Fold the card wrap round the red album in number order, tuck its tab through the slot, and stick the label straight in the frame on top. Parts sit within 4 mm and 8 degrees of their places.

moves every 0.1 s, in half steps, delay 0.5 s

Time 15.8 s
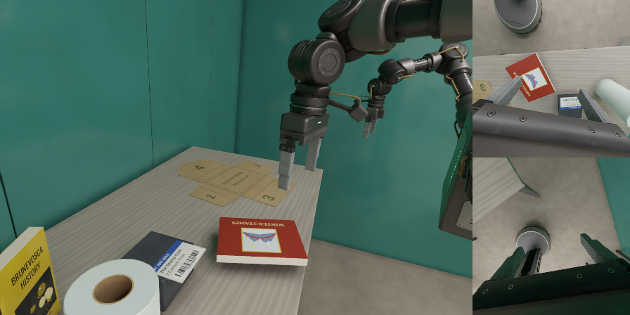C520 R655579560500600500560500580110e715491552 L532556376500600500440500420110e582480337

hold
R500496500 L500496500
R500486500e500486500 L500486500e500486500
R500474500e500472500 L500472500e500472500
R500460500e500460500 L500460500e500460500
R501450498e501454498 L501450498e503454503
R500446500e503452497 L501446498e503452503
R500448500e500452497 L500448500e503452503
R500454500e500456500 L500456500e500456500
R500456500e500456500 L500458500e500456500
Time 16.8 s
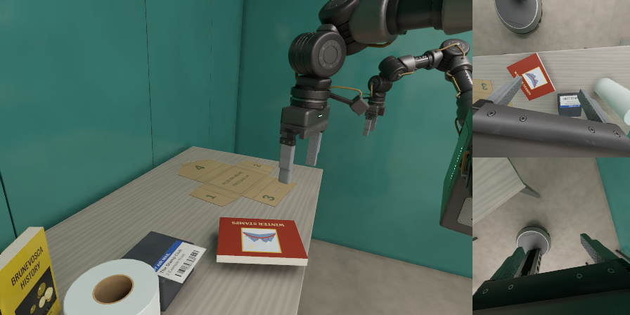C520 R655575560500600500560500580110e715489552 L532552376500600500440500420110e582477337

R500458500e500456500 L500458500e500456500
R500458500e500456500 L500456500e500458500
R501458498e500458500 L500458500e498458499
R501456498e500456500 L500456500e500456500
R500456500e500456500 L500456500e500456500
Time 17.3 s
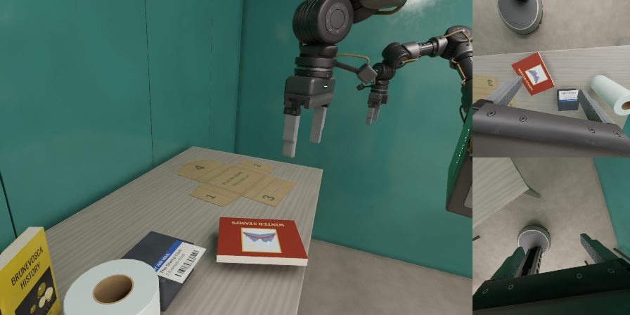C520 R655562560500600500560500580110e715477551 L532539376500600500440500420110e583465337

R502458501e500458500 L500458500e498458499
R502460501e499458502 L500460500e498458499
R500462500e500458503 L500462500e498458496
R500470500e498464506 L501470498e495464493
R500482500e499478504 L502482501e495478496
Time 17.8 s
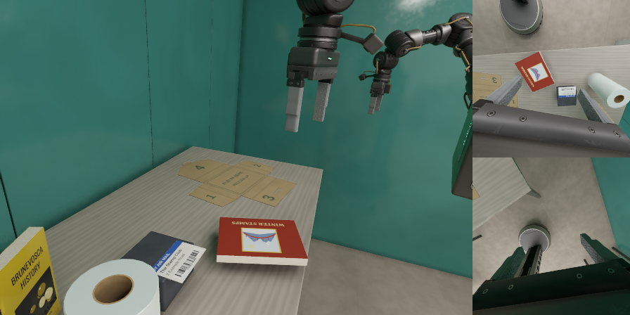C520 R655551560500600500560500580110e715465551 L532527376500600500440500420110e583454337

L500494500
hold
hold
hold
hold
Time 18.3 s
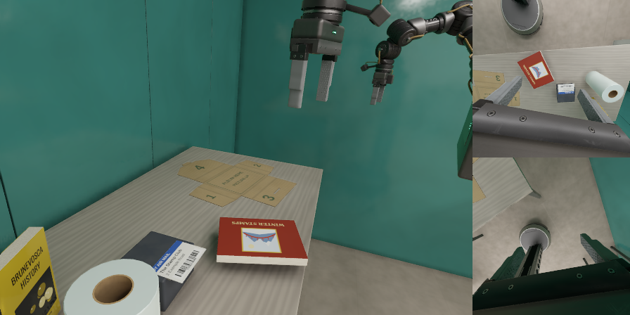C520 R655542560500600500560500580110e715455552 L532518376500600500440500420110e582443337

hold
B502500506
B507500518
B512500532
R493500499 L496502499 B517501544
B521501554
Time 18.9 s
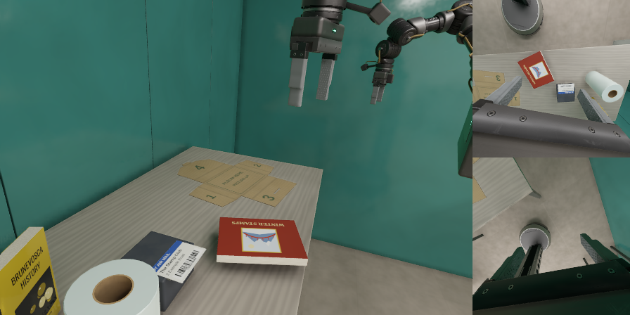C520 R655542560500600500560500580110e715454552 L532518376500600500440500420110e582442336

R491500498 B524501562
L498502496 B527502569
B529502577
R500498497 B530502579
B530502578
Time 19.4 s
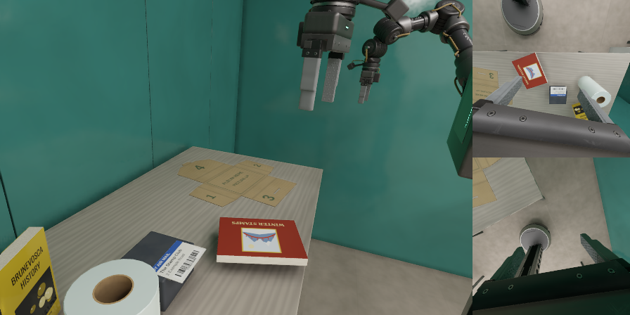C520 R636542560500600500551501586110e700454556 L533518364499600500449500414110e585442331

L500500497 B530502578
B529502575
B527502568
B524502561
R504498501 L502498501 B519501550
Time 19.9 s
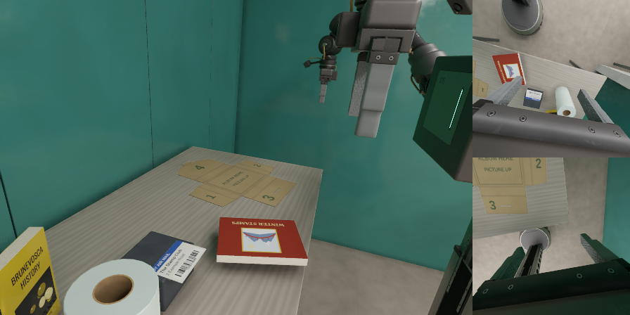C520 R587542549500600499527500596110e651454562 L539518332500600500473500404110e598443315

B515501539
B510501526
R506500505 L503496505 B506501514
R506500505
hold
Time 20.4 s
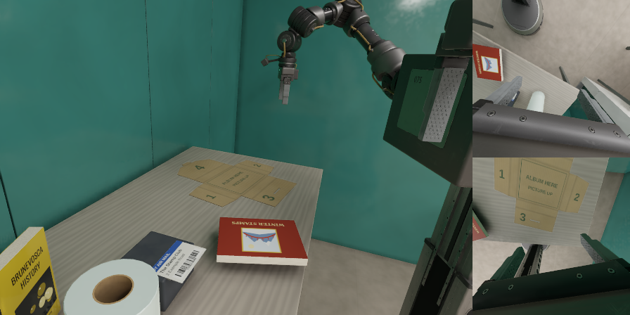C520 R544542526500600500502500600110e601454555 L552518305500600500498500400110e615443303

hold
L500500500
R498500499
hold
hold
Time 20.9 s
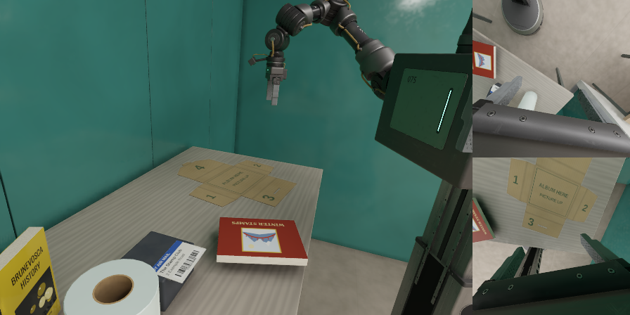C520 R534542519500600500495500600110e586454551 L556518299500600500504500400110e620442300

hold
R502502501499500502460 L502500501500500500460 B500500500
R503508500496496505460 L503510503503502503460
R504516498492490509460 L503528503509504508460
R508538496483478520460 L506562505517508517460
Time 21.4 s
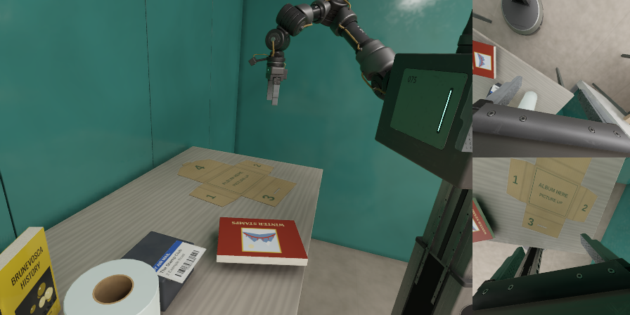C520 R534542519500600500495500600110e586454551 L556518299500600500504500400110e620442300

R515558494473468532471 L508594509527512527460
R520568491468462541500 L513612513532514534473
R522568492469460547500 L513612516532514537500
R516558493476466542500 L507596516526512532500e563656427
R511546496483476536500 L503576515519510524500e549606463
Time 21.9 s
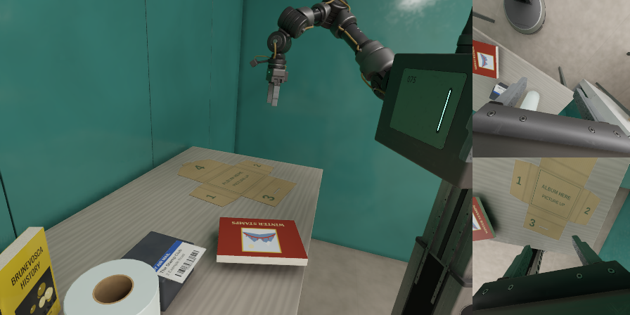C520 R535544519495600495490504599072e588456554 L556522299496600504502504400085e622445297

R507540498487480531500 L501566511516508521500
R507540498487482528500 L501564511516508521500
R509542495489478532500 L504568514516510521500
R510546490489476538500e568718486 L510574516515510523500
R507548482494476539500e555688468 L508574528512510520500
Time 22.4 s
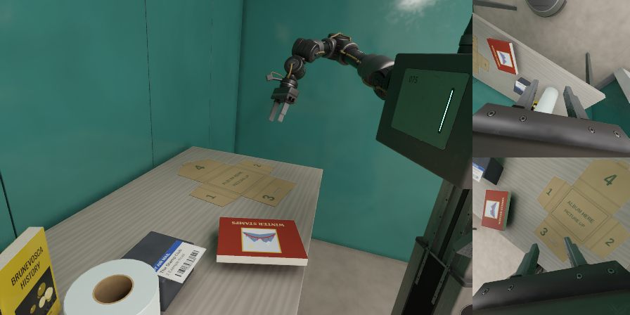C520 R539560517467588466456517588050e606487579 L559548303471591530486527405050e639482272

R489546463506474531500e506586477 L500564550498510512500
R472542446521470522500e457508496 L492556569487512503500
R465532445524474515500 L488542568484512497500
R467522455522480508500e421488492 L488528555487510494500
R474514463520484501500e416508482 L495518547488508495500
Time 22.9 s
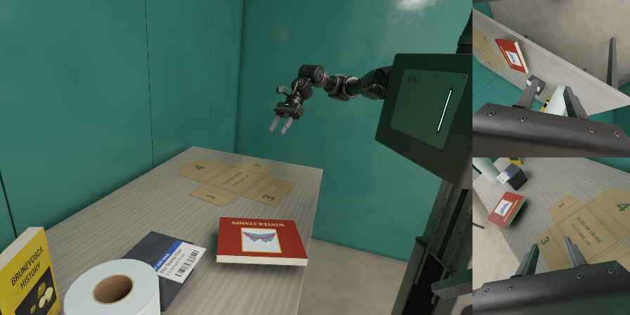C520 R541571516451571450436509576050e623531584 L559566307458578545472536411050e649493270

R480510465520486501500 L499516546488506495500
R479512462519484502500 L499516546488506495500
R470518449524478502500 L494522557485510493500
R457524433530472501500e367526426 L487530575482514490500
R447524423534468500500e357486425 L484536585479516491500e342604540
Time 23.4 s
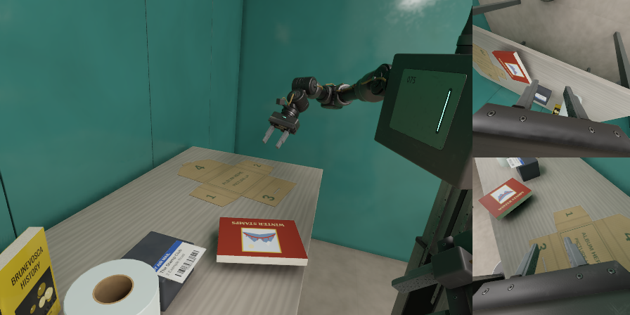C520 R534580503451572450421488559050e614542581 L557577322461582542463528411050e641504267

R448524425534466500500e370456431 L482534584479514491500e340558552
R454522433531466500500e387446433 L488528581479514491500e345504556
R461522434530466499500e396446425 L494526583481516489500e347470568
R454524421534460497500e389440403 L493532596477518487500e333454592
R444528407535452495500e386428377 L487538606476520485500e327450627
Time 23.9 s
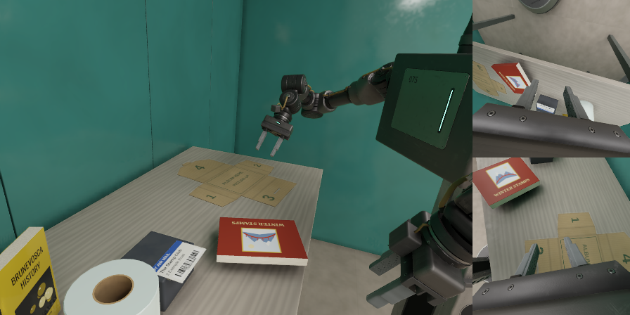C520 R527584490459581457411475539050e588550568 L556583338469589534456518412050e621524268

R435534400536448491500e394416358 L482542612474522484500e333444655
R434534398535446490500e408406341 L484544614474522481500e356440671
R438532402533446488500e426408322 L488548609477522481500e386442676
R443528403530446489500e449418307 L494550599480520483500e419450667
R451530415523452488500e474442312 L498550566488514490500e457472618
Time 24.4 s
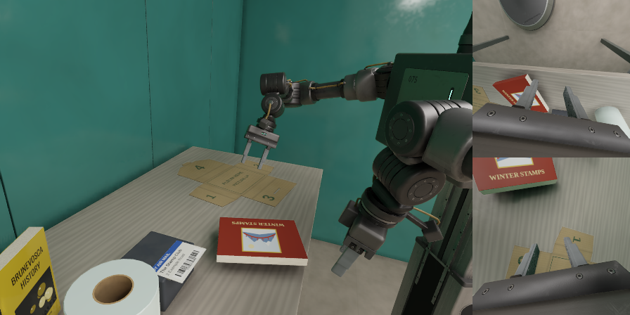C520 R514590470472592471404471499050e557538548 L553591361481596520445507417050e580527285

R454534423520458488500e494474316 L500552534495508493500e477498569
R463540438516466490500 L500544513
R473550451509476492500 L499530504501502498500
R489560475505488494500 L502522501
R497542495501496498500
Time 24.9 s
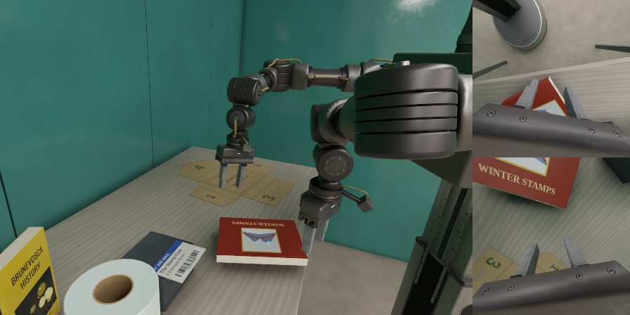C520 R498599445491599491416488448050e535515505 L549603388498600501431500428050e546513328

R502522504
hold
hold
hold
hold
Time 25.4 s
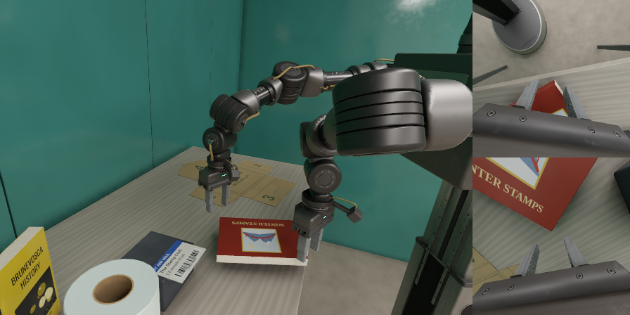C520 R490610432500600501429501429050e537518468 L548612390501600500429501429050e543515337

hold
hold
hold
hold
R502500494
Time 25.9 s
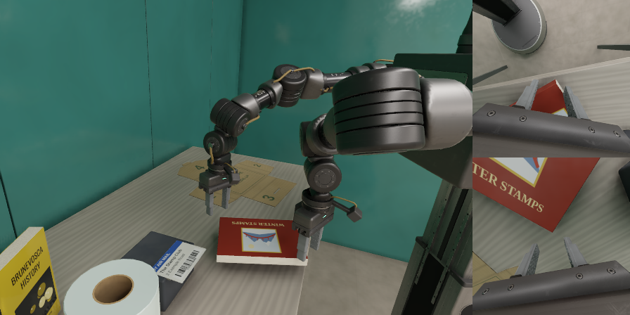C520 R491612433500600500429500430050e537520467 L549612391500600500429500429050e543515337

R506502487500498500500 L500500497
R511504481 L499504494500498500500
R513508477500498500500 L499508492
R511516481500498500500 L501518493
R505524488 L501526496
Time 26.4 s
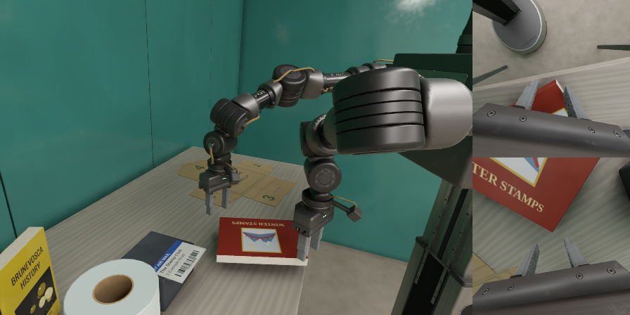C520 R491612433500600500429500430050e537520467 L549612391500600500429500429050e543515337

R501524496 L501524498500498500500
R500518500 L499516502
R504508498 L496508505
R508502496 L492504506
R516498490 L487500510
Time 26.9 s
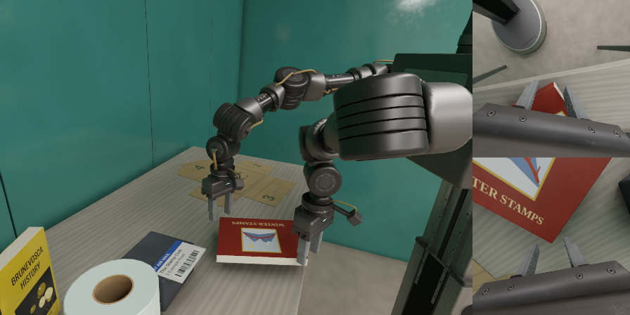C520 R493615428500600500430500428050e538522464 L549615390500600500430500429050e543517336

R520498488 L481498513
R517500488 L484498513
R512500492500500500497 L487498510499500502496
R512494492 L488492508500500503500
R513484490 L488482505502500504494
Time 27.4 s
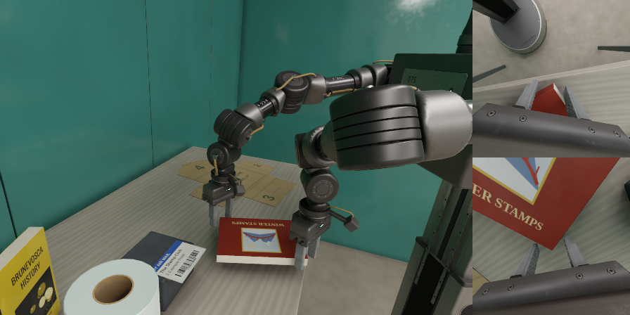C520 R494618428500600500430500428050e539525463 L547618390500600500430500428050e543520336

R513464490 L489460504
R516444490498498496500 L489438504503500503500
R520428498498506496500 L483424496503508503500e506434487
R527426505497518495500 L476422488503520503500
R535434511495530496500e491444552 L467430480502532504500
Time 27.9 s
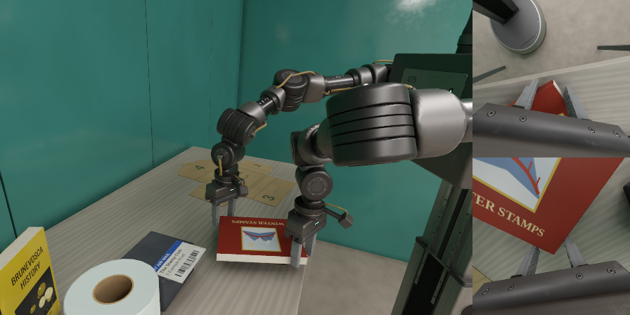C520 R496617427498600501429499430049e538523465 L546617392501600499430500429051e543520339

R541448513497538497500e492446553 L461442475502540504500
R547468513497542497500e495460550 L454462475503544503500
R549484510495542496500e496480546 L451480478503544503500
R550496505495544496500e498486534 L450494482503546503500
R551500501495542496500e499490530 L449496486505544504500
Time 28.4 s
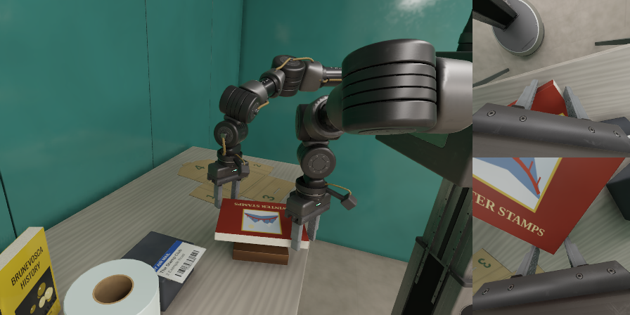C520 R498601429498600502422500438048e536513470 L544602388502600499422501437051e544508336

R551500498495544496500e499492523 L448494491505546504500
R555498493495544496500e500490518 L450494495505546504500
R553498489497544497500e500496513 L449496499505546504500
R551498485496542499500e500500510 L449496505506546502500
R549498481494540498500e501494506 L451496509504544501500
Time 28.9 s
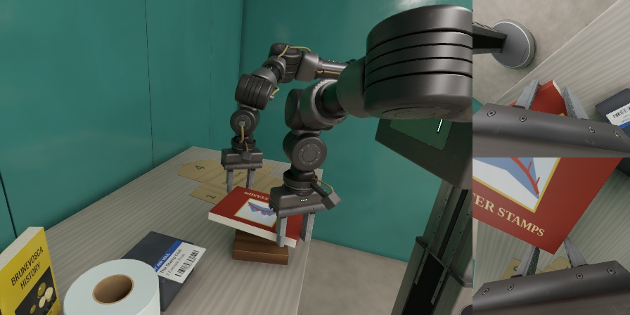C520 R507596435498600502404499473048e535504483 L534596380502600498404501472050e547501329

R546496479494538498500e501490498 L456496513504540501500
R533496478494528498500e501492496 L469496516503530503500
R521496478496514499500 L482496516504518501500
R510498482496504499500
L499496517504504501500
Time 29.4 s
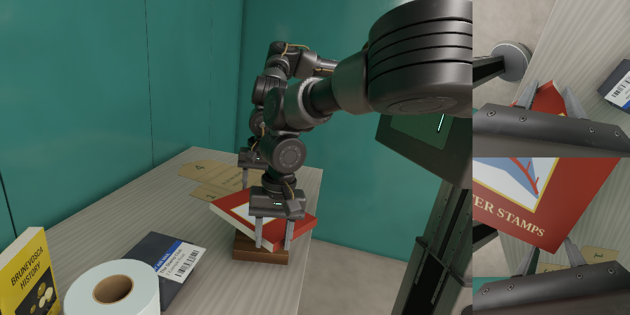C520 R519596437499600503401499514048e535503489 L522596375501600498401501512050e547499329

R503498484
hold
hold
B503500499
B511500495
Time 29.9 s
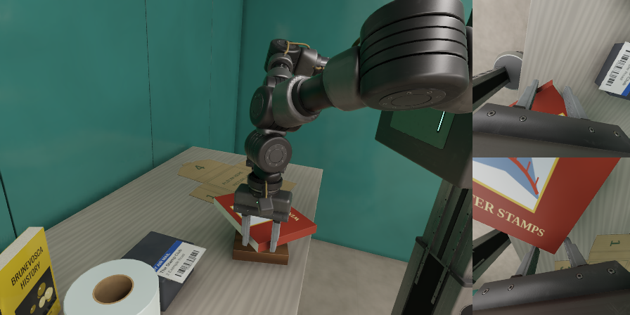C520 R525596436500600503405499532048e535501489 L516596375501600498405501530049e546498332

L499498517 B524500490
B537499484
R490504484494498498500 B547499480
B554499478
L493500521 B558499477
R501496486 L502496520 B560499475
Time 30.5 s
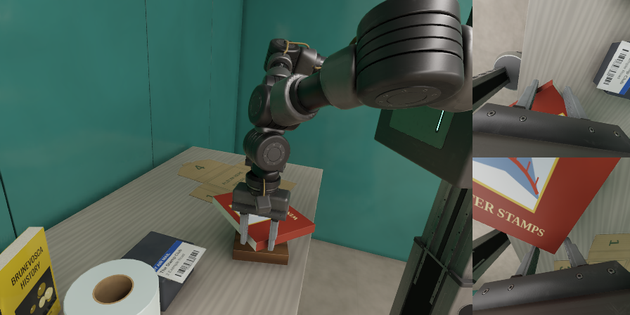C520 R523595437499600503405499533048e533501489 L514595376500600497405501531049e544498332

B557499476
B553499478
B546499480
B537499485
R502496481 B525499490
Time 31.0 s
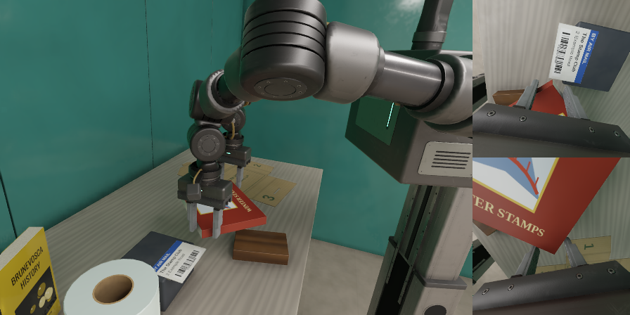C520 R496596446500600502408499540048e513501497 L482596386500600497408502539049e513498340

L513492513 B512500496
B502500496
B499500488
B500500475
L502496523 B500500463
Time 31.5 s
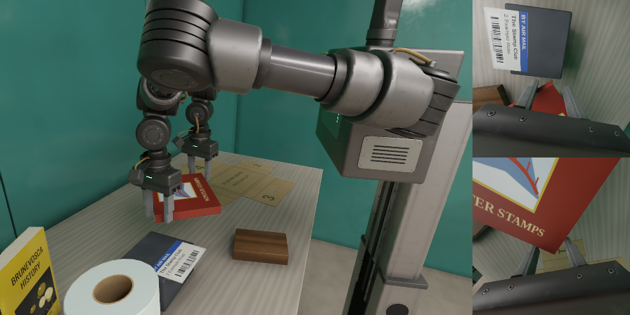C520 R473597457501600502411500547048e493501507 L454597398501600497411502545049e480498351

R491502492 B500500452
B500500443
L506496521 B500500436
L512494517 B500500430
R504494483 L513494516 B500500424
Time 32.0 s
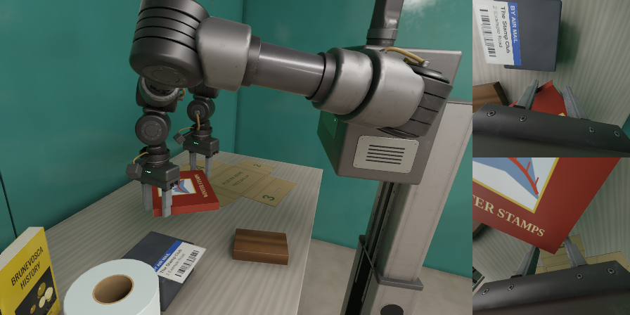C520 R475595462500600503414499551048e494501512 L453596404499600498413501549049e474498355

B500500419
B500500418
B500500419
B500500420
B500500424
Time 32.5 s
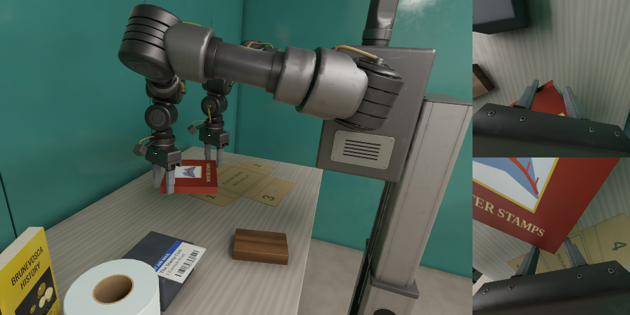C520 R485596490501600502428499569048e513501531 L451596438499600497427501568049e462498383

R493496484 B500500429
B500500435
B500500444
B500500454
R486496486 B500500464
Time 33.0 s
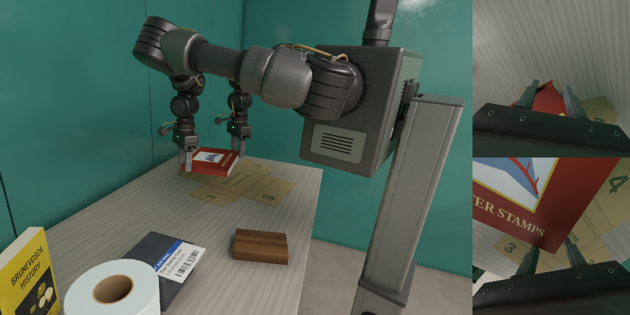C520 R507596519502600502451499587048e547501551 L460596480499600498450501586049e454498424

L513496506 B500500475
R484496484 L512496505 B500500486
hold
hold
L512498507
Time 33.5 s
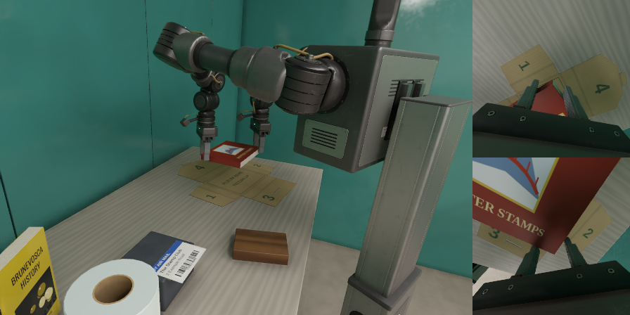C520 R528596536502600501470499596048e575501558 L474596507498600498469501595049e456498455

R486498489
hold
hold
hold
hold
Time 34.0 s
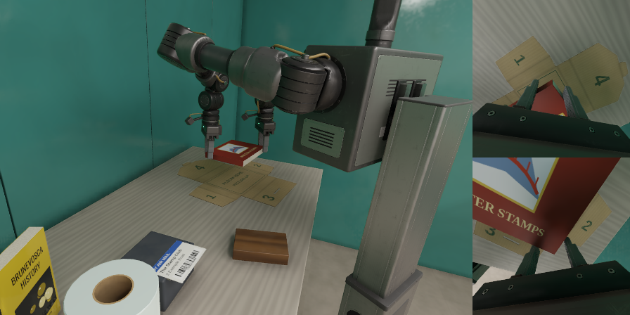C520 R532596537502600501474499597048e582501559 L476596510498600498472501596049e458498462

hold
R486510489 L515510510
R488530490 L515528510
R488564490 L516562508
R486586491 L515586510
R485576490 L514578509
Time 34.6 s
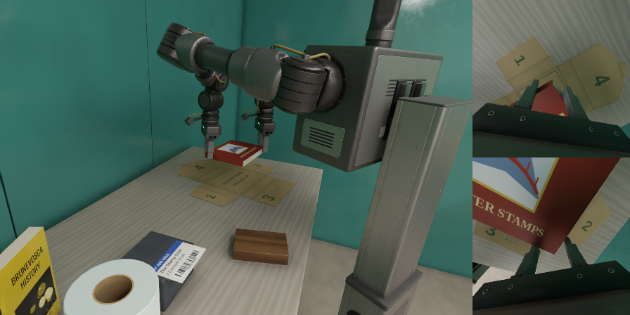C520 R532596537502600501474499596048e581501559 L476596510498600498472501596049e458498461

R488550490 L514550509
R488522490 L515520507
hold
hold
hold
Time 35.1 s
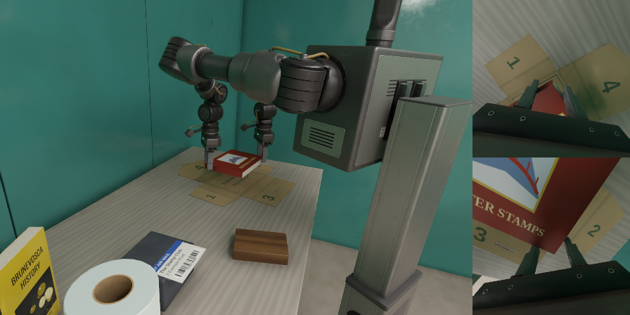C520 R532610537502600501474500596049e580510558 L476610510498600498472502596049e458506463

hold
hold
R495506491497500503500 L518508515504504495500
R500518490497504503500 L523518522504508495500
R504536493497506503500 L525534526504508495500
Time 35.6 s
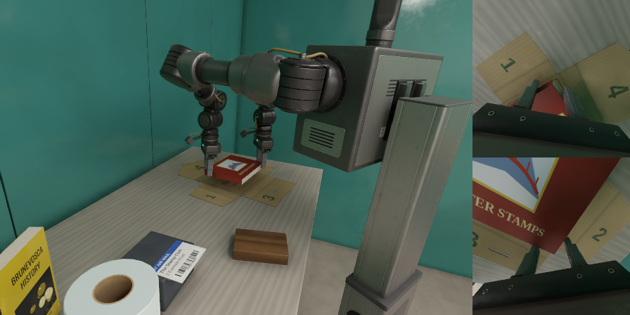C520 R532615537502600501473499596049e579516558 L476614510498600498472501596049e458511464

R504544495499506504500e504530501 L524544528504508495500
R497538495e501526498 L522540521503506497500
R489524491e500518497 L515524513
R488510490e500508497 L515510507
R489504488e495500496 L515504504
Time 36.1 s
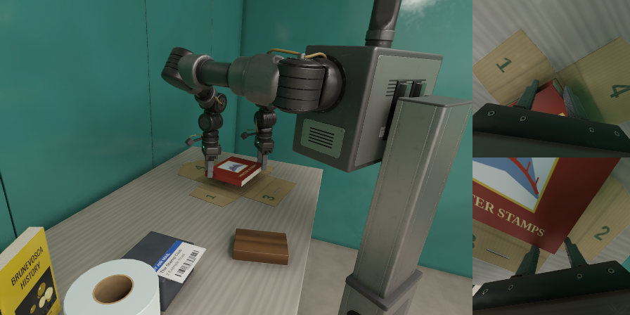C520 R533617537502600501476499597049e580517558 L477617512498600498475501597049e459513465

R495500493 L509500502
R501500496 L502500501
R504498501497498503500 L496498502
R507498504499498502508 L493498499501500498508
R512496505 L491494495501500498500
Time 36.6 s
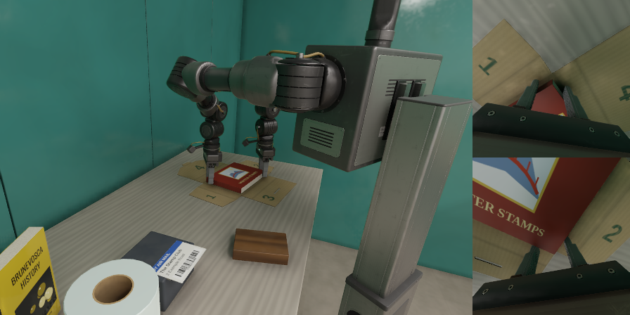C520 R535625538502600501479499598049e581523558 L478625514498600499477501597049e462519468

R515490504500500500503 L488488493501500498505
R512470505 L488470493e489468494
R507452504499498502500 L491454495500504500500e491458492
R505454507499492502500 L496452492500520500500
R504466511500486500500 L503464484500538500500
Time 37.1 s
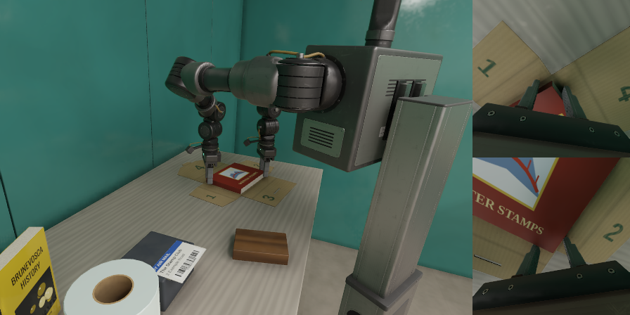C520 R536625538501600500478500598047e582522559 L477625514499600500478500598046e461519467

R502484517500478500500 L503482474500560500500
R501494524500472500500 L503496468500578500500
R500500528500470500500 L504500464500588500500e485494480
R500502528500468500500 L507500464498588499500e484498479
R500502528501468498500 L511500462498588499500e484502479
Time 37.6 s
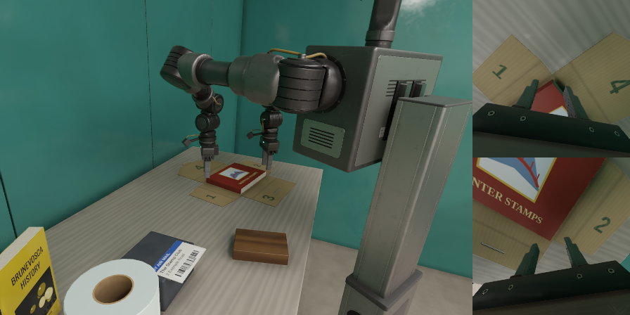C520 R538616539500600500475500597050e586517562 L475616512500600500487500599050e459512465

R499500530501468498500 L512500463500590500500e487500481
R496500530500468500500 L515502463500590500500e485504480
R494500529500468500500 L518502463500590500500e488506483
R493500530500470500500 L519500464500588500500e484514476
R491500529500470500500 L521500465500588500500e488510483
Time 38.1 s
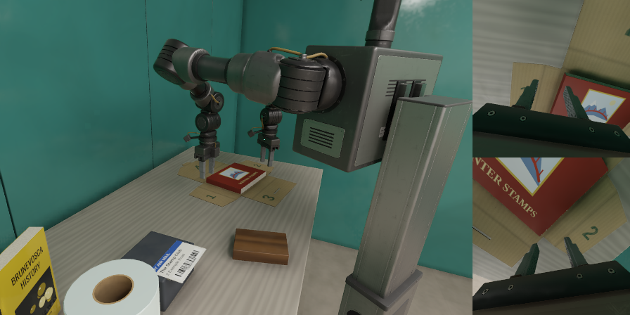C520 R538615546500600500451500587050e587513563 L476615504500600500555500584050e455508460

R491500529500468500500 L524500465500590497500
R490500528500468500500 L524500468498588499500
R491506524500472500500 L524506471500578500500
R492510522502478501500 L522508479500564500500e494520492
R494524513502486501500 L514524486500540500500
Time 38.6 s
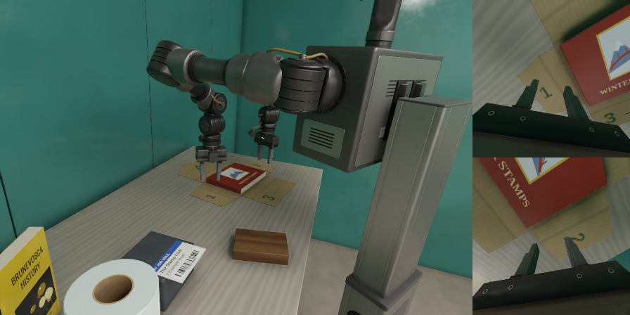C520 R537616553500600500429500570050e587512563 L480615495499600500598501519050e452509455

R498538506500494500500 L506538492498518499500
R499548502 L500548497
R499546502 L500546500
R500534500 L500534500
R500518500e503522500 L503518500
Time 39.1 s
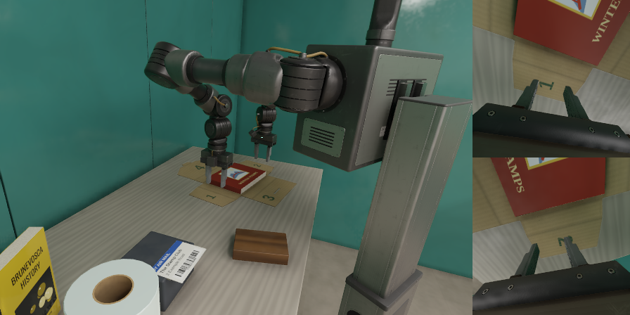C520 R535617560500600500414500551050e585511562 L486616487499600500589501454050e450511453

R502506501500498500500e506516502 L504506498502498501500
R499504504500496500500 L510502498500496500500
R495504512500490500500 L522502495500490500500
R493502518500486500500 L534502494500484500500
R489504522500482500500 L542502493500482500500
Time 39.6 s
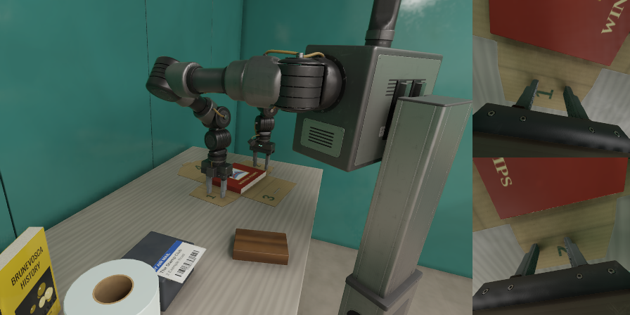C520 R534627560500600500413500550050e583519561 L486627487500600499587500450050e451520454

R489504522500480500500 L544502494500480500500
R488502521500478500500 L546502494500480500500
R488502521500480500500e492512494 L545502496500478500500
R486502520502480501500e495520496 L547502497500478500500
R488502518500480500500e492520494 L547502497498480499500
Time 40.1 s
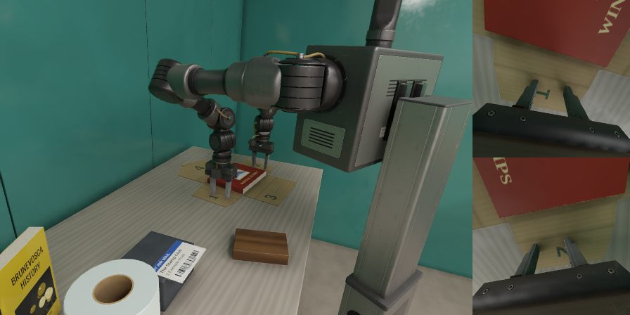C520 R533627563500600500410500543050e583521560 L491627486499600500591501458050e452521455

R486504517501478498500e486514486 L547502500500480500500
R484502516500478500500 L547502500500480500500
R483502514500480500500 L547502500500480500500
R483502514500480500500 L546502501498480499500
R484502513502480501500 L543502504498480499500
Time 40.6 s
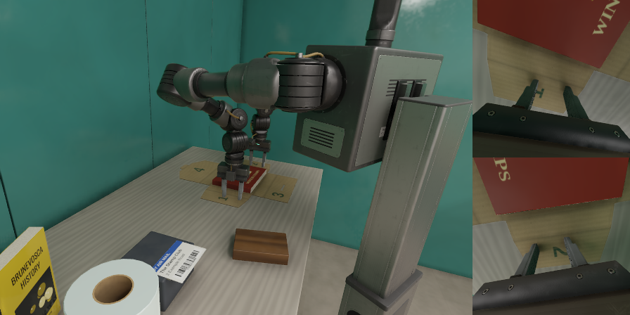C520 R530627568500600500403500525050e581523559 L503627484500600500597500475051e456524461

R487502510500482500500e487514487 L540502505500482500500
R489504507500488500500 L530502504500488500500
R493502505500492500500 L519502502500492500500
R497492503 L507494501
R497480500 L500486500
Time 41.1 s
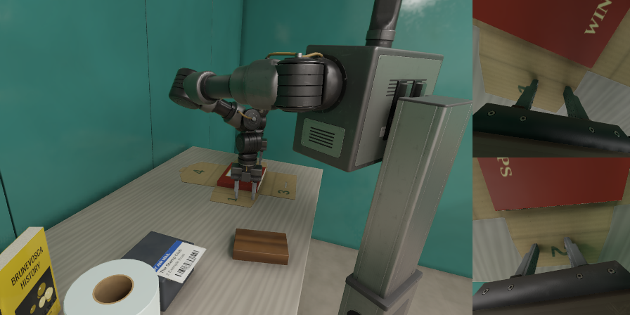C520 R526627571500600500400500507050e577525555 L514627484500600500600500493051e463527468

R498458499 L497478500
R501446496 L498476496497500500500
R504456477494504501500 L497482482494502501500e496478502
R503478453489506501500 L491492467492504501500
R503494424479508501500 L486502452487506500500
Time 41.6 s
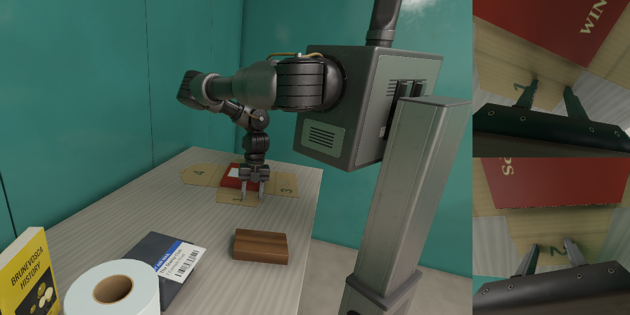C520 R524626573500600500400500498050e575526553 L520626485500600500600500501050e468529473

R503498406474508500500 L480502439484508500500
R501502410477508499500 L480504437483508502500
R502506432482506500500 L482502441484508500500
R504514464 L489502457487506500500
R502522488 L494500476
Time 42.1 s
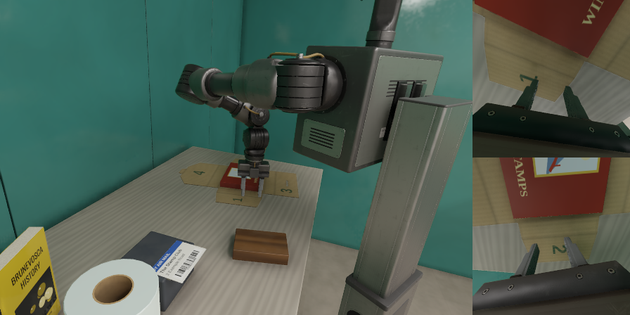C520 R525617566499600495400499501050e578519557 L519622480499600496600501499050e467524473

R500522500 L498500490
R500516500
R498508499
hold
hold
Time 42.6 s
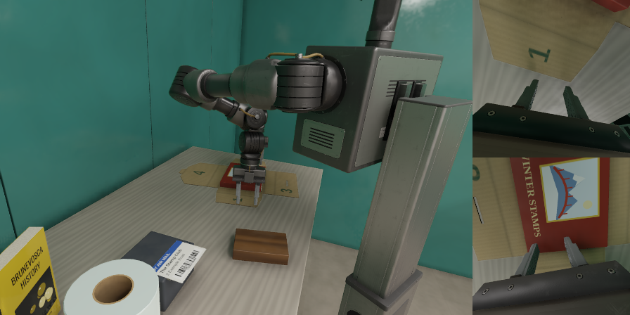C520 R525619549499598480400500506050e581522559 L514623467499599483600500493050e463525469

hold
hold
hold
R500500500
R498494499
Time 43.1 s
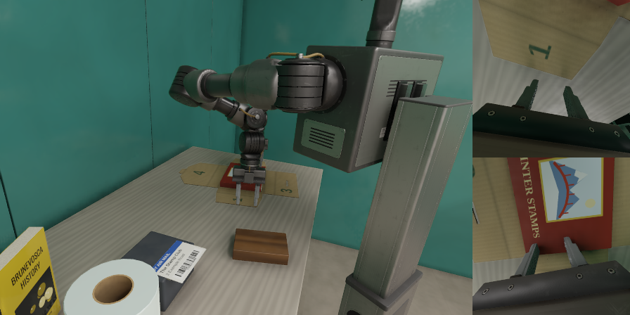C520 R525621550499598480400500506050e581524558 L514623466498599483600500493050e463526469

R498488499
R500486500
R503490500
hold
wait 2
B503500498
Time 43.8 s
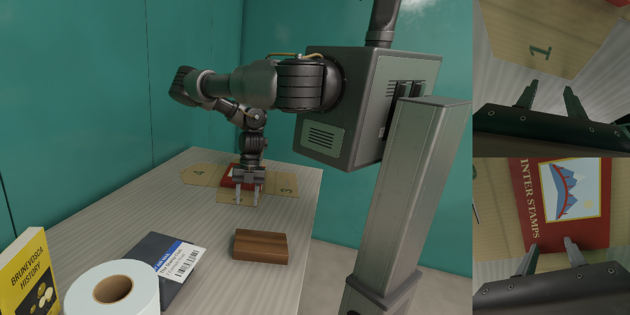C520 R525620550499598480400500506050e581523559 L514623466499599483600500493050e463526469

B511500492
B518500488
B516500489
L496502507497500500500
L500500500
hold
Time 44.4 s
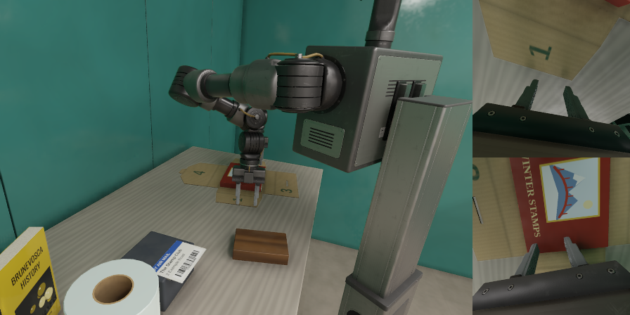C520 R525619550499598480400500506050e581522559 L514623466498599483600500493050e463526469

hold
hold
hold
hold
hold
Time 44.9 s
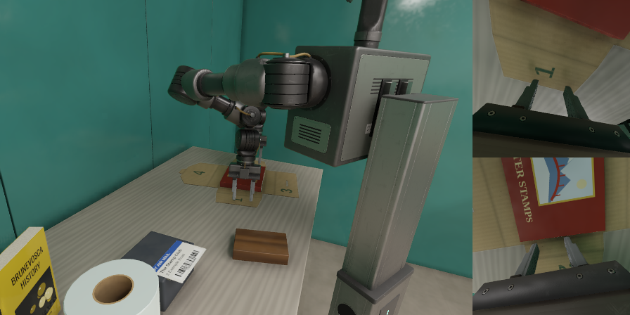C520 R524620558498598479400500509050e581522564 L511623475498598482600500490050e461525477

hold
hold
R499500494 L498500496
R496502492500502500500 L495502496500502500500
R495504481500504500500 L489504488
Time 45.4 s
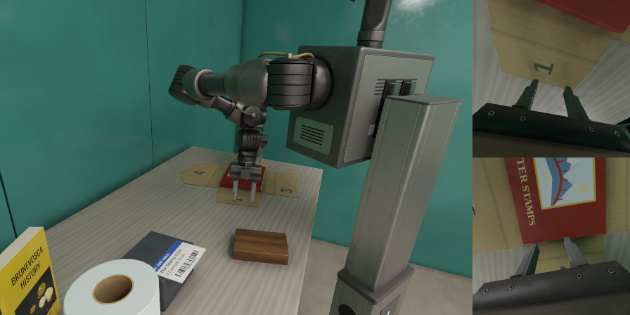C520 R525619557498598480400500509050e581522564 L512623473498598482600500491050e461526477

R496504471500506500500 L484504479500504500500
R497504466500506500500 L480504473501506498500
R498502475500506500500 L482504475503506500500
R497508487 L486502483
R500514497 L492502491500502500500
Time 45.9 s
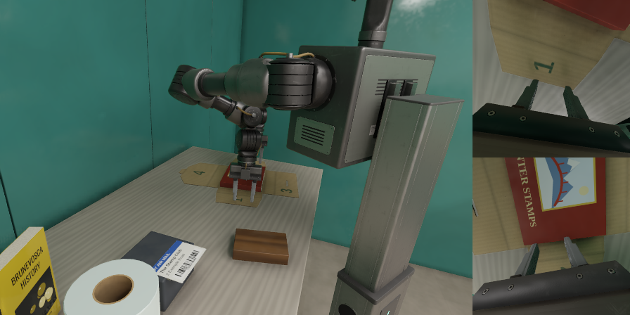C520 R525619555498598480400500509050e581522564 L511623472498598482600501490050e461526477

R502516501
R502512501
hold
hold
hold
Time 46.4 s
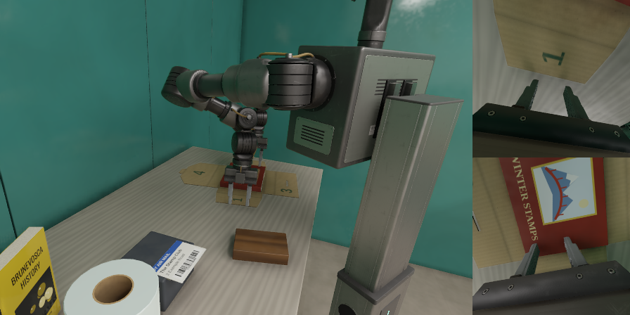C520 R524620549497598480401500514050e581524564 L507624467497599484599500486050e457527472

hold
hold
hold
hold
hold
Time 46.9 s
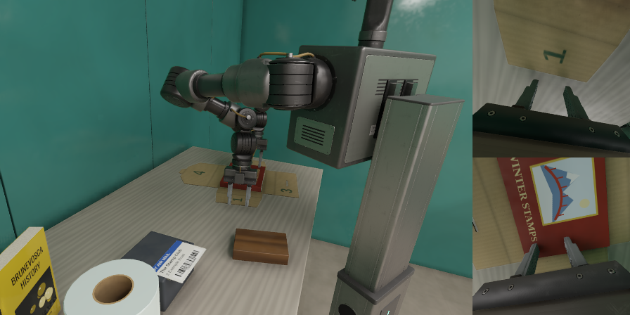C520 R524621549497598480401500514050e581525563 L507624466497599483599500486050e456527471

L499500504
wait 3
L499508504500508500500
R502510501 L498516506500514500500
L498516509
L498512512500504500500
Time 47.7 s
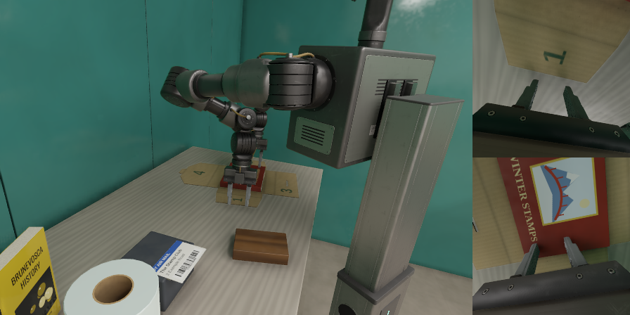C520 R524621549497598480401500514050e581525563 L507624467497599483599500486050e456527471

L501506514
L501502514
L501500511502500504500
L501498508502500507500
L501496508504502511500
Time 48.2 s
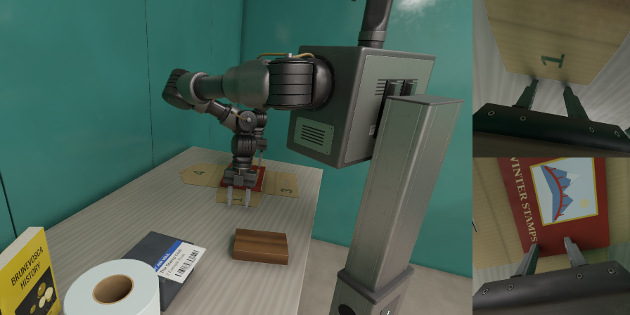C520 R524621549497598480401500514050e581525563 L507627468496599484598500480050e457529472

L501494508504500514500
L502492510504494511500
L502492510503490505500
L502490510510492500500
L502484510515496497500
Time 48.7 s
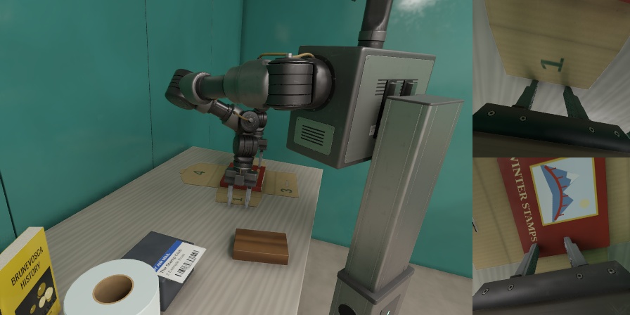C520 R524621549497598480401500514050e581525563 L507627469493598484598504479050e459529474

L501476511515498497500
L501470514510500498500
L502458523505500494500
L504448532505498488500
L506442544504498485500e475438477
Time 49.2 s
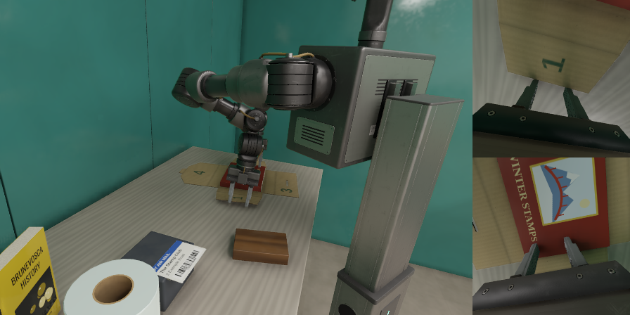C520 R524621549497598481401500514050e581525563 L507625470488598488598511484050e463528479

L508442553504498485500
L508448566505498491500
L508456574507498495500
L511466584508498499500
L513478588510500498500
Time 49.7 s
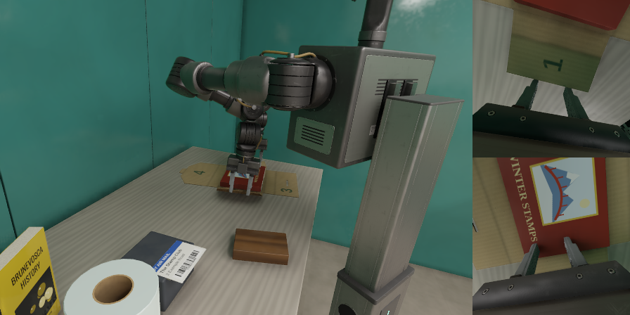C520 R524621549497598481401500514050e581525563 L508615474494600494599505485050e459520476

L513494588511500499500
L511510587514500499500
L512530583518500497500
L511546574519500495500e511540515
L505556556520500498500
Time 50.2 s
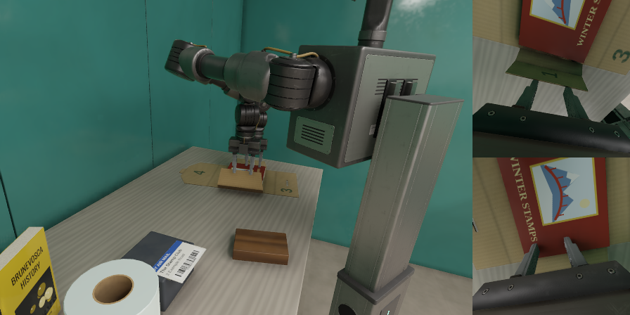C520 R524621549497598481401500514050e581525563 L510603492499600499599501486050e459507475

L502558541520500498500
L502552525515500497500
R500508497 L500540516510500498500
R500502497 L499528507
R500496497 L500520503
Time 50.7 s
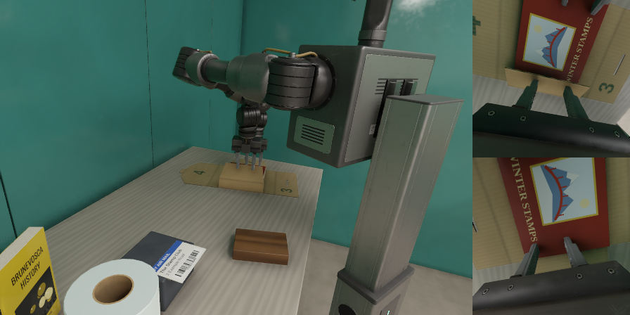C520 R524621549497598480401500514050e581525563 L514609513502599512599500486050e463512480

R500482500 L500512500
R501472508502500501500 L500512500
R504478529508500499500
R506492552514500499500
R509500577519500495500
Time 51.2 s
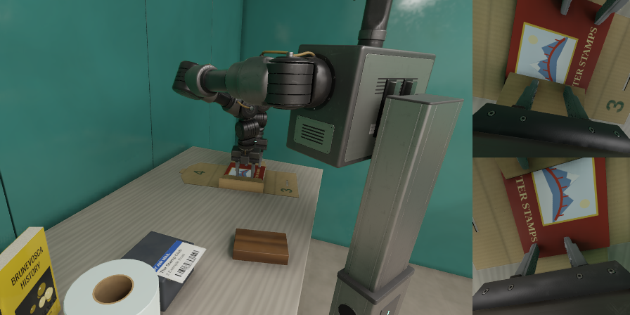C520 R524621549497598480401500514050e581525563 L514619518503598521599500486050e463522479

R513502594524500496500
R514500602527500496500
R517500605528500495500 L500512500
R515504598528500495500
R513510591527500496500
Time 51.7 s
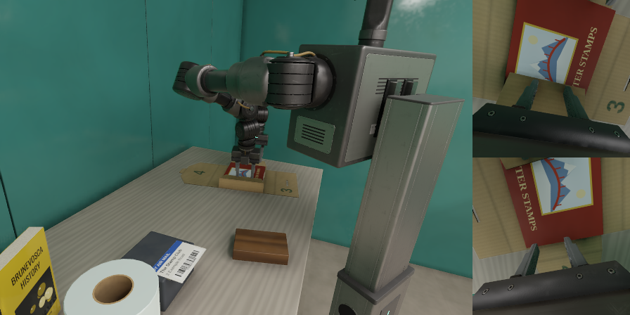C520 R525617556497599487401499514050e582521564 L514619518503598521599500485050e463523479

R509524567520498498500
R506534544511498499500
R503534521506500499500
R500522510
R499512502
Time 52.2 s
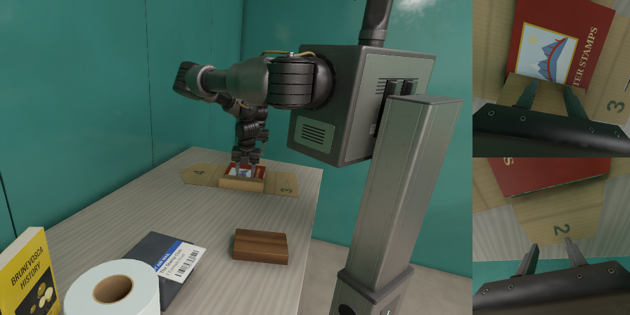C520 R529617581502599510401500514050e581519564 L514619518503598521599500485050e463523480

hold
hold
hold
hold
hold
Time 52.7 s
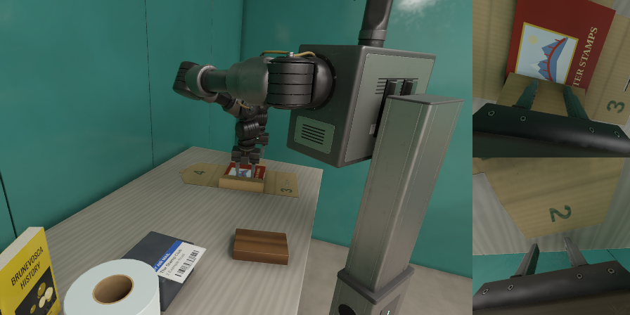C520 R530624589502598518401500514050e579524562 L514619518503598521599500485050e463522480

hold
R497502503
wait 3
R499502507
R500504513
R498512509500494500500
R497518500498486499500
R498518496
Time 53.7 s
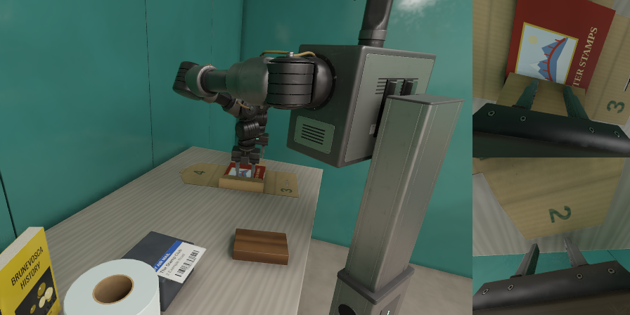C520 R530624589502598518401500514050e579524562 L514619518503598521599500485050e463523480

R498514493500496500500
R498508490
R498504490
R498500493500500503500
R498498493499498507500
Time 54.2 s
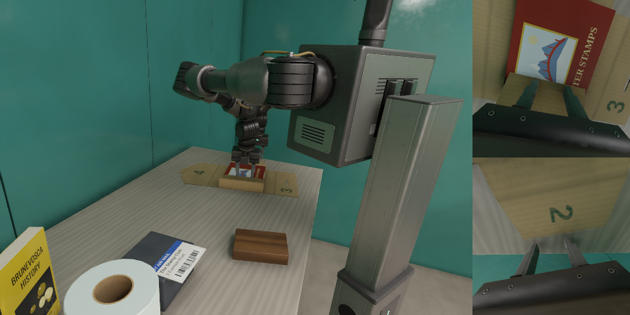C520 R530626590502598518400500508050e578526561 L514619518503598521599500485050e463523480

R498496493498498512500
R498494493500498513500
R499494492500504510500
R498494490498508506500
R498492490491508505500
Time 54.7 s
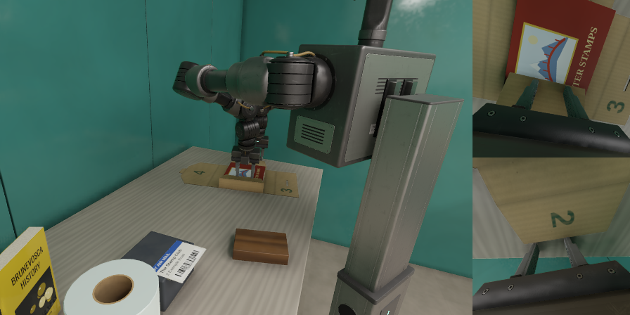C520 R530627589500598519400499508050e579526562 L514619518503598521599500486050e463522480

R498486490483504504500
R496478489482500503500e506482508
R495470488484498500500e503474503
R494460479485498496500e493472499
R491450470484498492500e482468493
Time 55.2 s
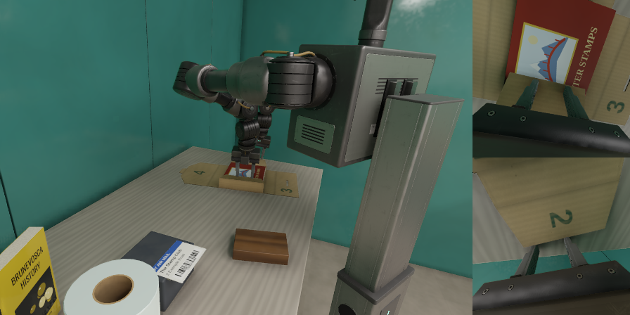C520 R530625588493598520401490512050e586524566 L514619518503598521599500485050e463522480

R490446455481500489500e473462488
R488446446481500489500e474464484
R487450434479498493500
R486460429480498499500
R487472424477500502500
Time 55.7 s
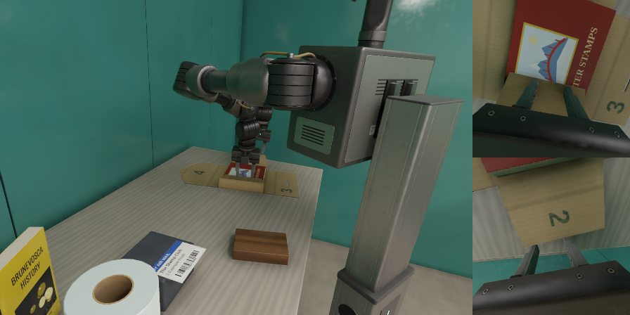C520 R530617586493600507401492514050e587520568 L514619518503598521599501485050e463523480

R488486420476500504464
R488500417473500504500
R486514416471500504500
R485530420471500504500
R488544430471500504500
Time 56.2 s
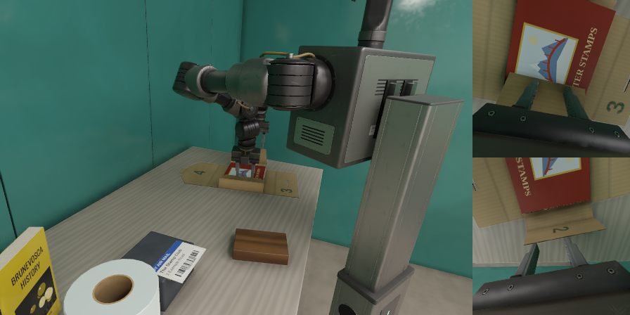C520 R527605570498600491401500514050e583512566 L514619518503598521599500485050e463523480

R491548451471500504500
R494546469473500504500
R496540486482500503500
R498534496489500501500
R500528500494500501500
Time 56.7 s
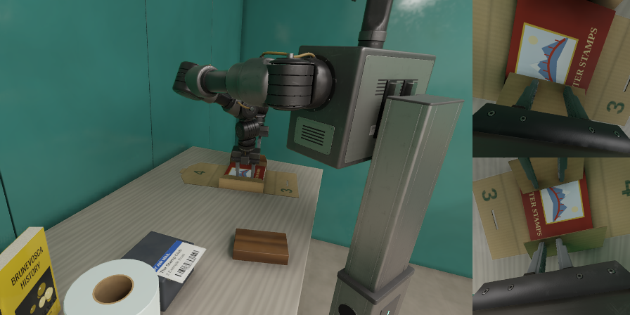C520 R524608549495594467401499514014e585517566 L514619518503598521599500485050e463523480

R500522500
R499512502
hold
hold
hold
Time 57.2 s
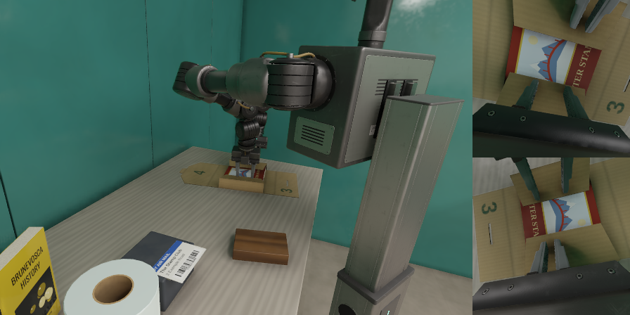C520 R523617543493587451401500514014e584528564 L514619518503598521599500485050e463523480

hold
R500502503 L498502499
R499494504 L498494496498498499540
R501492508 L498492493500498500540
R501494511 L499494489500500500540
R504498511 L500498484500500500540
R502502510 L499500486500500500540
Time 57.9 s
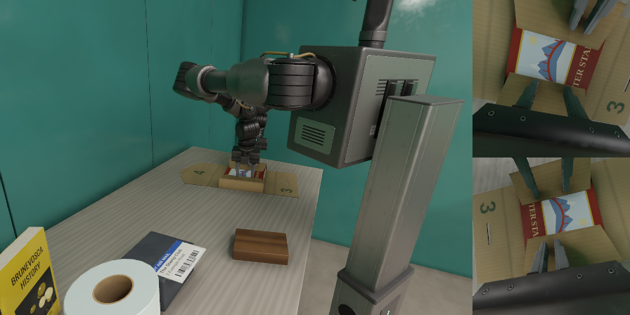C520 R523618543492587451401499514014e583530564 L514619518503598522599501485050e463523480

R501508508 L499502494498496499500
R499516504 L499502504500488497500
L500498516501470493500
R500510500 L500496526502450488500
L495494535501430483500e500504500
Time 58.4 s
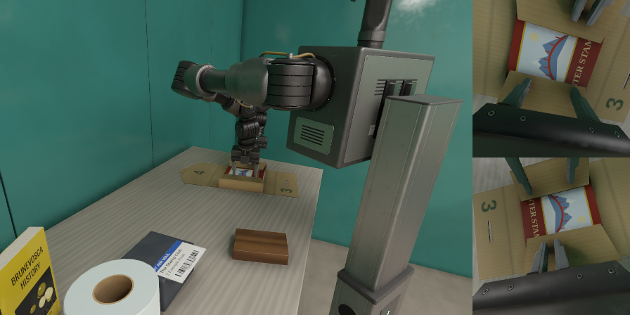C520 R523617545493587451401500514014e584529564 L514618516503598521599500486084e462522479

L490494541502418478500
L483492543502412478500
L475494539501410477500
L469496534498414477500
L467498527497420479500
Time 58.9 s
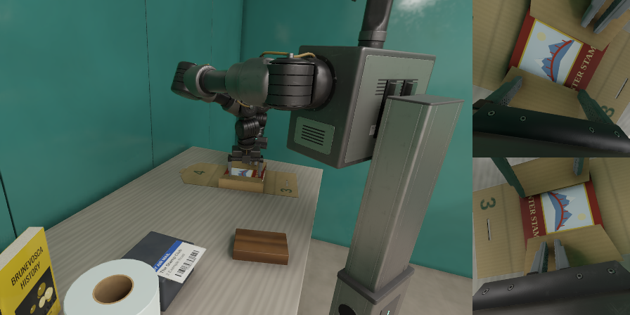C520 R523618546493587451401499514014e583529564 L514617518503597523600496506110e462523478

L468508523485428487500
L472516518470438493500
L477522515464450499500
L482522509467460502500e554494547
L491522505480476502500e539490532
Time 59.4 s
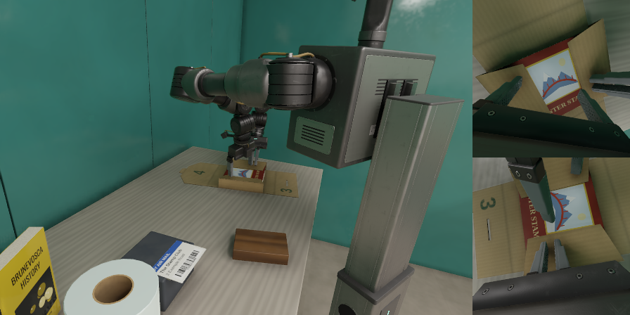C520 R523618546493587451401499514014e583529564 L509615527503597525566479572110e461526477

R499508502 L496518502e518496515
R502500507 L499514502e503498503
R505488512500500500540 Le497504497
R511470522500502500540
R515458523501504498540
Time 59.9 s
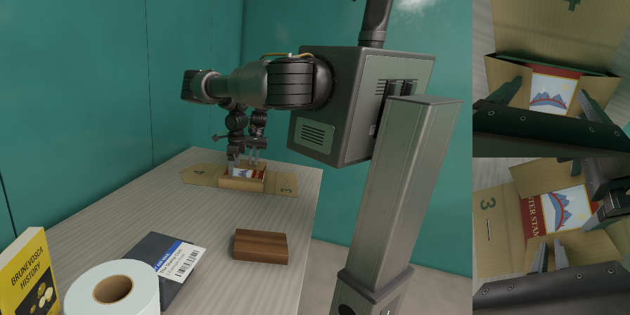C520 R523618546493587451401499514014e583529564 L502619531500600503518497598110e469527484

R528470510505516488540
R543488492509530476540
R561502480514546467540e548498527
R573504477517556464531
R581504474518562463500
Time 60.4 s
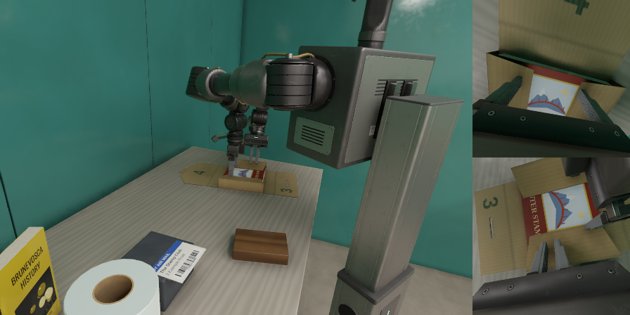C520 R524615548492587451401499514014e585527565 L502620531499600499514501599110e472525486

R580504473519562464500e538496516
R577504473522564467500e531480513
R577502473524566468500e521470509
R578504471524566471500e511478506
R579502474526566475500e500472503
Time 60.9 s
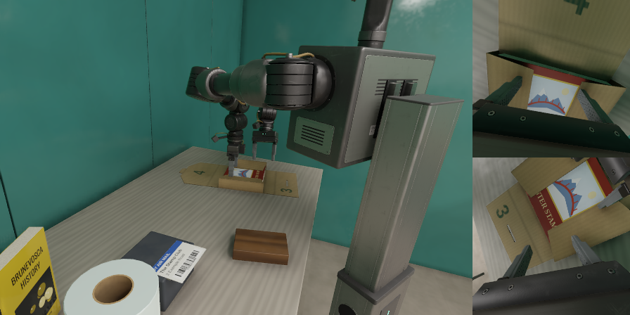C520 R537612546497592461412516544085e596524572 L502620531499600499514501599110e472525486

R580508473526566478500e493478499
R576514474528566479500e479480493
R566536477524558484500e472504490
R551554482520546488500e478536489
R532554490512528492500e486546491
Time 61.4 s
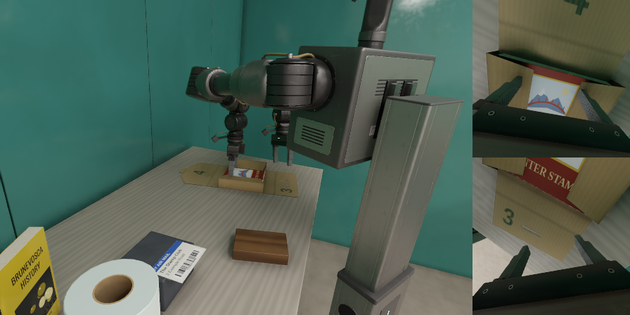C520 R558612539507598480457521588087e604521575 L502620531499600499514501599110e472526486

R511536499
R503520500
R500506500500500500500
hold
hold
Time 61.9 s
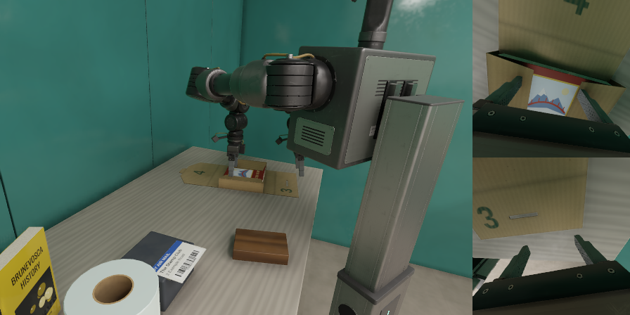C520 R576619532517599496509503600087e600521574 L502620531499600499514501599110e472526486

hold
L500506503
L500500500
L500498500
L500498497
L498500496
L498504496
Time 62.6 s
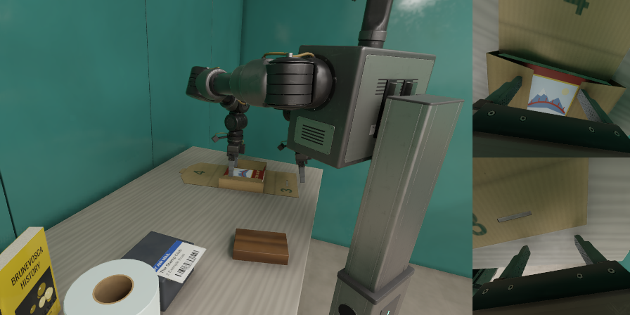C520 R578624532518598497514500599087e599525573 L502620531499600499514501599110e472525486

L500510497
L501514498
L500514500
hold
hold
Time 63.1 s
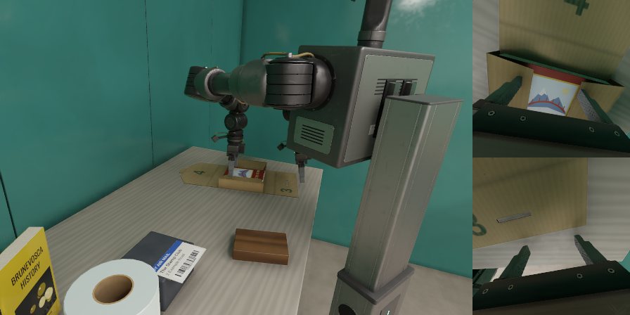C520 R578624532518598497514500599087e599525573 L501619531499600500514500599110e471525486

R496510502500504500500
R493518502500508500500 L500512497
R492518501500508500500
R490512502
R487504503
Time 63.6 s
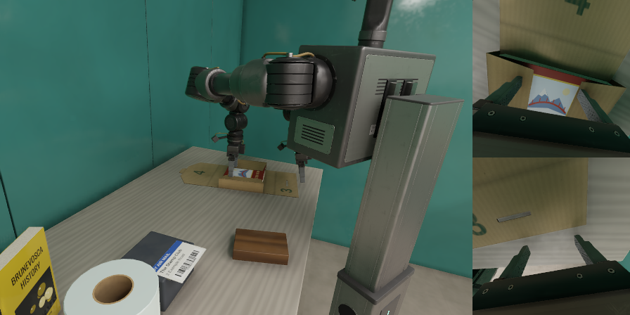C520 R578624532518598497514500599087e599525573 L501620531499600499514501599110e471525486

R486500501
R489500501497500500500
R490496502496500502500
R492494501495502503500
R492492501492502504500
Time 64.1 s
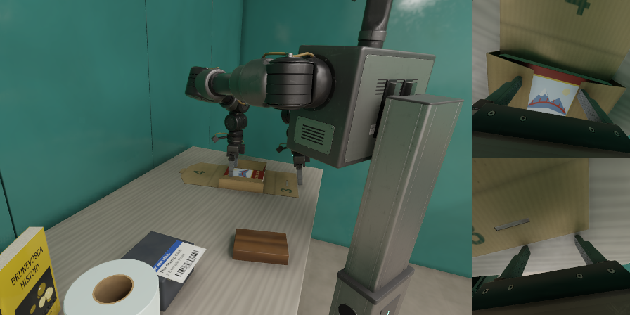C520 R576627532518598496518500598087e599527572 L501620531499600499514501599110e471525486

R490492502493498502500
R489494504496494505500
R490490502500496510500
R489482501502498517500
R486460501503500518500
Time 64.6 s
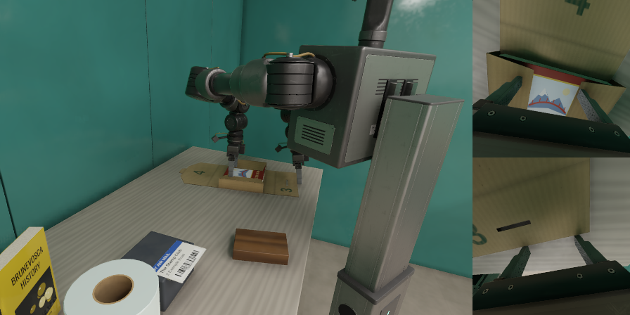C520 R575626532518598493518503598087e600527573 L501620531499600499514501599110e471525486

R477440502504500517500
R466428503504498517500e509442508
R456428506503498515500e503438505 L503512500
R447430508501500514500e499440502
R438438509501500514500
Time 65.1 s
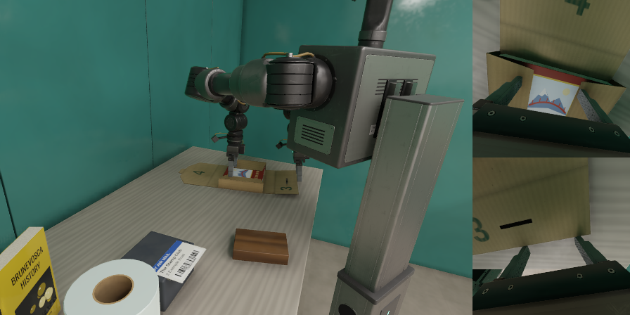C520 R575623532511599492515506599088e604525574 L501620530499600499514501599110e471525486

R430446512502500517500
R426458511503498518500
R422468513502498520500
R419478513503500518500
R416490514503500513500
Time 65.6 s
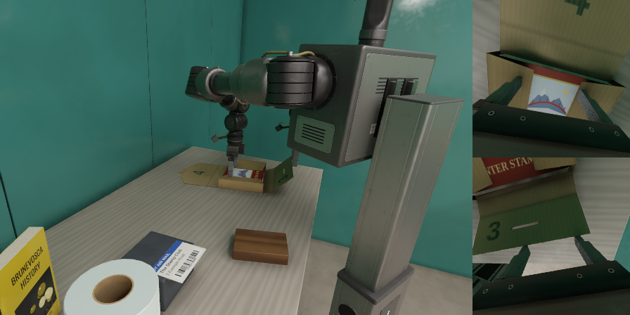C520 R566606534499600495514505599087e606512576 L501620530499600499514501599110e471525486

R415500515503498505500
R430512512502492501500
R450522510503486500500
R474538507501482498500e476520488
R491550505501482496500e479524491
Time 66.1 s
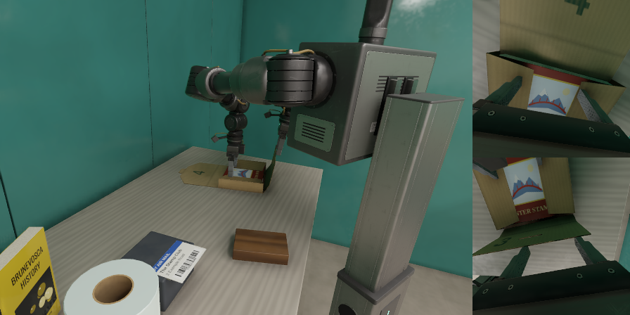C520 R547597537484599498513504599087e602506575 L501620530499600499514501599110e472525486

R493548505499482494500
R489538507501480493500
R491540505500482490500
R491540505500484490500
R491538498499490492500
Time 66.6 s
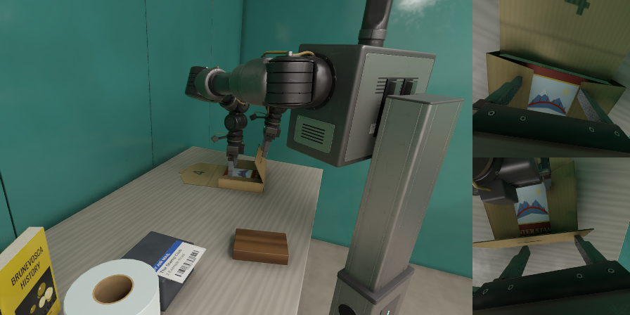C520 R534603539485599498503503600087e592509570 L501620530499600499514501599110e471525486

R492534494499494494500
R496524492 L503504500
R499514494498498499500 L503494500501502498460
L502476501501502498460
L499458502503502500460
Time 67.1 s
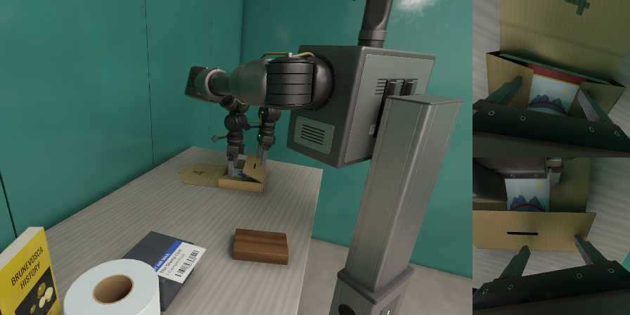C520 R531612540492600497488502599088e586514567 L501620530499600499514501599110e471525486

L487462503e490462500
L472478505500500503460e496462499
L444492511501500506460e493474496
R500504500 L419498516501500508460e489482491
R500508500 L404502516502500510460
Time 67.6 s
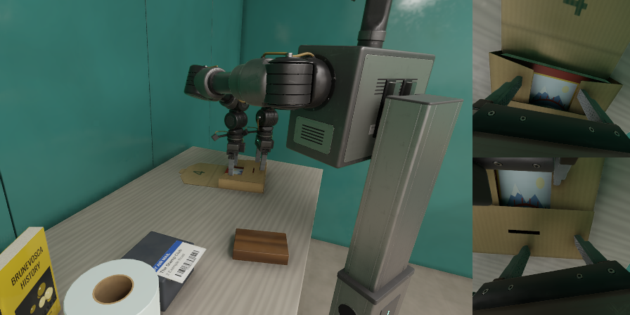C520 R530616539494600497486502599088e583517565 L501617531499600499515501599103e471524486

R500510500 L399502518502500510500
L397502518503500513500
R500510500 L397502521503500513500
L397502521503500513500
L397504521501500511500
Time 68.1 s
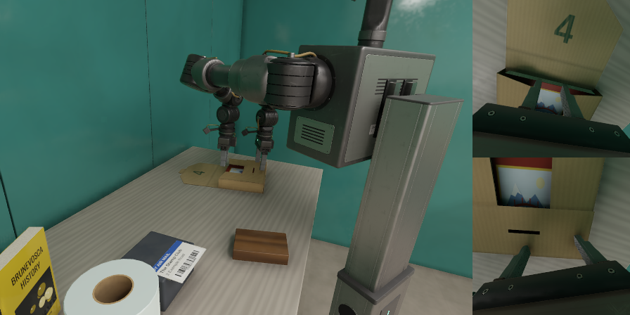C520 R530616539494600497486502599087e583517565 L488612533495600500515501599031e468517484

L397512521501500511500
L400524521501500511500
L409540518503500513500
L422552516502500510500
L453544510
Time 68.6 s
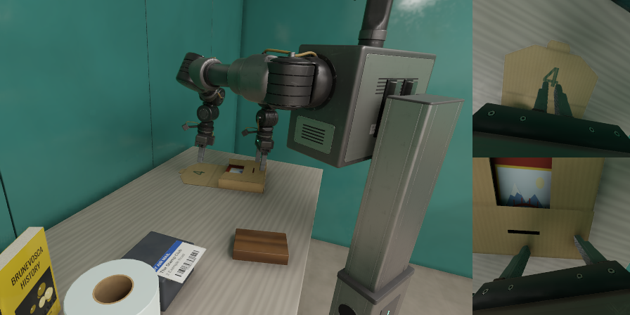C520 R530616539494600498486501599087e582518565 L462613538485599502515500599013e466516482

L476528506502500504500
L493512505
hold
hold
hold
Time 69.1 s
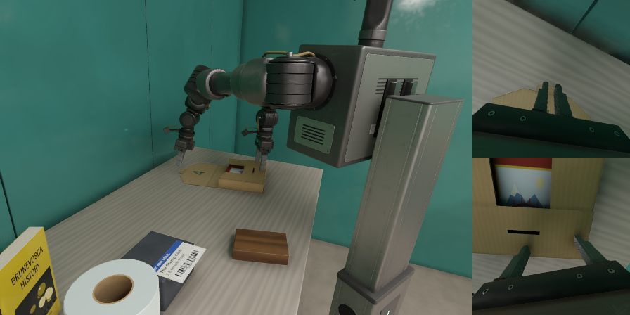C520 R530616539494600498486501599087e582518565 L439621542477597503515500599013e472526486

L499502502
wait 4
L499504502
hold
L499504502
hold
hold
hold
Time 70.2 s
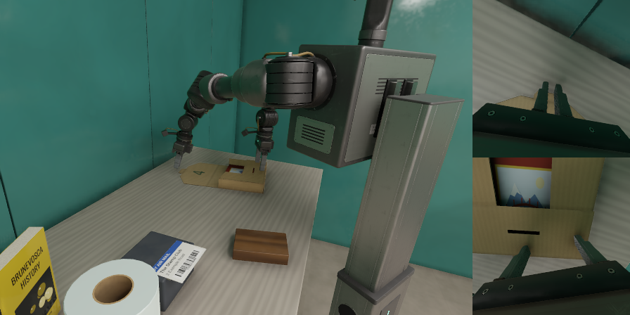C520 R530616539494600498486501599087e582518565 L438623542475597504515500599013e474530487

L500512500500512500500
L500522497498522499500
L503522497498518499500
L506514499
L510508500
L513506500503500500500
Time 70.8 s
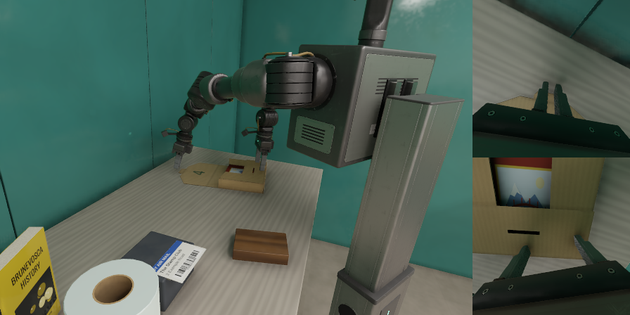C520 R530616539494600498486501599087e582518565 L438624542475597504515500599013e475530487

L511506499508504496500
L508504499516506493500
L506502499525506489500
L507502501526502490500
L507502498519486493500
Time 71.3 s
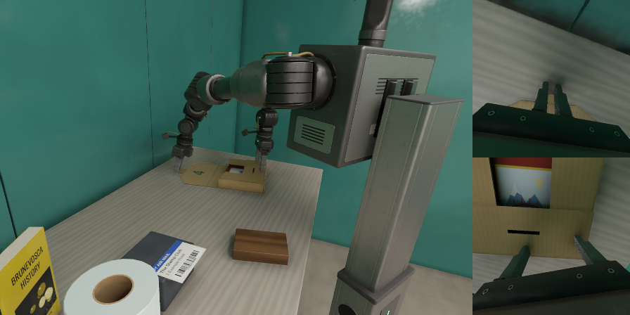C520 R530616539494600498486501599087e582518565 L439627541475597506525500597013e472531485

L508502496509470495500
L510502500498476493500
L512498502489492491500
L515496504482502490500
L516496503478504492500
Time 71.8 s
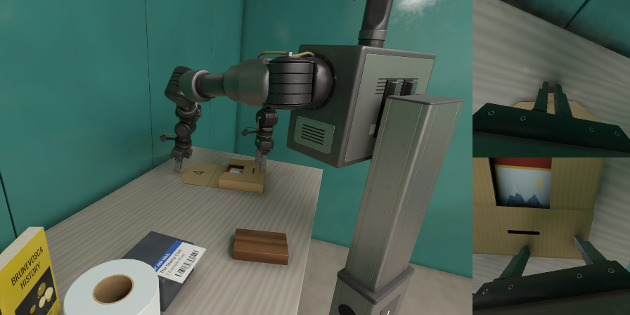C520 R530616539494600498486501599087e582518565 L439626541480595524527482595013e459527474

L520498504475502495500
L523498504477500499500
L527498505485500503500
L527502502493500505500
L530508501499500504500
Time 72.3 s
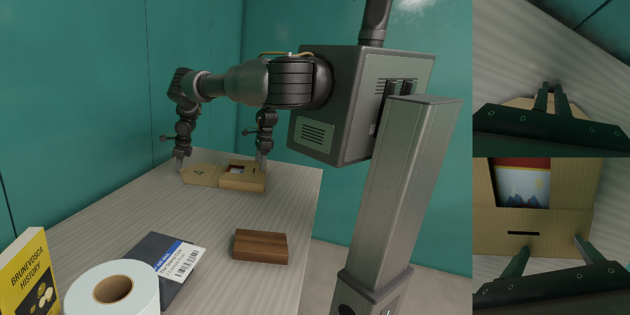C520 R531616539495600498487501599087e582518565 L440625540481597515514487598013e460527476

L525510498501500506500
L514506499
L504502501500500500540
L486500504501500496540
L475502505499500492540
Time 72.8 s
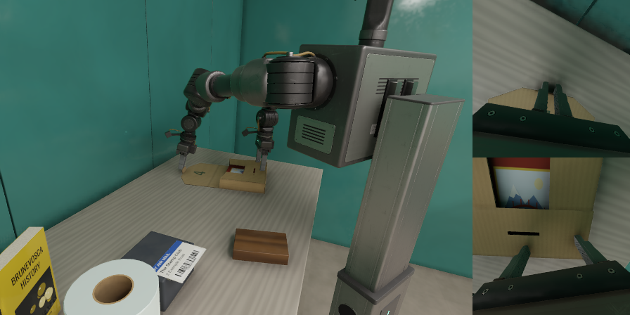C520 R531616539494600498487501599088e582518565 L444624540478598503515500599013e471528485

L469502506498500490540
L475502505498500490540
hold
L493500502
hold
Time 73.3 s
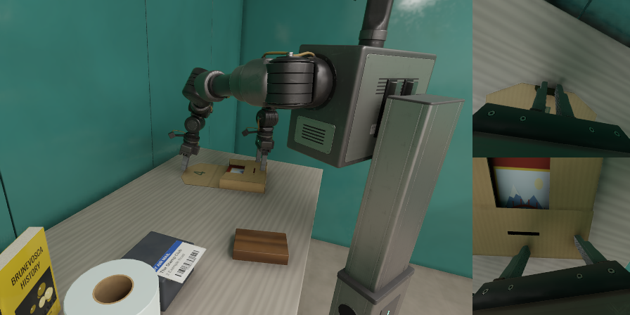C520 R531616539494600498487501599087e582518565 L445624540477597504515500599024e470528485

hold
L499502502
hold
hold
L505512497500504500500
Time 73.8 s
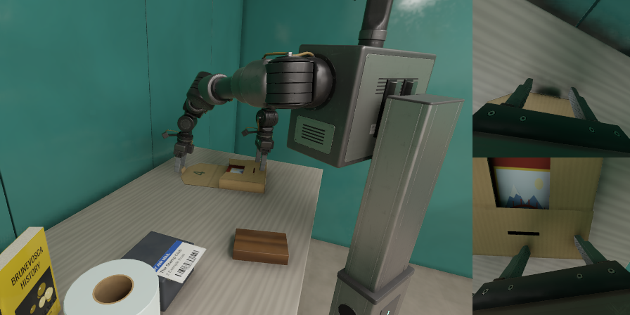C520 R531616539494600498487501599087e582518565 L441624541482598502515500599071e474531487

L509520492500506500500
L512520492500506500500
L510512498
L510506500
L516506500
L513504500501500498500
L508502499504502495500
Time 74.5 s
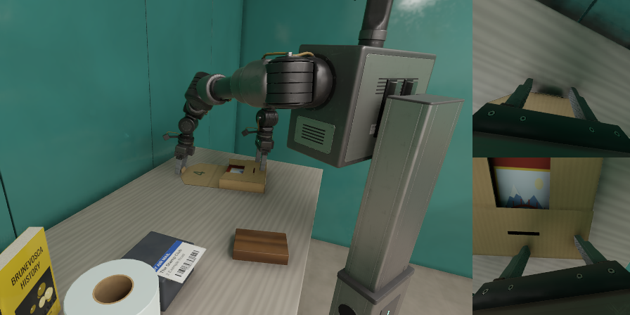C520 R531616539494600498486501599087e582518565 L443626540482598503517500599071e472531485

L507500501507502495500
L507498501508500496500
L507496501508496496500
L510496500504494495500
L509492502500496490500
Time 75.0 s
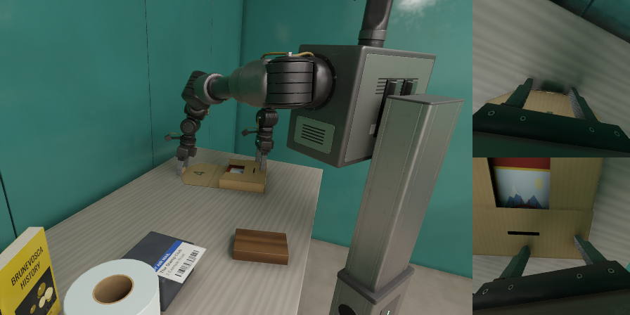C520 R531616539494600498486501599087e582518565 L444627539481598504518499598071e470530484

L510484503498498483500
L513466503496498476500
L516450503494500469500
L523436504494500464500
L530430501493500461500
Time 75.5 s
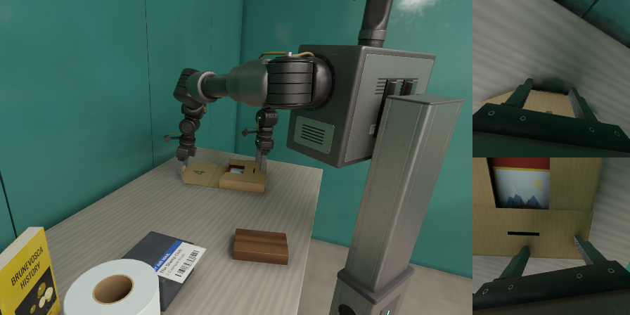C520 R531616539494600498487501599087e582518565 L445626539483598509514493599071e464528479

L540428499495500459500
L545432499495500459500
L551440498496500461500
L554446498496498461500
L558454493495500459500
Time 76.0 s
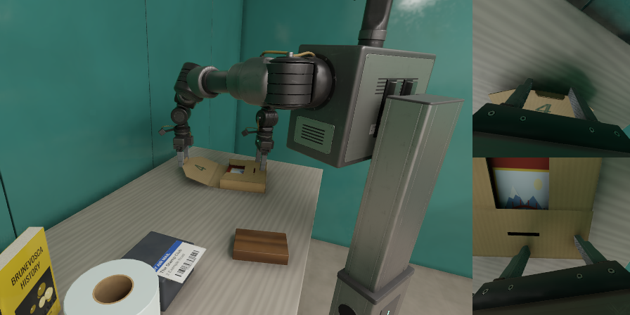C520 R531616539495600498487501599087e582518565 L447614538506600505512494599071e465523481

L562464491492500460500
L567478491491502464500
L574492492490504471500
L576504490491506482500e498502499
L576512490491504492500e482496488
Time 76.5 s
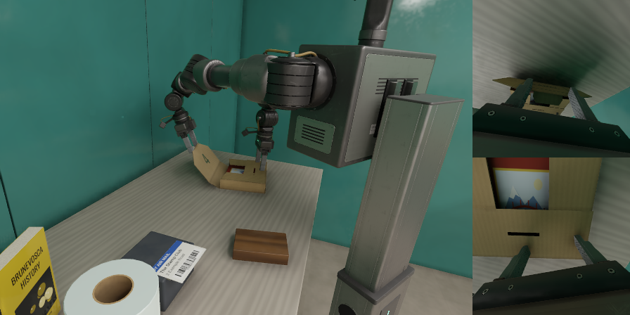C520 R531616539494600498487501599087e582518565 L460598537540592501510494599071e469518485

L570512491494502501500e465494471
L567512491499502504500e458502466
L567510491501502506500
L567512491502500507500
L570516493502500510500
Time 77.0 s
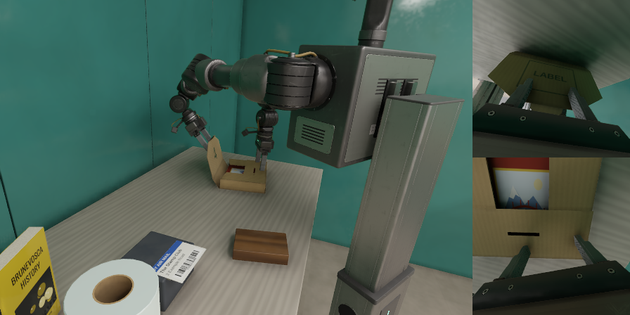C520 R531616539494600498487501599087e582518565 L478595534560579493512499599071e470517486

L573526493501500508500
L563532493501500508500
L552538494501500508500
L534540497
L525538498
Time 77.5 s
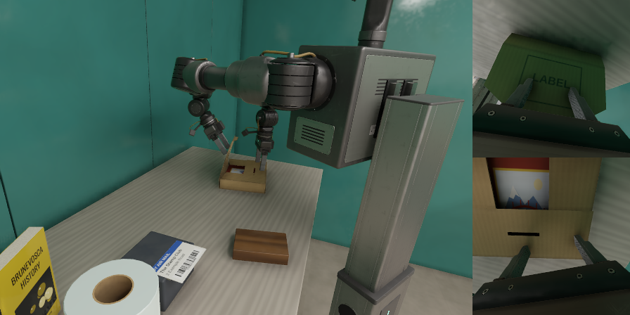C520 R531616539494600498487501599087e582518565 L496598532556582492513501599071e461519478

R498506499 L511534499
R498502499 L503528500
L496524502
R497502497497502500500 L493518502
R493502499497510500500 L494514501
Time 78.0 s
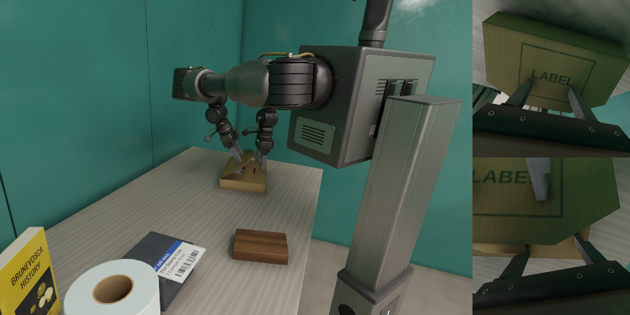C520 R531616539494600498487501599087e582518565 L510606530550586493513500599071e461526477

R488502498497520500500 L496510499
R487504500497524500500 L498506499
R489504501499522502500
R490504502499518502500
R492504501499516502500
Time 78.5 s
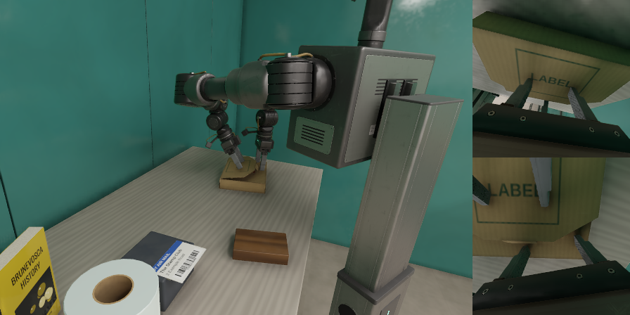C520 R530616539494600498488502599088e583518565 L510612530551586493513500599071e463530478

R493504502497512500500
R493504502497510500500
hold
hold
R499502502497498503500e505494504 L506506499
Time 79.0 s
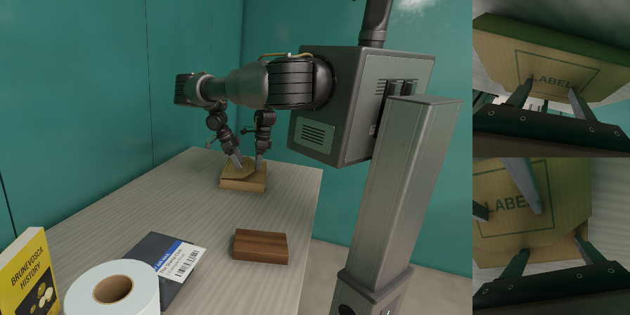C520 R528616539494600498505502600088e582519564 L510612530551586493513500599071e463530478

R500502500497492503500 L506508499
R503502500497490500500 L503510500
R503502500497490500500
L500506500
R500504500
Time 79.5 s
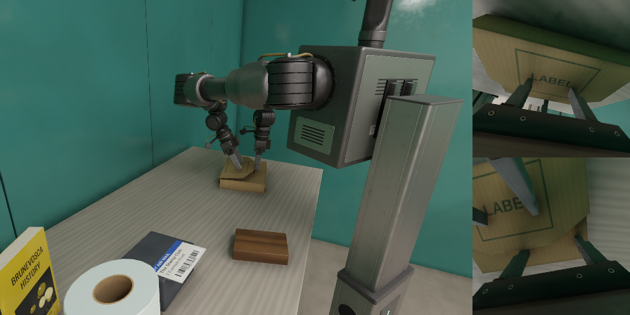C520 R528616540494600499509502600088e581520564 L510612530550586494512500599071e463530478

hold
hold
hold
R500498500
R500492500
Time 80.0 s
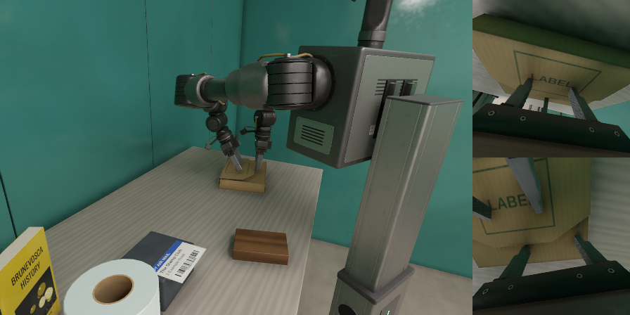C520 R528616539494600498502502600087e581518564 L510614530551586493513500599071e463531478

R497484500500500503500
R490480502503498503500
R476484504510496503500 L503504500
R464490506515494504500
R466496506512494505500
R478500505509496502500
R490508502
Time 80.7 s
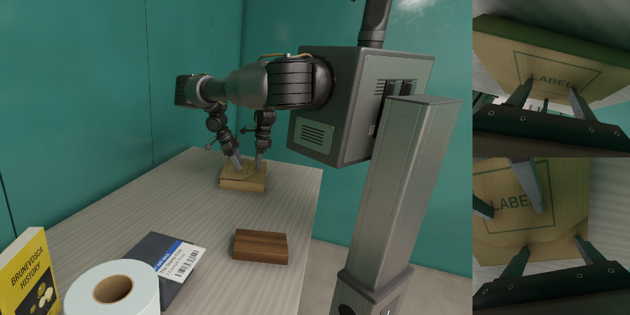C520 R528615539493600498502502600087e582517564 L510614530551586493513500599071e463531478

R499514502
R502518501
R500518500
R500516500
hold
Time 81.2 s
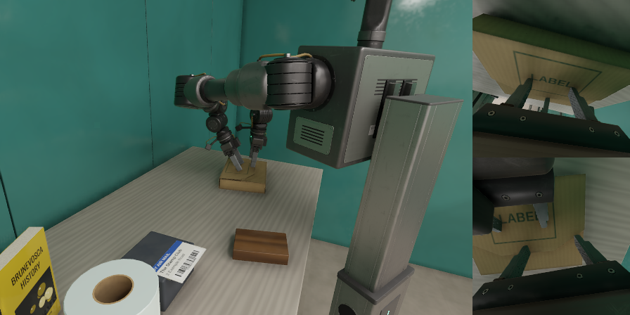C520 R521612540490599506498493600087e576515561 L510614530551586493513500599071e463531478

hold
hold
R499510502
hold
hold
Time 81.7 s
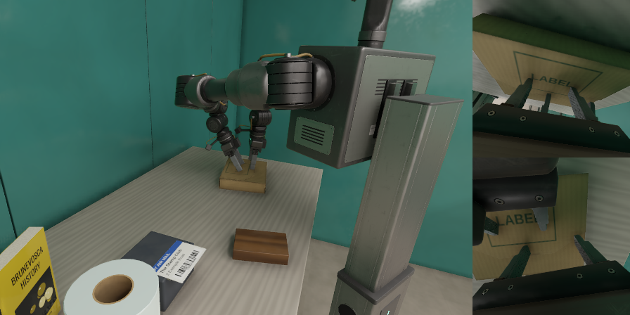C520 R521615541490599506497493600087e576517560 L510614530551586493513500599071e463531478

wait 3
L497498500
hold
L499500502
hold
hold
R500500500 L499490502
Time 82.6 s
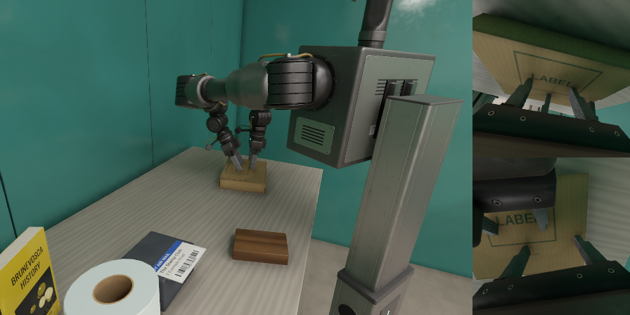C520 R521615541491599506497494600087e576517560 L510614530551586493513501599071e463531478

R500486500504500501460 L500474500500500500460
R499454502502500501460 L499442502500500500460
R500424500502500501460e506440505 L498420499500502503460e490476500
R503414500502496504460 L497420500502504510468e491438498
R504426498504488508471 L497440500506508518500
R508452499507474516500 L491468508510516535500
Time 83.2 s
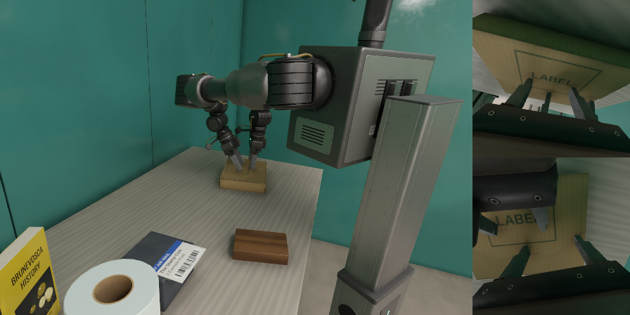C520 R521615541491599506497494600087e576517560 L510613530551586493513501599071e463531478

R509474502511462525500 L487492515514522548500
R512490505516452531500 L485498518514524556500e552430543
R515492504520448532500 L484492516512524554500e558430543
R516490500524448533500 L488484511508518540500e547446531
R514490499529450534500 L493482505505510522500e530462517
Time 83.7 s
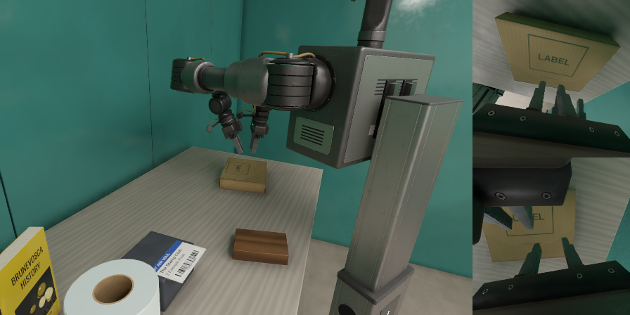C520 R521597540485599508492491599034e579505562 L509596530542590494517499599024e461519478

R511490499532452534500 L494480501501504508500e518464507
R511490499536454532500 L496480499e512468502
R513490500537458531500 L500480500
R516490500539460532500 L502480501
R516488500538464529500 L503480500
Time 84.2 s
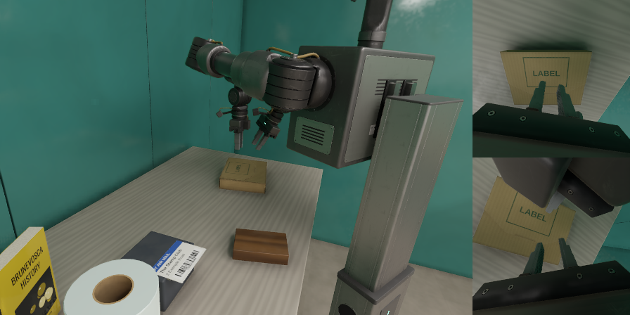C520 R525594541455589511457467584030e594505571 L506594534501600500536500593024e472504487

R517490501540468528500 L503482500
R513488500540472528500e611608485 L501482498
R513490500541474526500e601610472 L498482499
R510488500538478523500e582594467 L498484499
R507492501527486517500e554568472 L498490499
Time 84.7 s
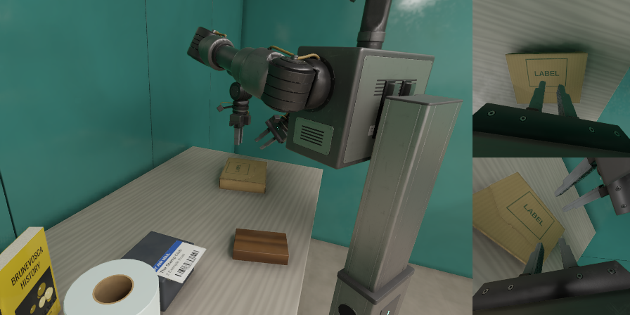C520 R528591541428568514445432548030e616519578 L505589534500600500537500593024e474497487

R502494501515492513500e527536483 L500494500
R498498499
hold
hold
hold
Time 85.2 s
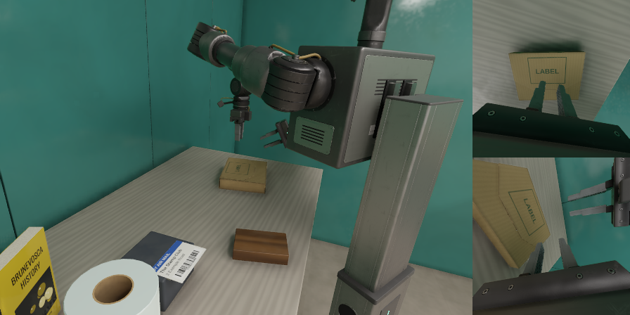C520 R531588541413546515455411511030e642544575 L506584534499600500537501593024e474494486

hold
hold
R501500498
R501500496 L501498498
hold
hold
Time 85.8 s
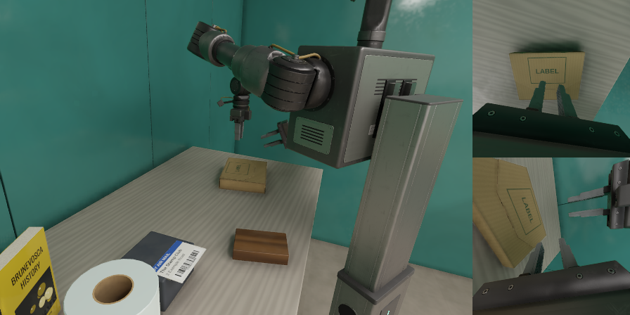C520 R532588542411542515458409506030e646549573 L505584534500600500537501593024e475493486

R500498500
hold
hold
B500500503
B500500509
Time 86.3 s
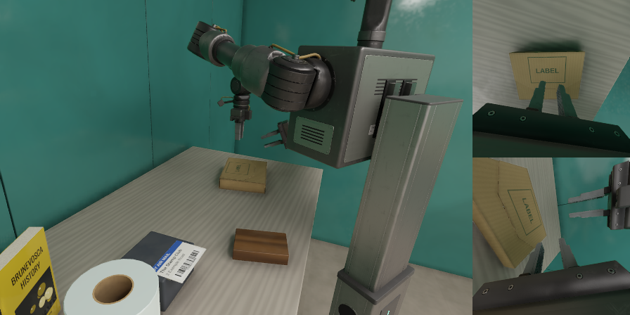C520 R532588541411542515458409506030e646549572 L506584534500600500537501593024e475493486

R500500500 B499500518
B498500526
R497500497 L497500497 B497500534
L497500495 B497500541
B496500548
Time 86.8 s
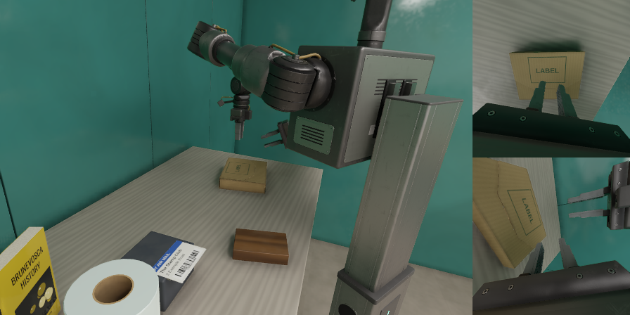C520 R532588541410542515458409506030e645549573 L506584534499600500536501593024e474493486

B495500555
R498500499 B495500560
B495500566
B495500571
R500500497 B494500576
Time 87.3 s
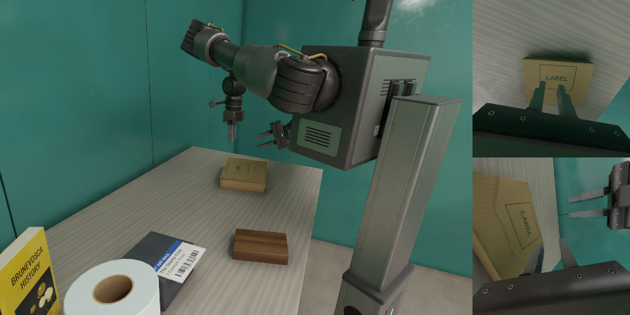C520 R522588534409542506458409502030e632549577 L496584524499600499527501596024e470493473

B493500579
R500498497 L500498497 B493500584
B493500586
B493500588
L501500498500498500500 B493500588
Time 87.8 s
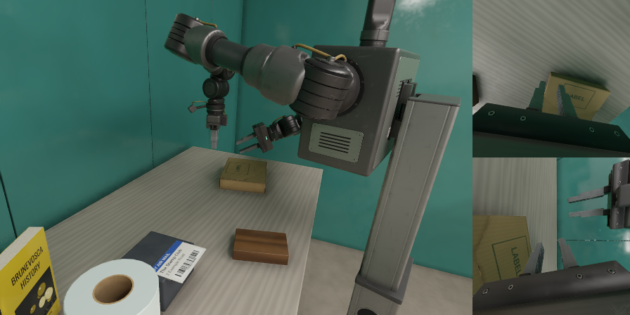C520 R502588514410542485459409492030e600549580 L480584499500600499505501600024e466493443

B493500588
B493500587
B493500585
B493500583
L500500500 B493500581
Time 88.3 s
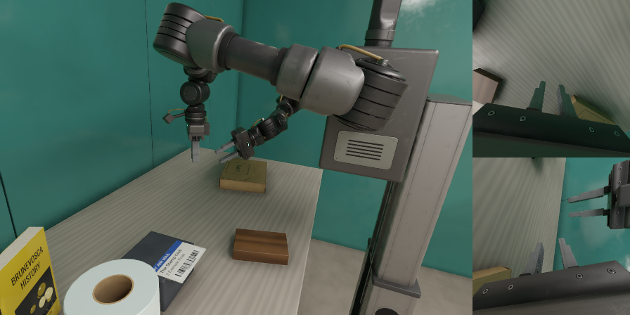C520 R485588481419542460463409480030e558549574 L468584460500600499475501597024e471493403

B494500576
R502500501 B494500572
B494500566
L500500503 B495500562
B496500555
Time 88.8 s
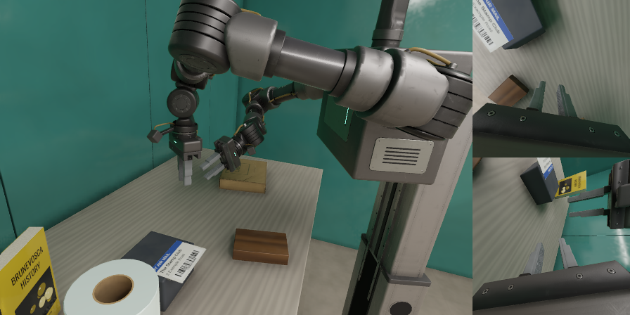C520 R478588444435542437471409470030e519549555 L468584419500600499446501584024e488493365

B496500548
R499500502 B496500539
L500498503 B497500533
B498500526
R500500503 L500500503500502500500 B498500517
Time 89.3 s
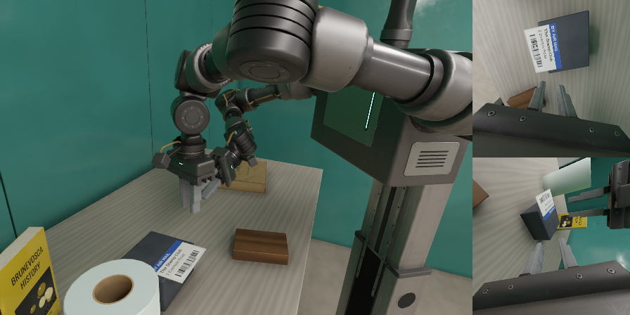C520 R480588413453542422479409463030e493549531 L478584386500600499426501568024e511493340

L497500503 B499500509
R500500503
hold
hold
hold
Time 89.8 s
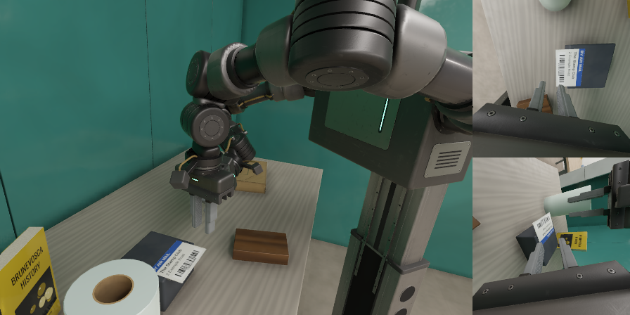C520 R485588397465542416485409461030e481549515 L486584370500600500417500556024e525493328

hold
hold
hold
hold
hold
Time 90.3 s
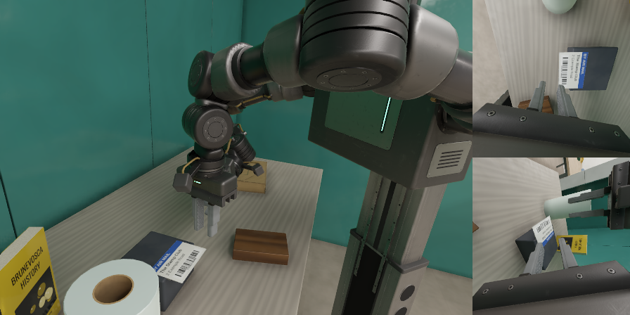C520 R486588395466542416485409461030e480549513 L487584368500600500417501556024e527493327

R500504497
R501512493
R501526483500498500500
R500540474500496500500
R500550469500494500500
R500552469
R497542469500496500500
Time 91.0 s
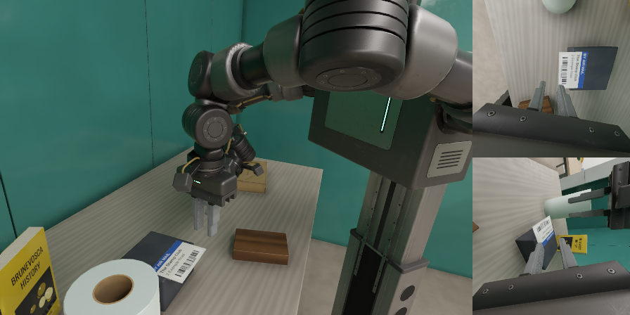C520 R486588395466542416485409461030e480549513 L487584369500600500417501556024e527493328

R494532469
R490524468
R490520465e495506462
R490512471e494502469
R494508482e495500481
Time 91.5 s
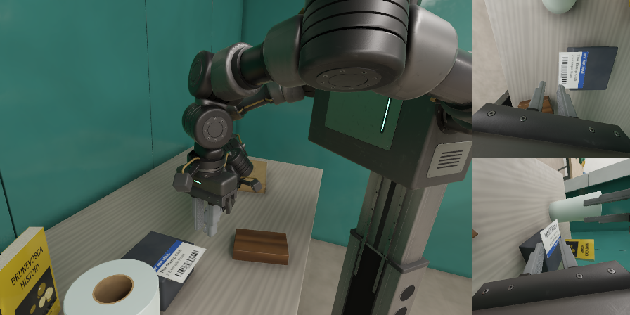C520 R486598389469542415486409460030e481556508 L487584368500600500417501556024e527493328

R498504493
hold
hold
R500498500500500500470
hold
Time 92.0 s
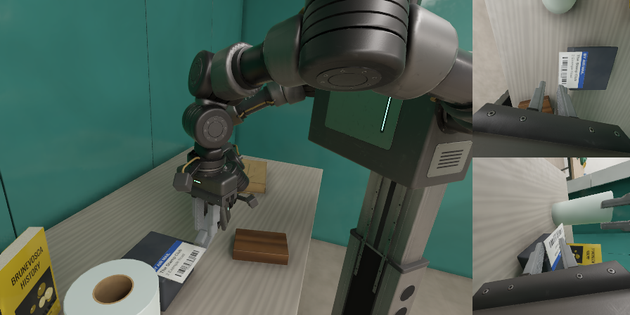C520 R484605381470542414487409460030e481559499 L487584368500600500417501556024e527493328

hold
R500500500
hold
hold
hold
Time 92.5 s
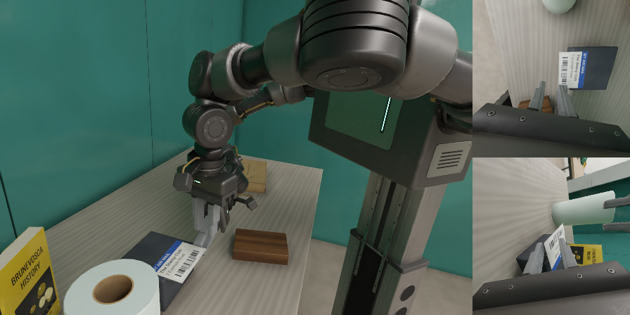C520 R483605380470542414487409460030e481559498 L487584369500600500417501556024e527493328

hold
hold
R498502499
R498492499
R498470499
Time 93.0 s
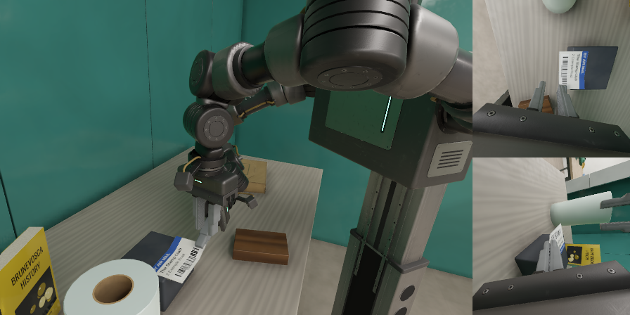C520 R483604380469541414487409461000e481559499 L488583369500600499417500556024e527493328

R498446499
R500436500
R502436501
R499454502504494501500
R495474503510484500500e474430497
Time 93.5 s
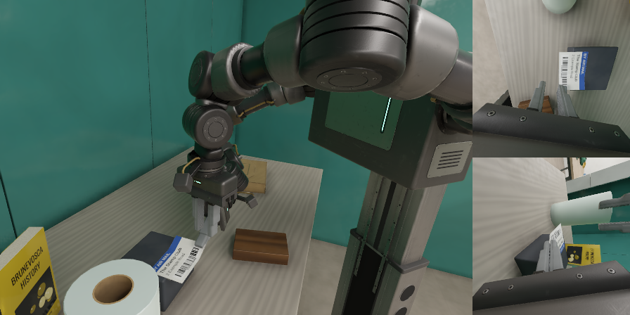C520 R483603380470542414487409460000e480558499 L487584368500600500417501556024e527493328

R489492507518472500500e471412497
R484500510524462499500
R483506514524454499500
R483504517523450498500
R485504518518448497500
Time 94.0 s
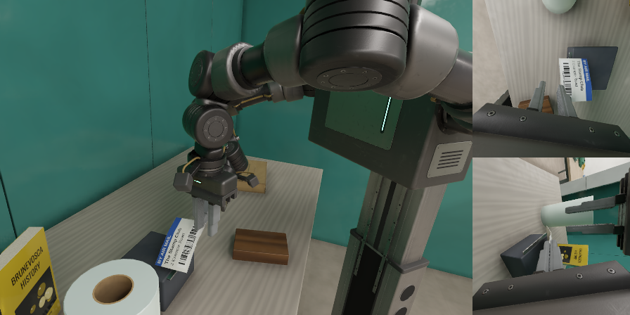C520 R483589380472543414489410458000e476548499 L487583369500600500417501556024e527493328

R486502517514448496500
R486502517508446494500
R486498517504446493500
R486498517498446493500
R486496517492446491500
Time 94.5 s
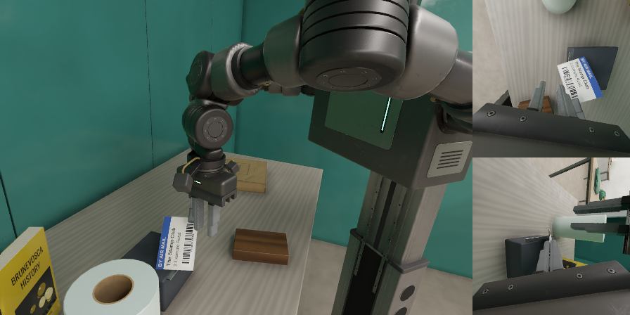C520 R479589383503559419508420441000e470528499 L487584368500600500417501556024e527493328

R485498518489448488500
R485496518486450486500
R486494517483452483500
R487492515482458485500
R491494511486472489500
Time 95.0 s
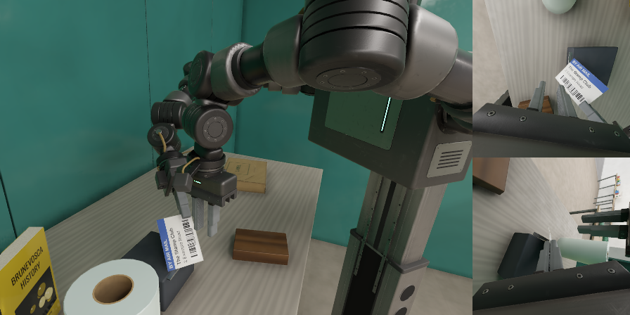C520 R475590388542561432531421448000e469521492 L487584368500600500417501556024e527493328

R494496508491484492500
hold
hold
hold
R502498501500500500500
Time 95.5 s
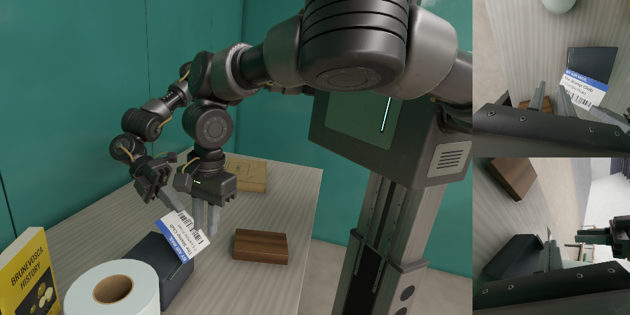C520 R471588392573545449537411474000e469522475 L487584368500600500417501556024e527493328

hold
hold
R501500498 B500500498
B500500492
B500500483
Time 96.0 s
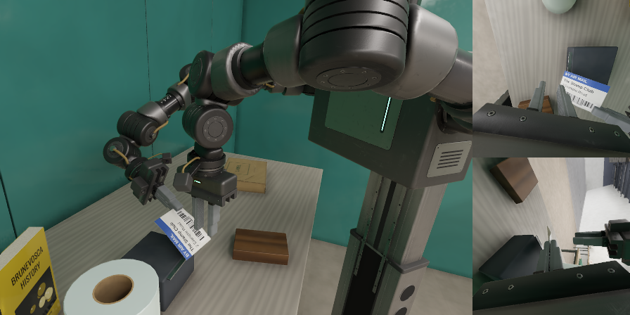C520 R470588393576542451536409478000e469523470 L487584369500600500417501556024e527493328

B500500473
R498500506 L499500504 B500500464
B500500455
B500500448
L500498503 B500500441
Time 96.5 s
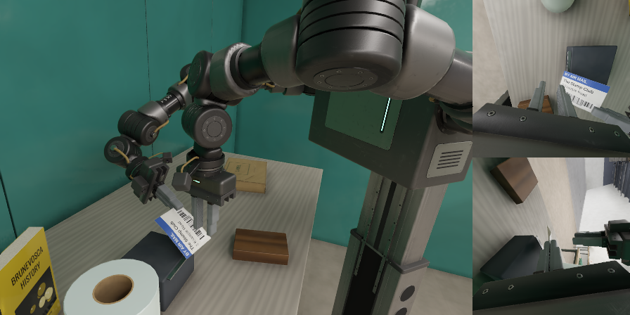C520 R470588394576542450536409477000e469523471 L486584370500600500418500557024e526493328

R502500501 B500500433
L500498503 B500500428
B500500424
B500500421
R502498501 L502500501 B500500417
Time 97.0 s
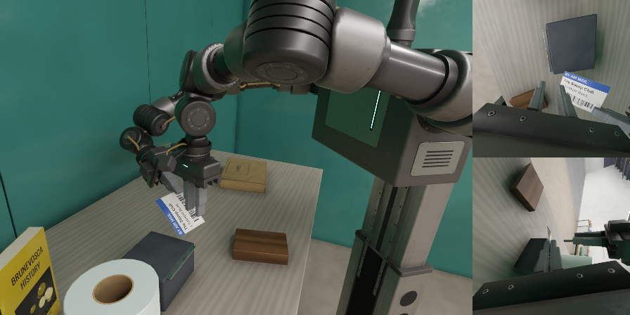C520 R466588416567542439532409472000e476523490 L479584389500600500427501569024e513493340

B500500415
B500500416
B500500416
B500500417
B500500420
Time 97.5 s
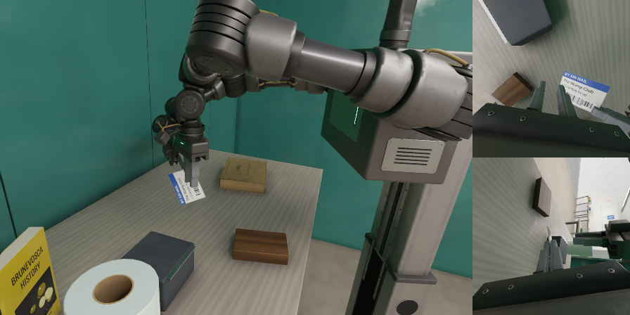C520 R467588454548542423523409465000e497523521 L472584425500600499449501586024e493493367

R501500498 B500500423
B501500428
B501500434
B500500440
B500500447
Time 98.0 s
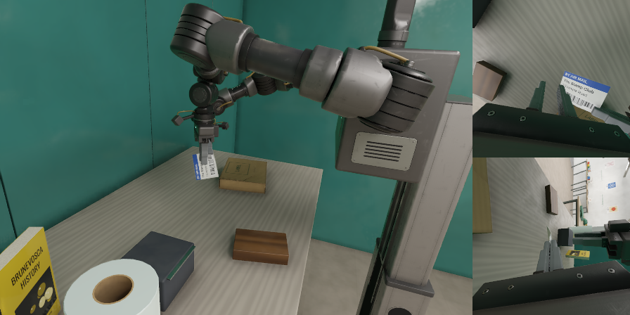C520 R481588494522542412511409459000e530523549 L477584465500600499477501597024e479493404

B500500456
R498498496 L498498496 B500500464
L498500496 B500500473
B500500481
B500500491
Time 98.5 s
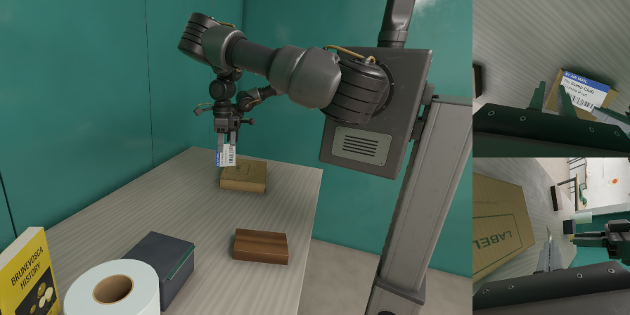C520 R501588523500542409501409458000e563523564 L490584495500600499502501600024e477493437

R498500496 L497500497
R498500496
hold
hold
hold
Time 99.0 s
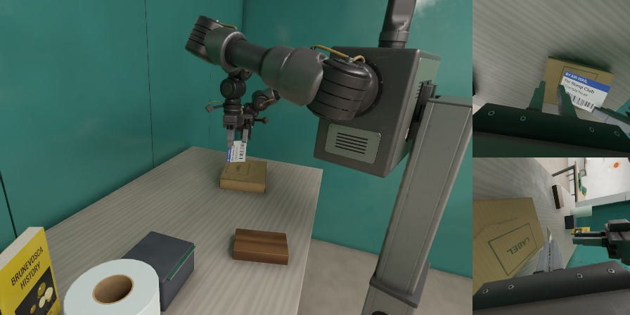C520 R511588533490542410497409458000e579523568 L497584507500600499513501599024e478493452

hold
hold
hold
R502512501 L502504501
R505528504 L505510507
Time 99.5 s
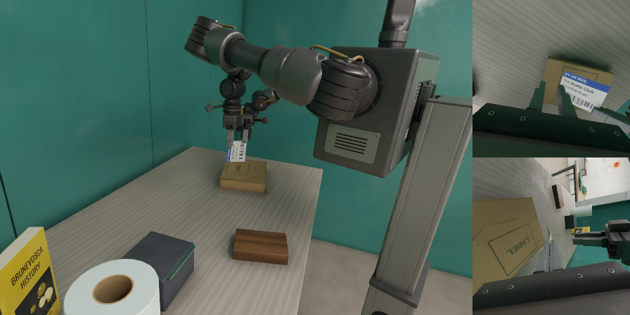C520 R511588532490542410496409458000e580523568 L497584506500600500513500599024e478493452

R512556507500502500500 L514522517
R515576513 L520532527
R516574516500502500500 L524540533500498500500
R510554513 L526542534
R506538515 L524542530
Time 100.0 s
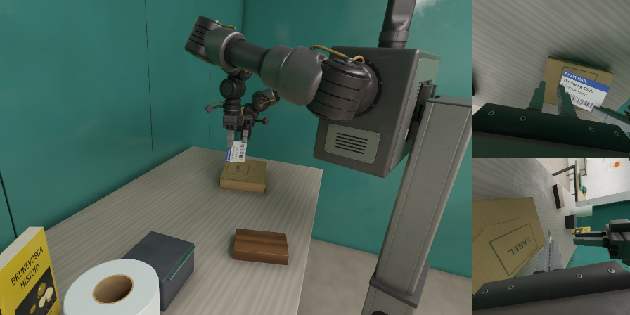C520 R511590533490542410496409458000e580524568 L497584507500600500513500599024e478493452

R503532515 L521538528
R501522511 L515526520
R501514508 L510514510
L505506504
hold
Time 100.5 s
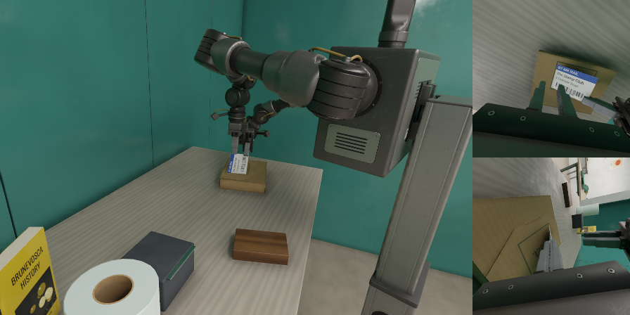C520 R514605536489542410496409458000e578534565 L502593514500600499512501599024e484500460

hold
hold
hold
L500514510
R500500500 L502532523
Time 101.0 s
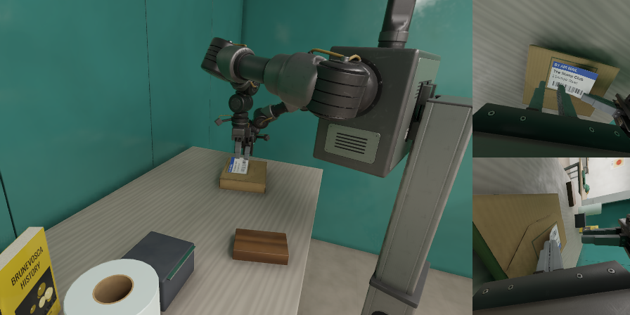C520 R515610539489542410496409458000e577540562 L505598518500600499512501599024e488505464

R500506500 L505556535
R500510500 L505570541
R500512500 L504566529
R500508500500500500514 L501550514
L499530502
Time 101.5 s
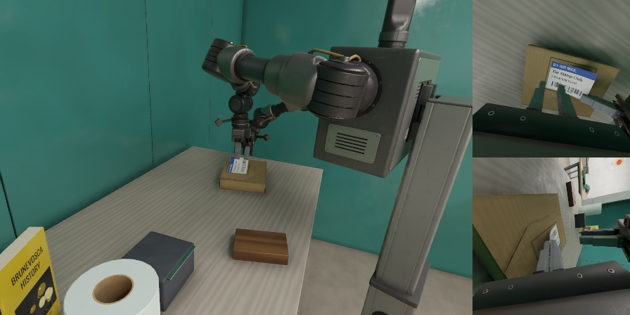C520 R515609538489542410496409458000e577539562 L505600519500600500512500599024e488505465

L500516497
R500494497 L500512497
R500494500 L500512497
R500496503
R499496504 L500514497
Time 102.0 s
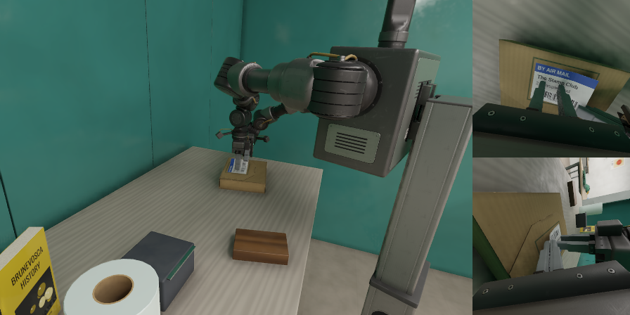C520 R515612539489542410496409458000e576541561 L506615526500600499512501599024e497517471

R499496507
R501492514
R507486529 L500506497
R512478541 L500496500497500500500
R518470541 L499488517498500506500
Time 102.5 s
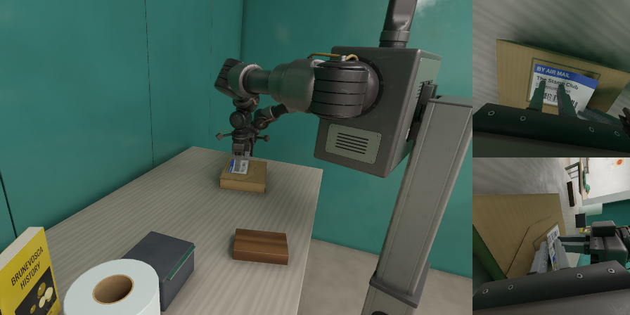C520 R515611538489542410496409458014e576541561 L506615526500600501512499599024e497519471

R523460538500500500540 L498484534500498513500
R532448534500500500540 L499492546501498514500
R536438538500500500540 L500504544501500514500
R530452530500500500540 L501514530
R517470517498500499540 L499518514
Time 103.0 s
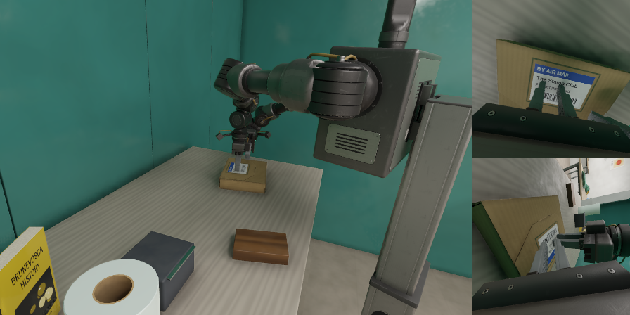C520 R517607545489542410496409458014e577539563 L506615526499600500512500599024e497518471

R506488505498500499540 L496516502502500501500
R497496500500500500540
R497502500500500500540 L497506497
R499502502500500500528 L497494497497500500540
L497466497499500502540
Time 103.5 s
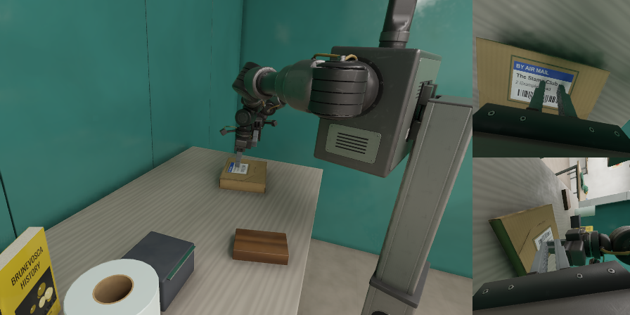C520 R524595553488542410496409458016e585528571 L506615536490599500511501599024e511521479

L498434496500500500540
R500498497 L498412477500500500540
L496408455500500500540
L491422433500500500540
L488444420500500500529e421436442
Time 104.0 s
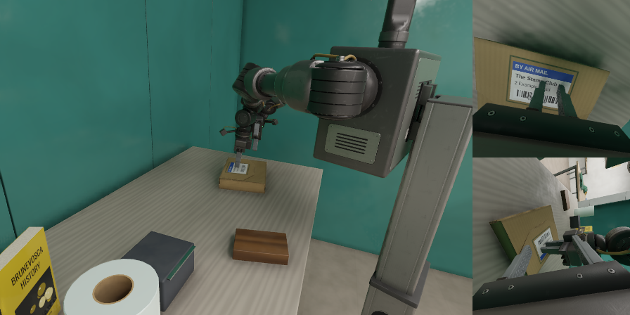C520 R524594554488542410496409458080e586527572 L506614536489599500511501599024e512521479

L491470433e443460456
L496488458498500499500e469480474
L500498482
hold
hold
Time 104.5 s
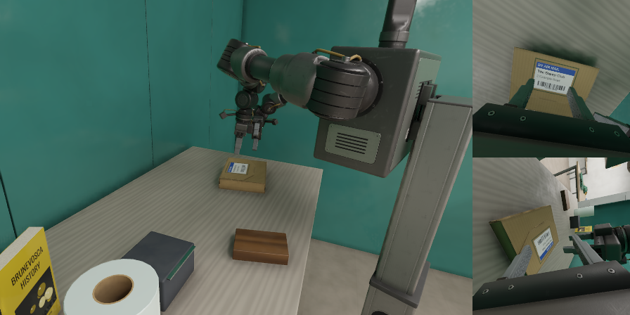C520 R524594554488542410496409458080e586526572 L505594526489599501511500599072e499505472

hold
hold
hold
hold
hold
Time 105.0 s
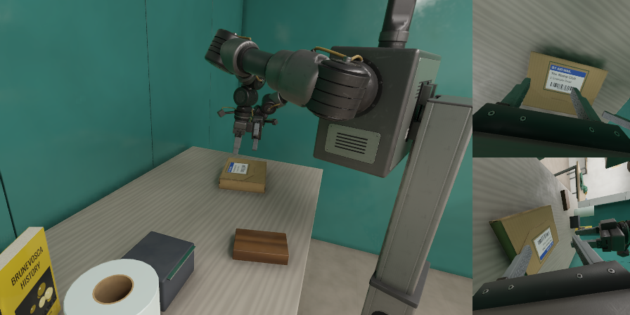C520 R524594554488542410496409458080e586526572 L504592519489599501511500599080e491499465

hold
hold
hold
hold
hold
hold
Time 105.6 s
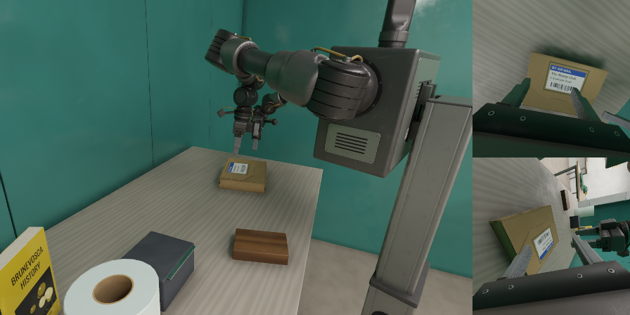C520 R524594554488542410496409458080e586526572 L504592518489599501511501599080e491499466

hold
hold
hold
hold
hold
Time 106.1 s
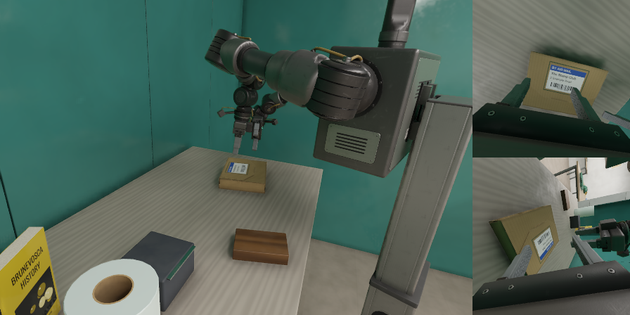C520 R524594554488542410496409458080e586526572 L503592518489599501511501599080e491499466

hold
hold
hold
hold
hold
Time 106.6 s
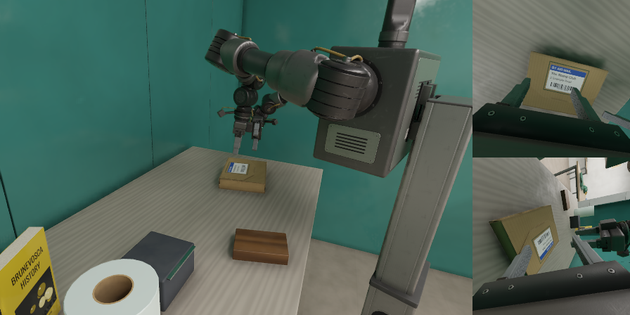C520 R524594554488542410496409458080e586526572 L504592518489599501511501599080e491499466

done
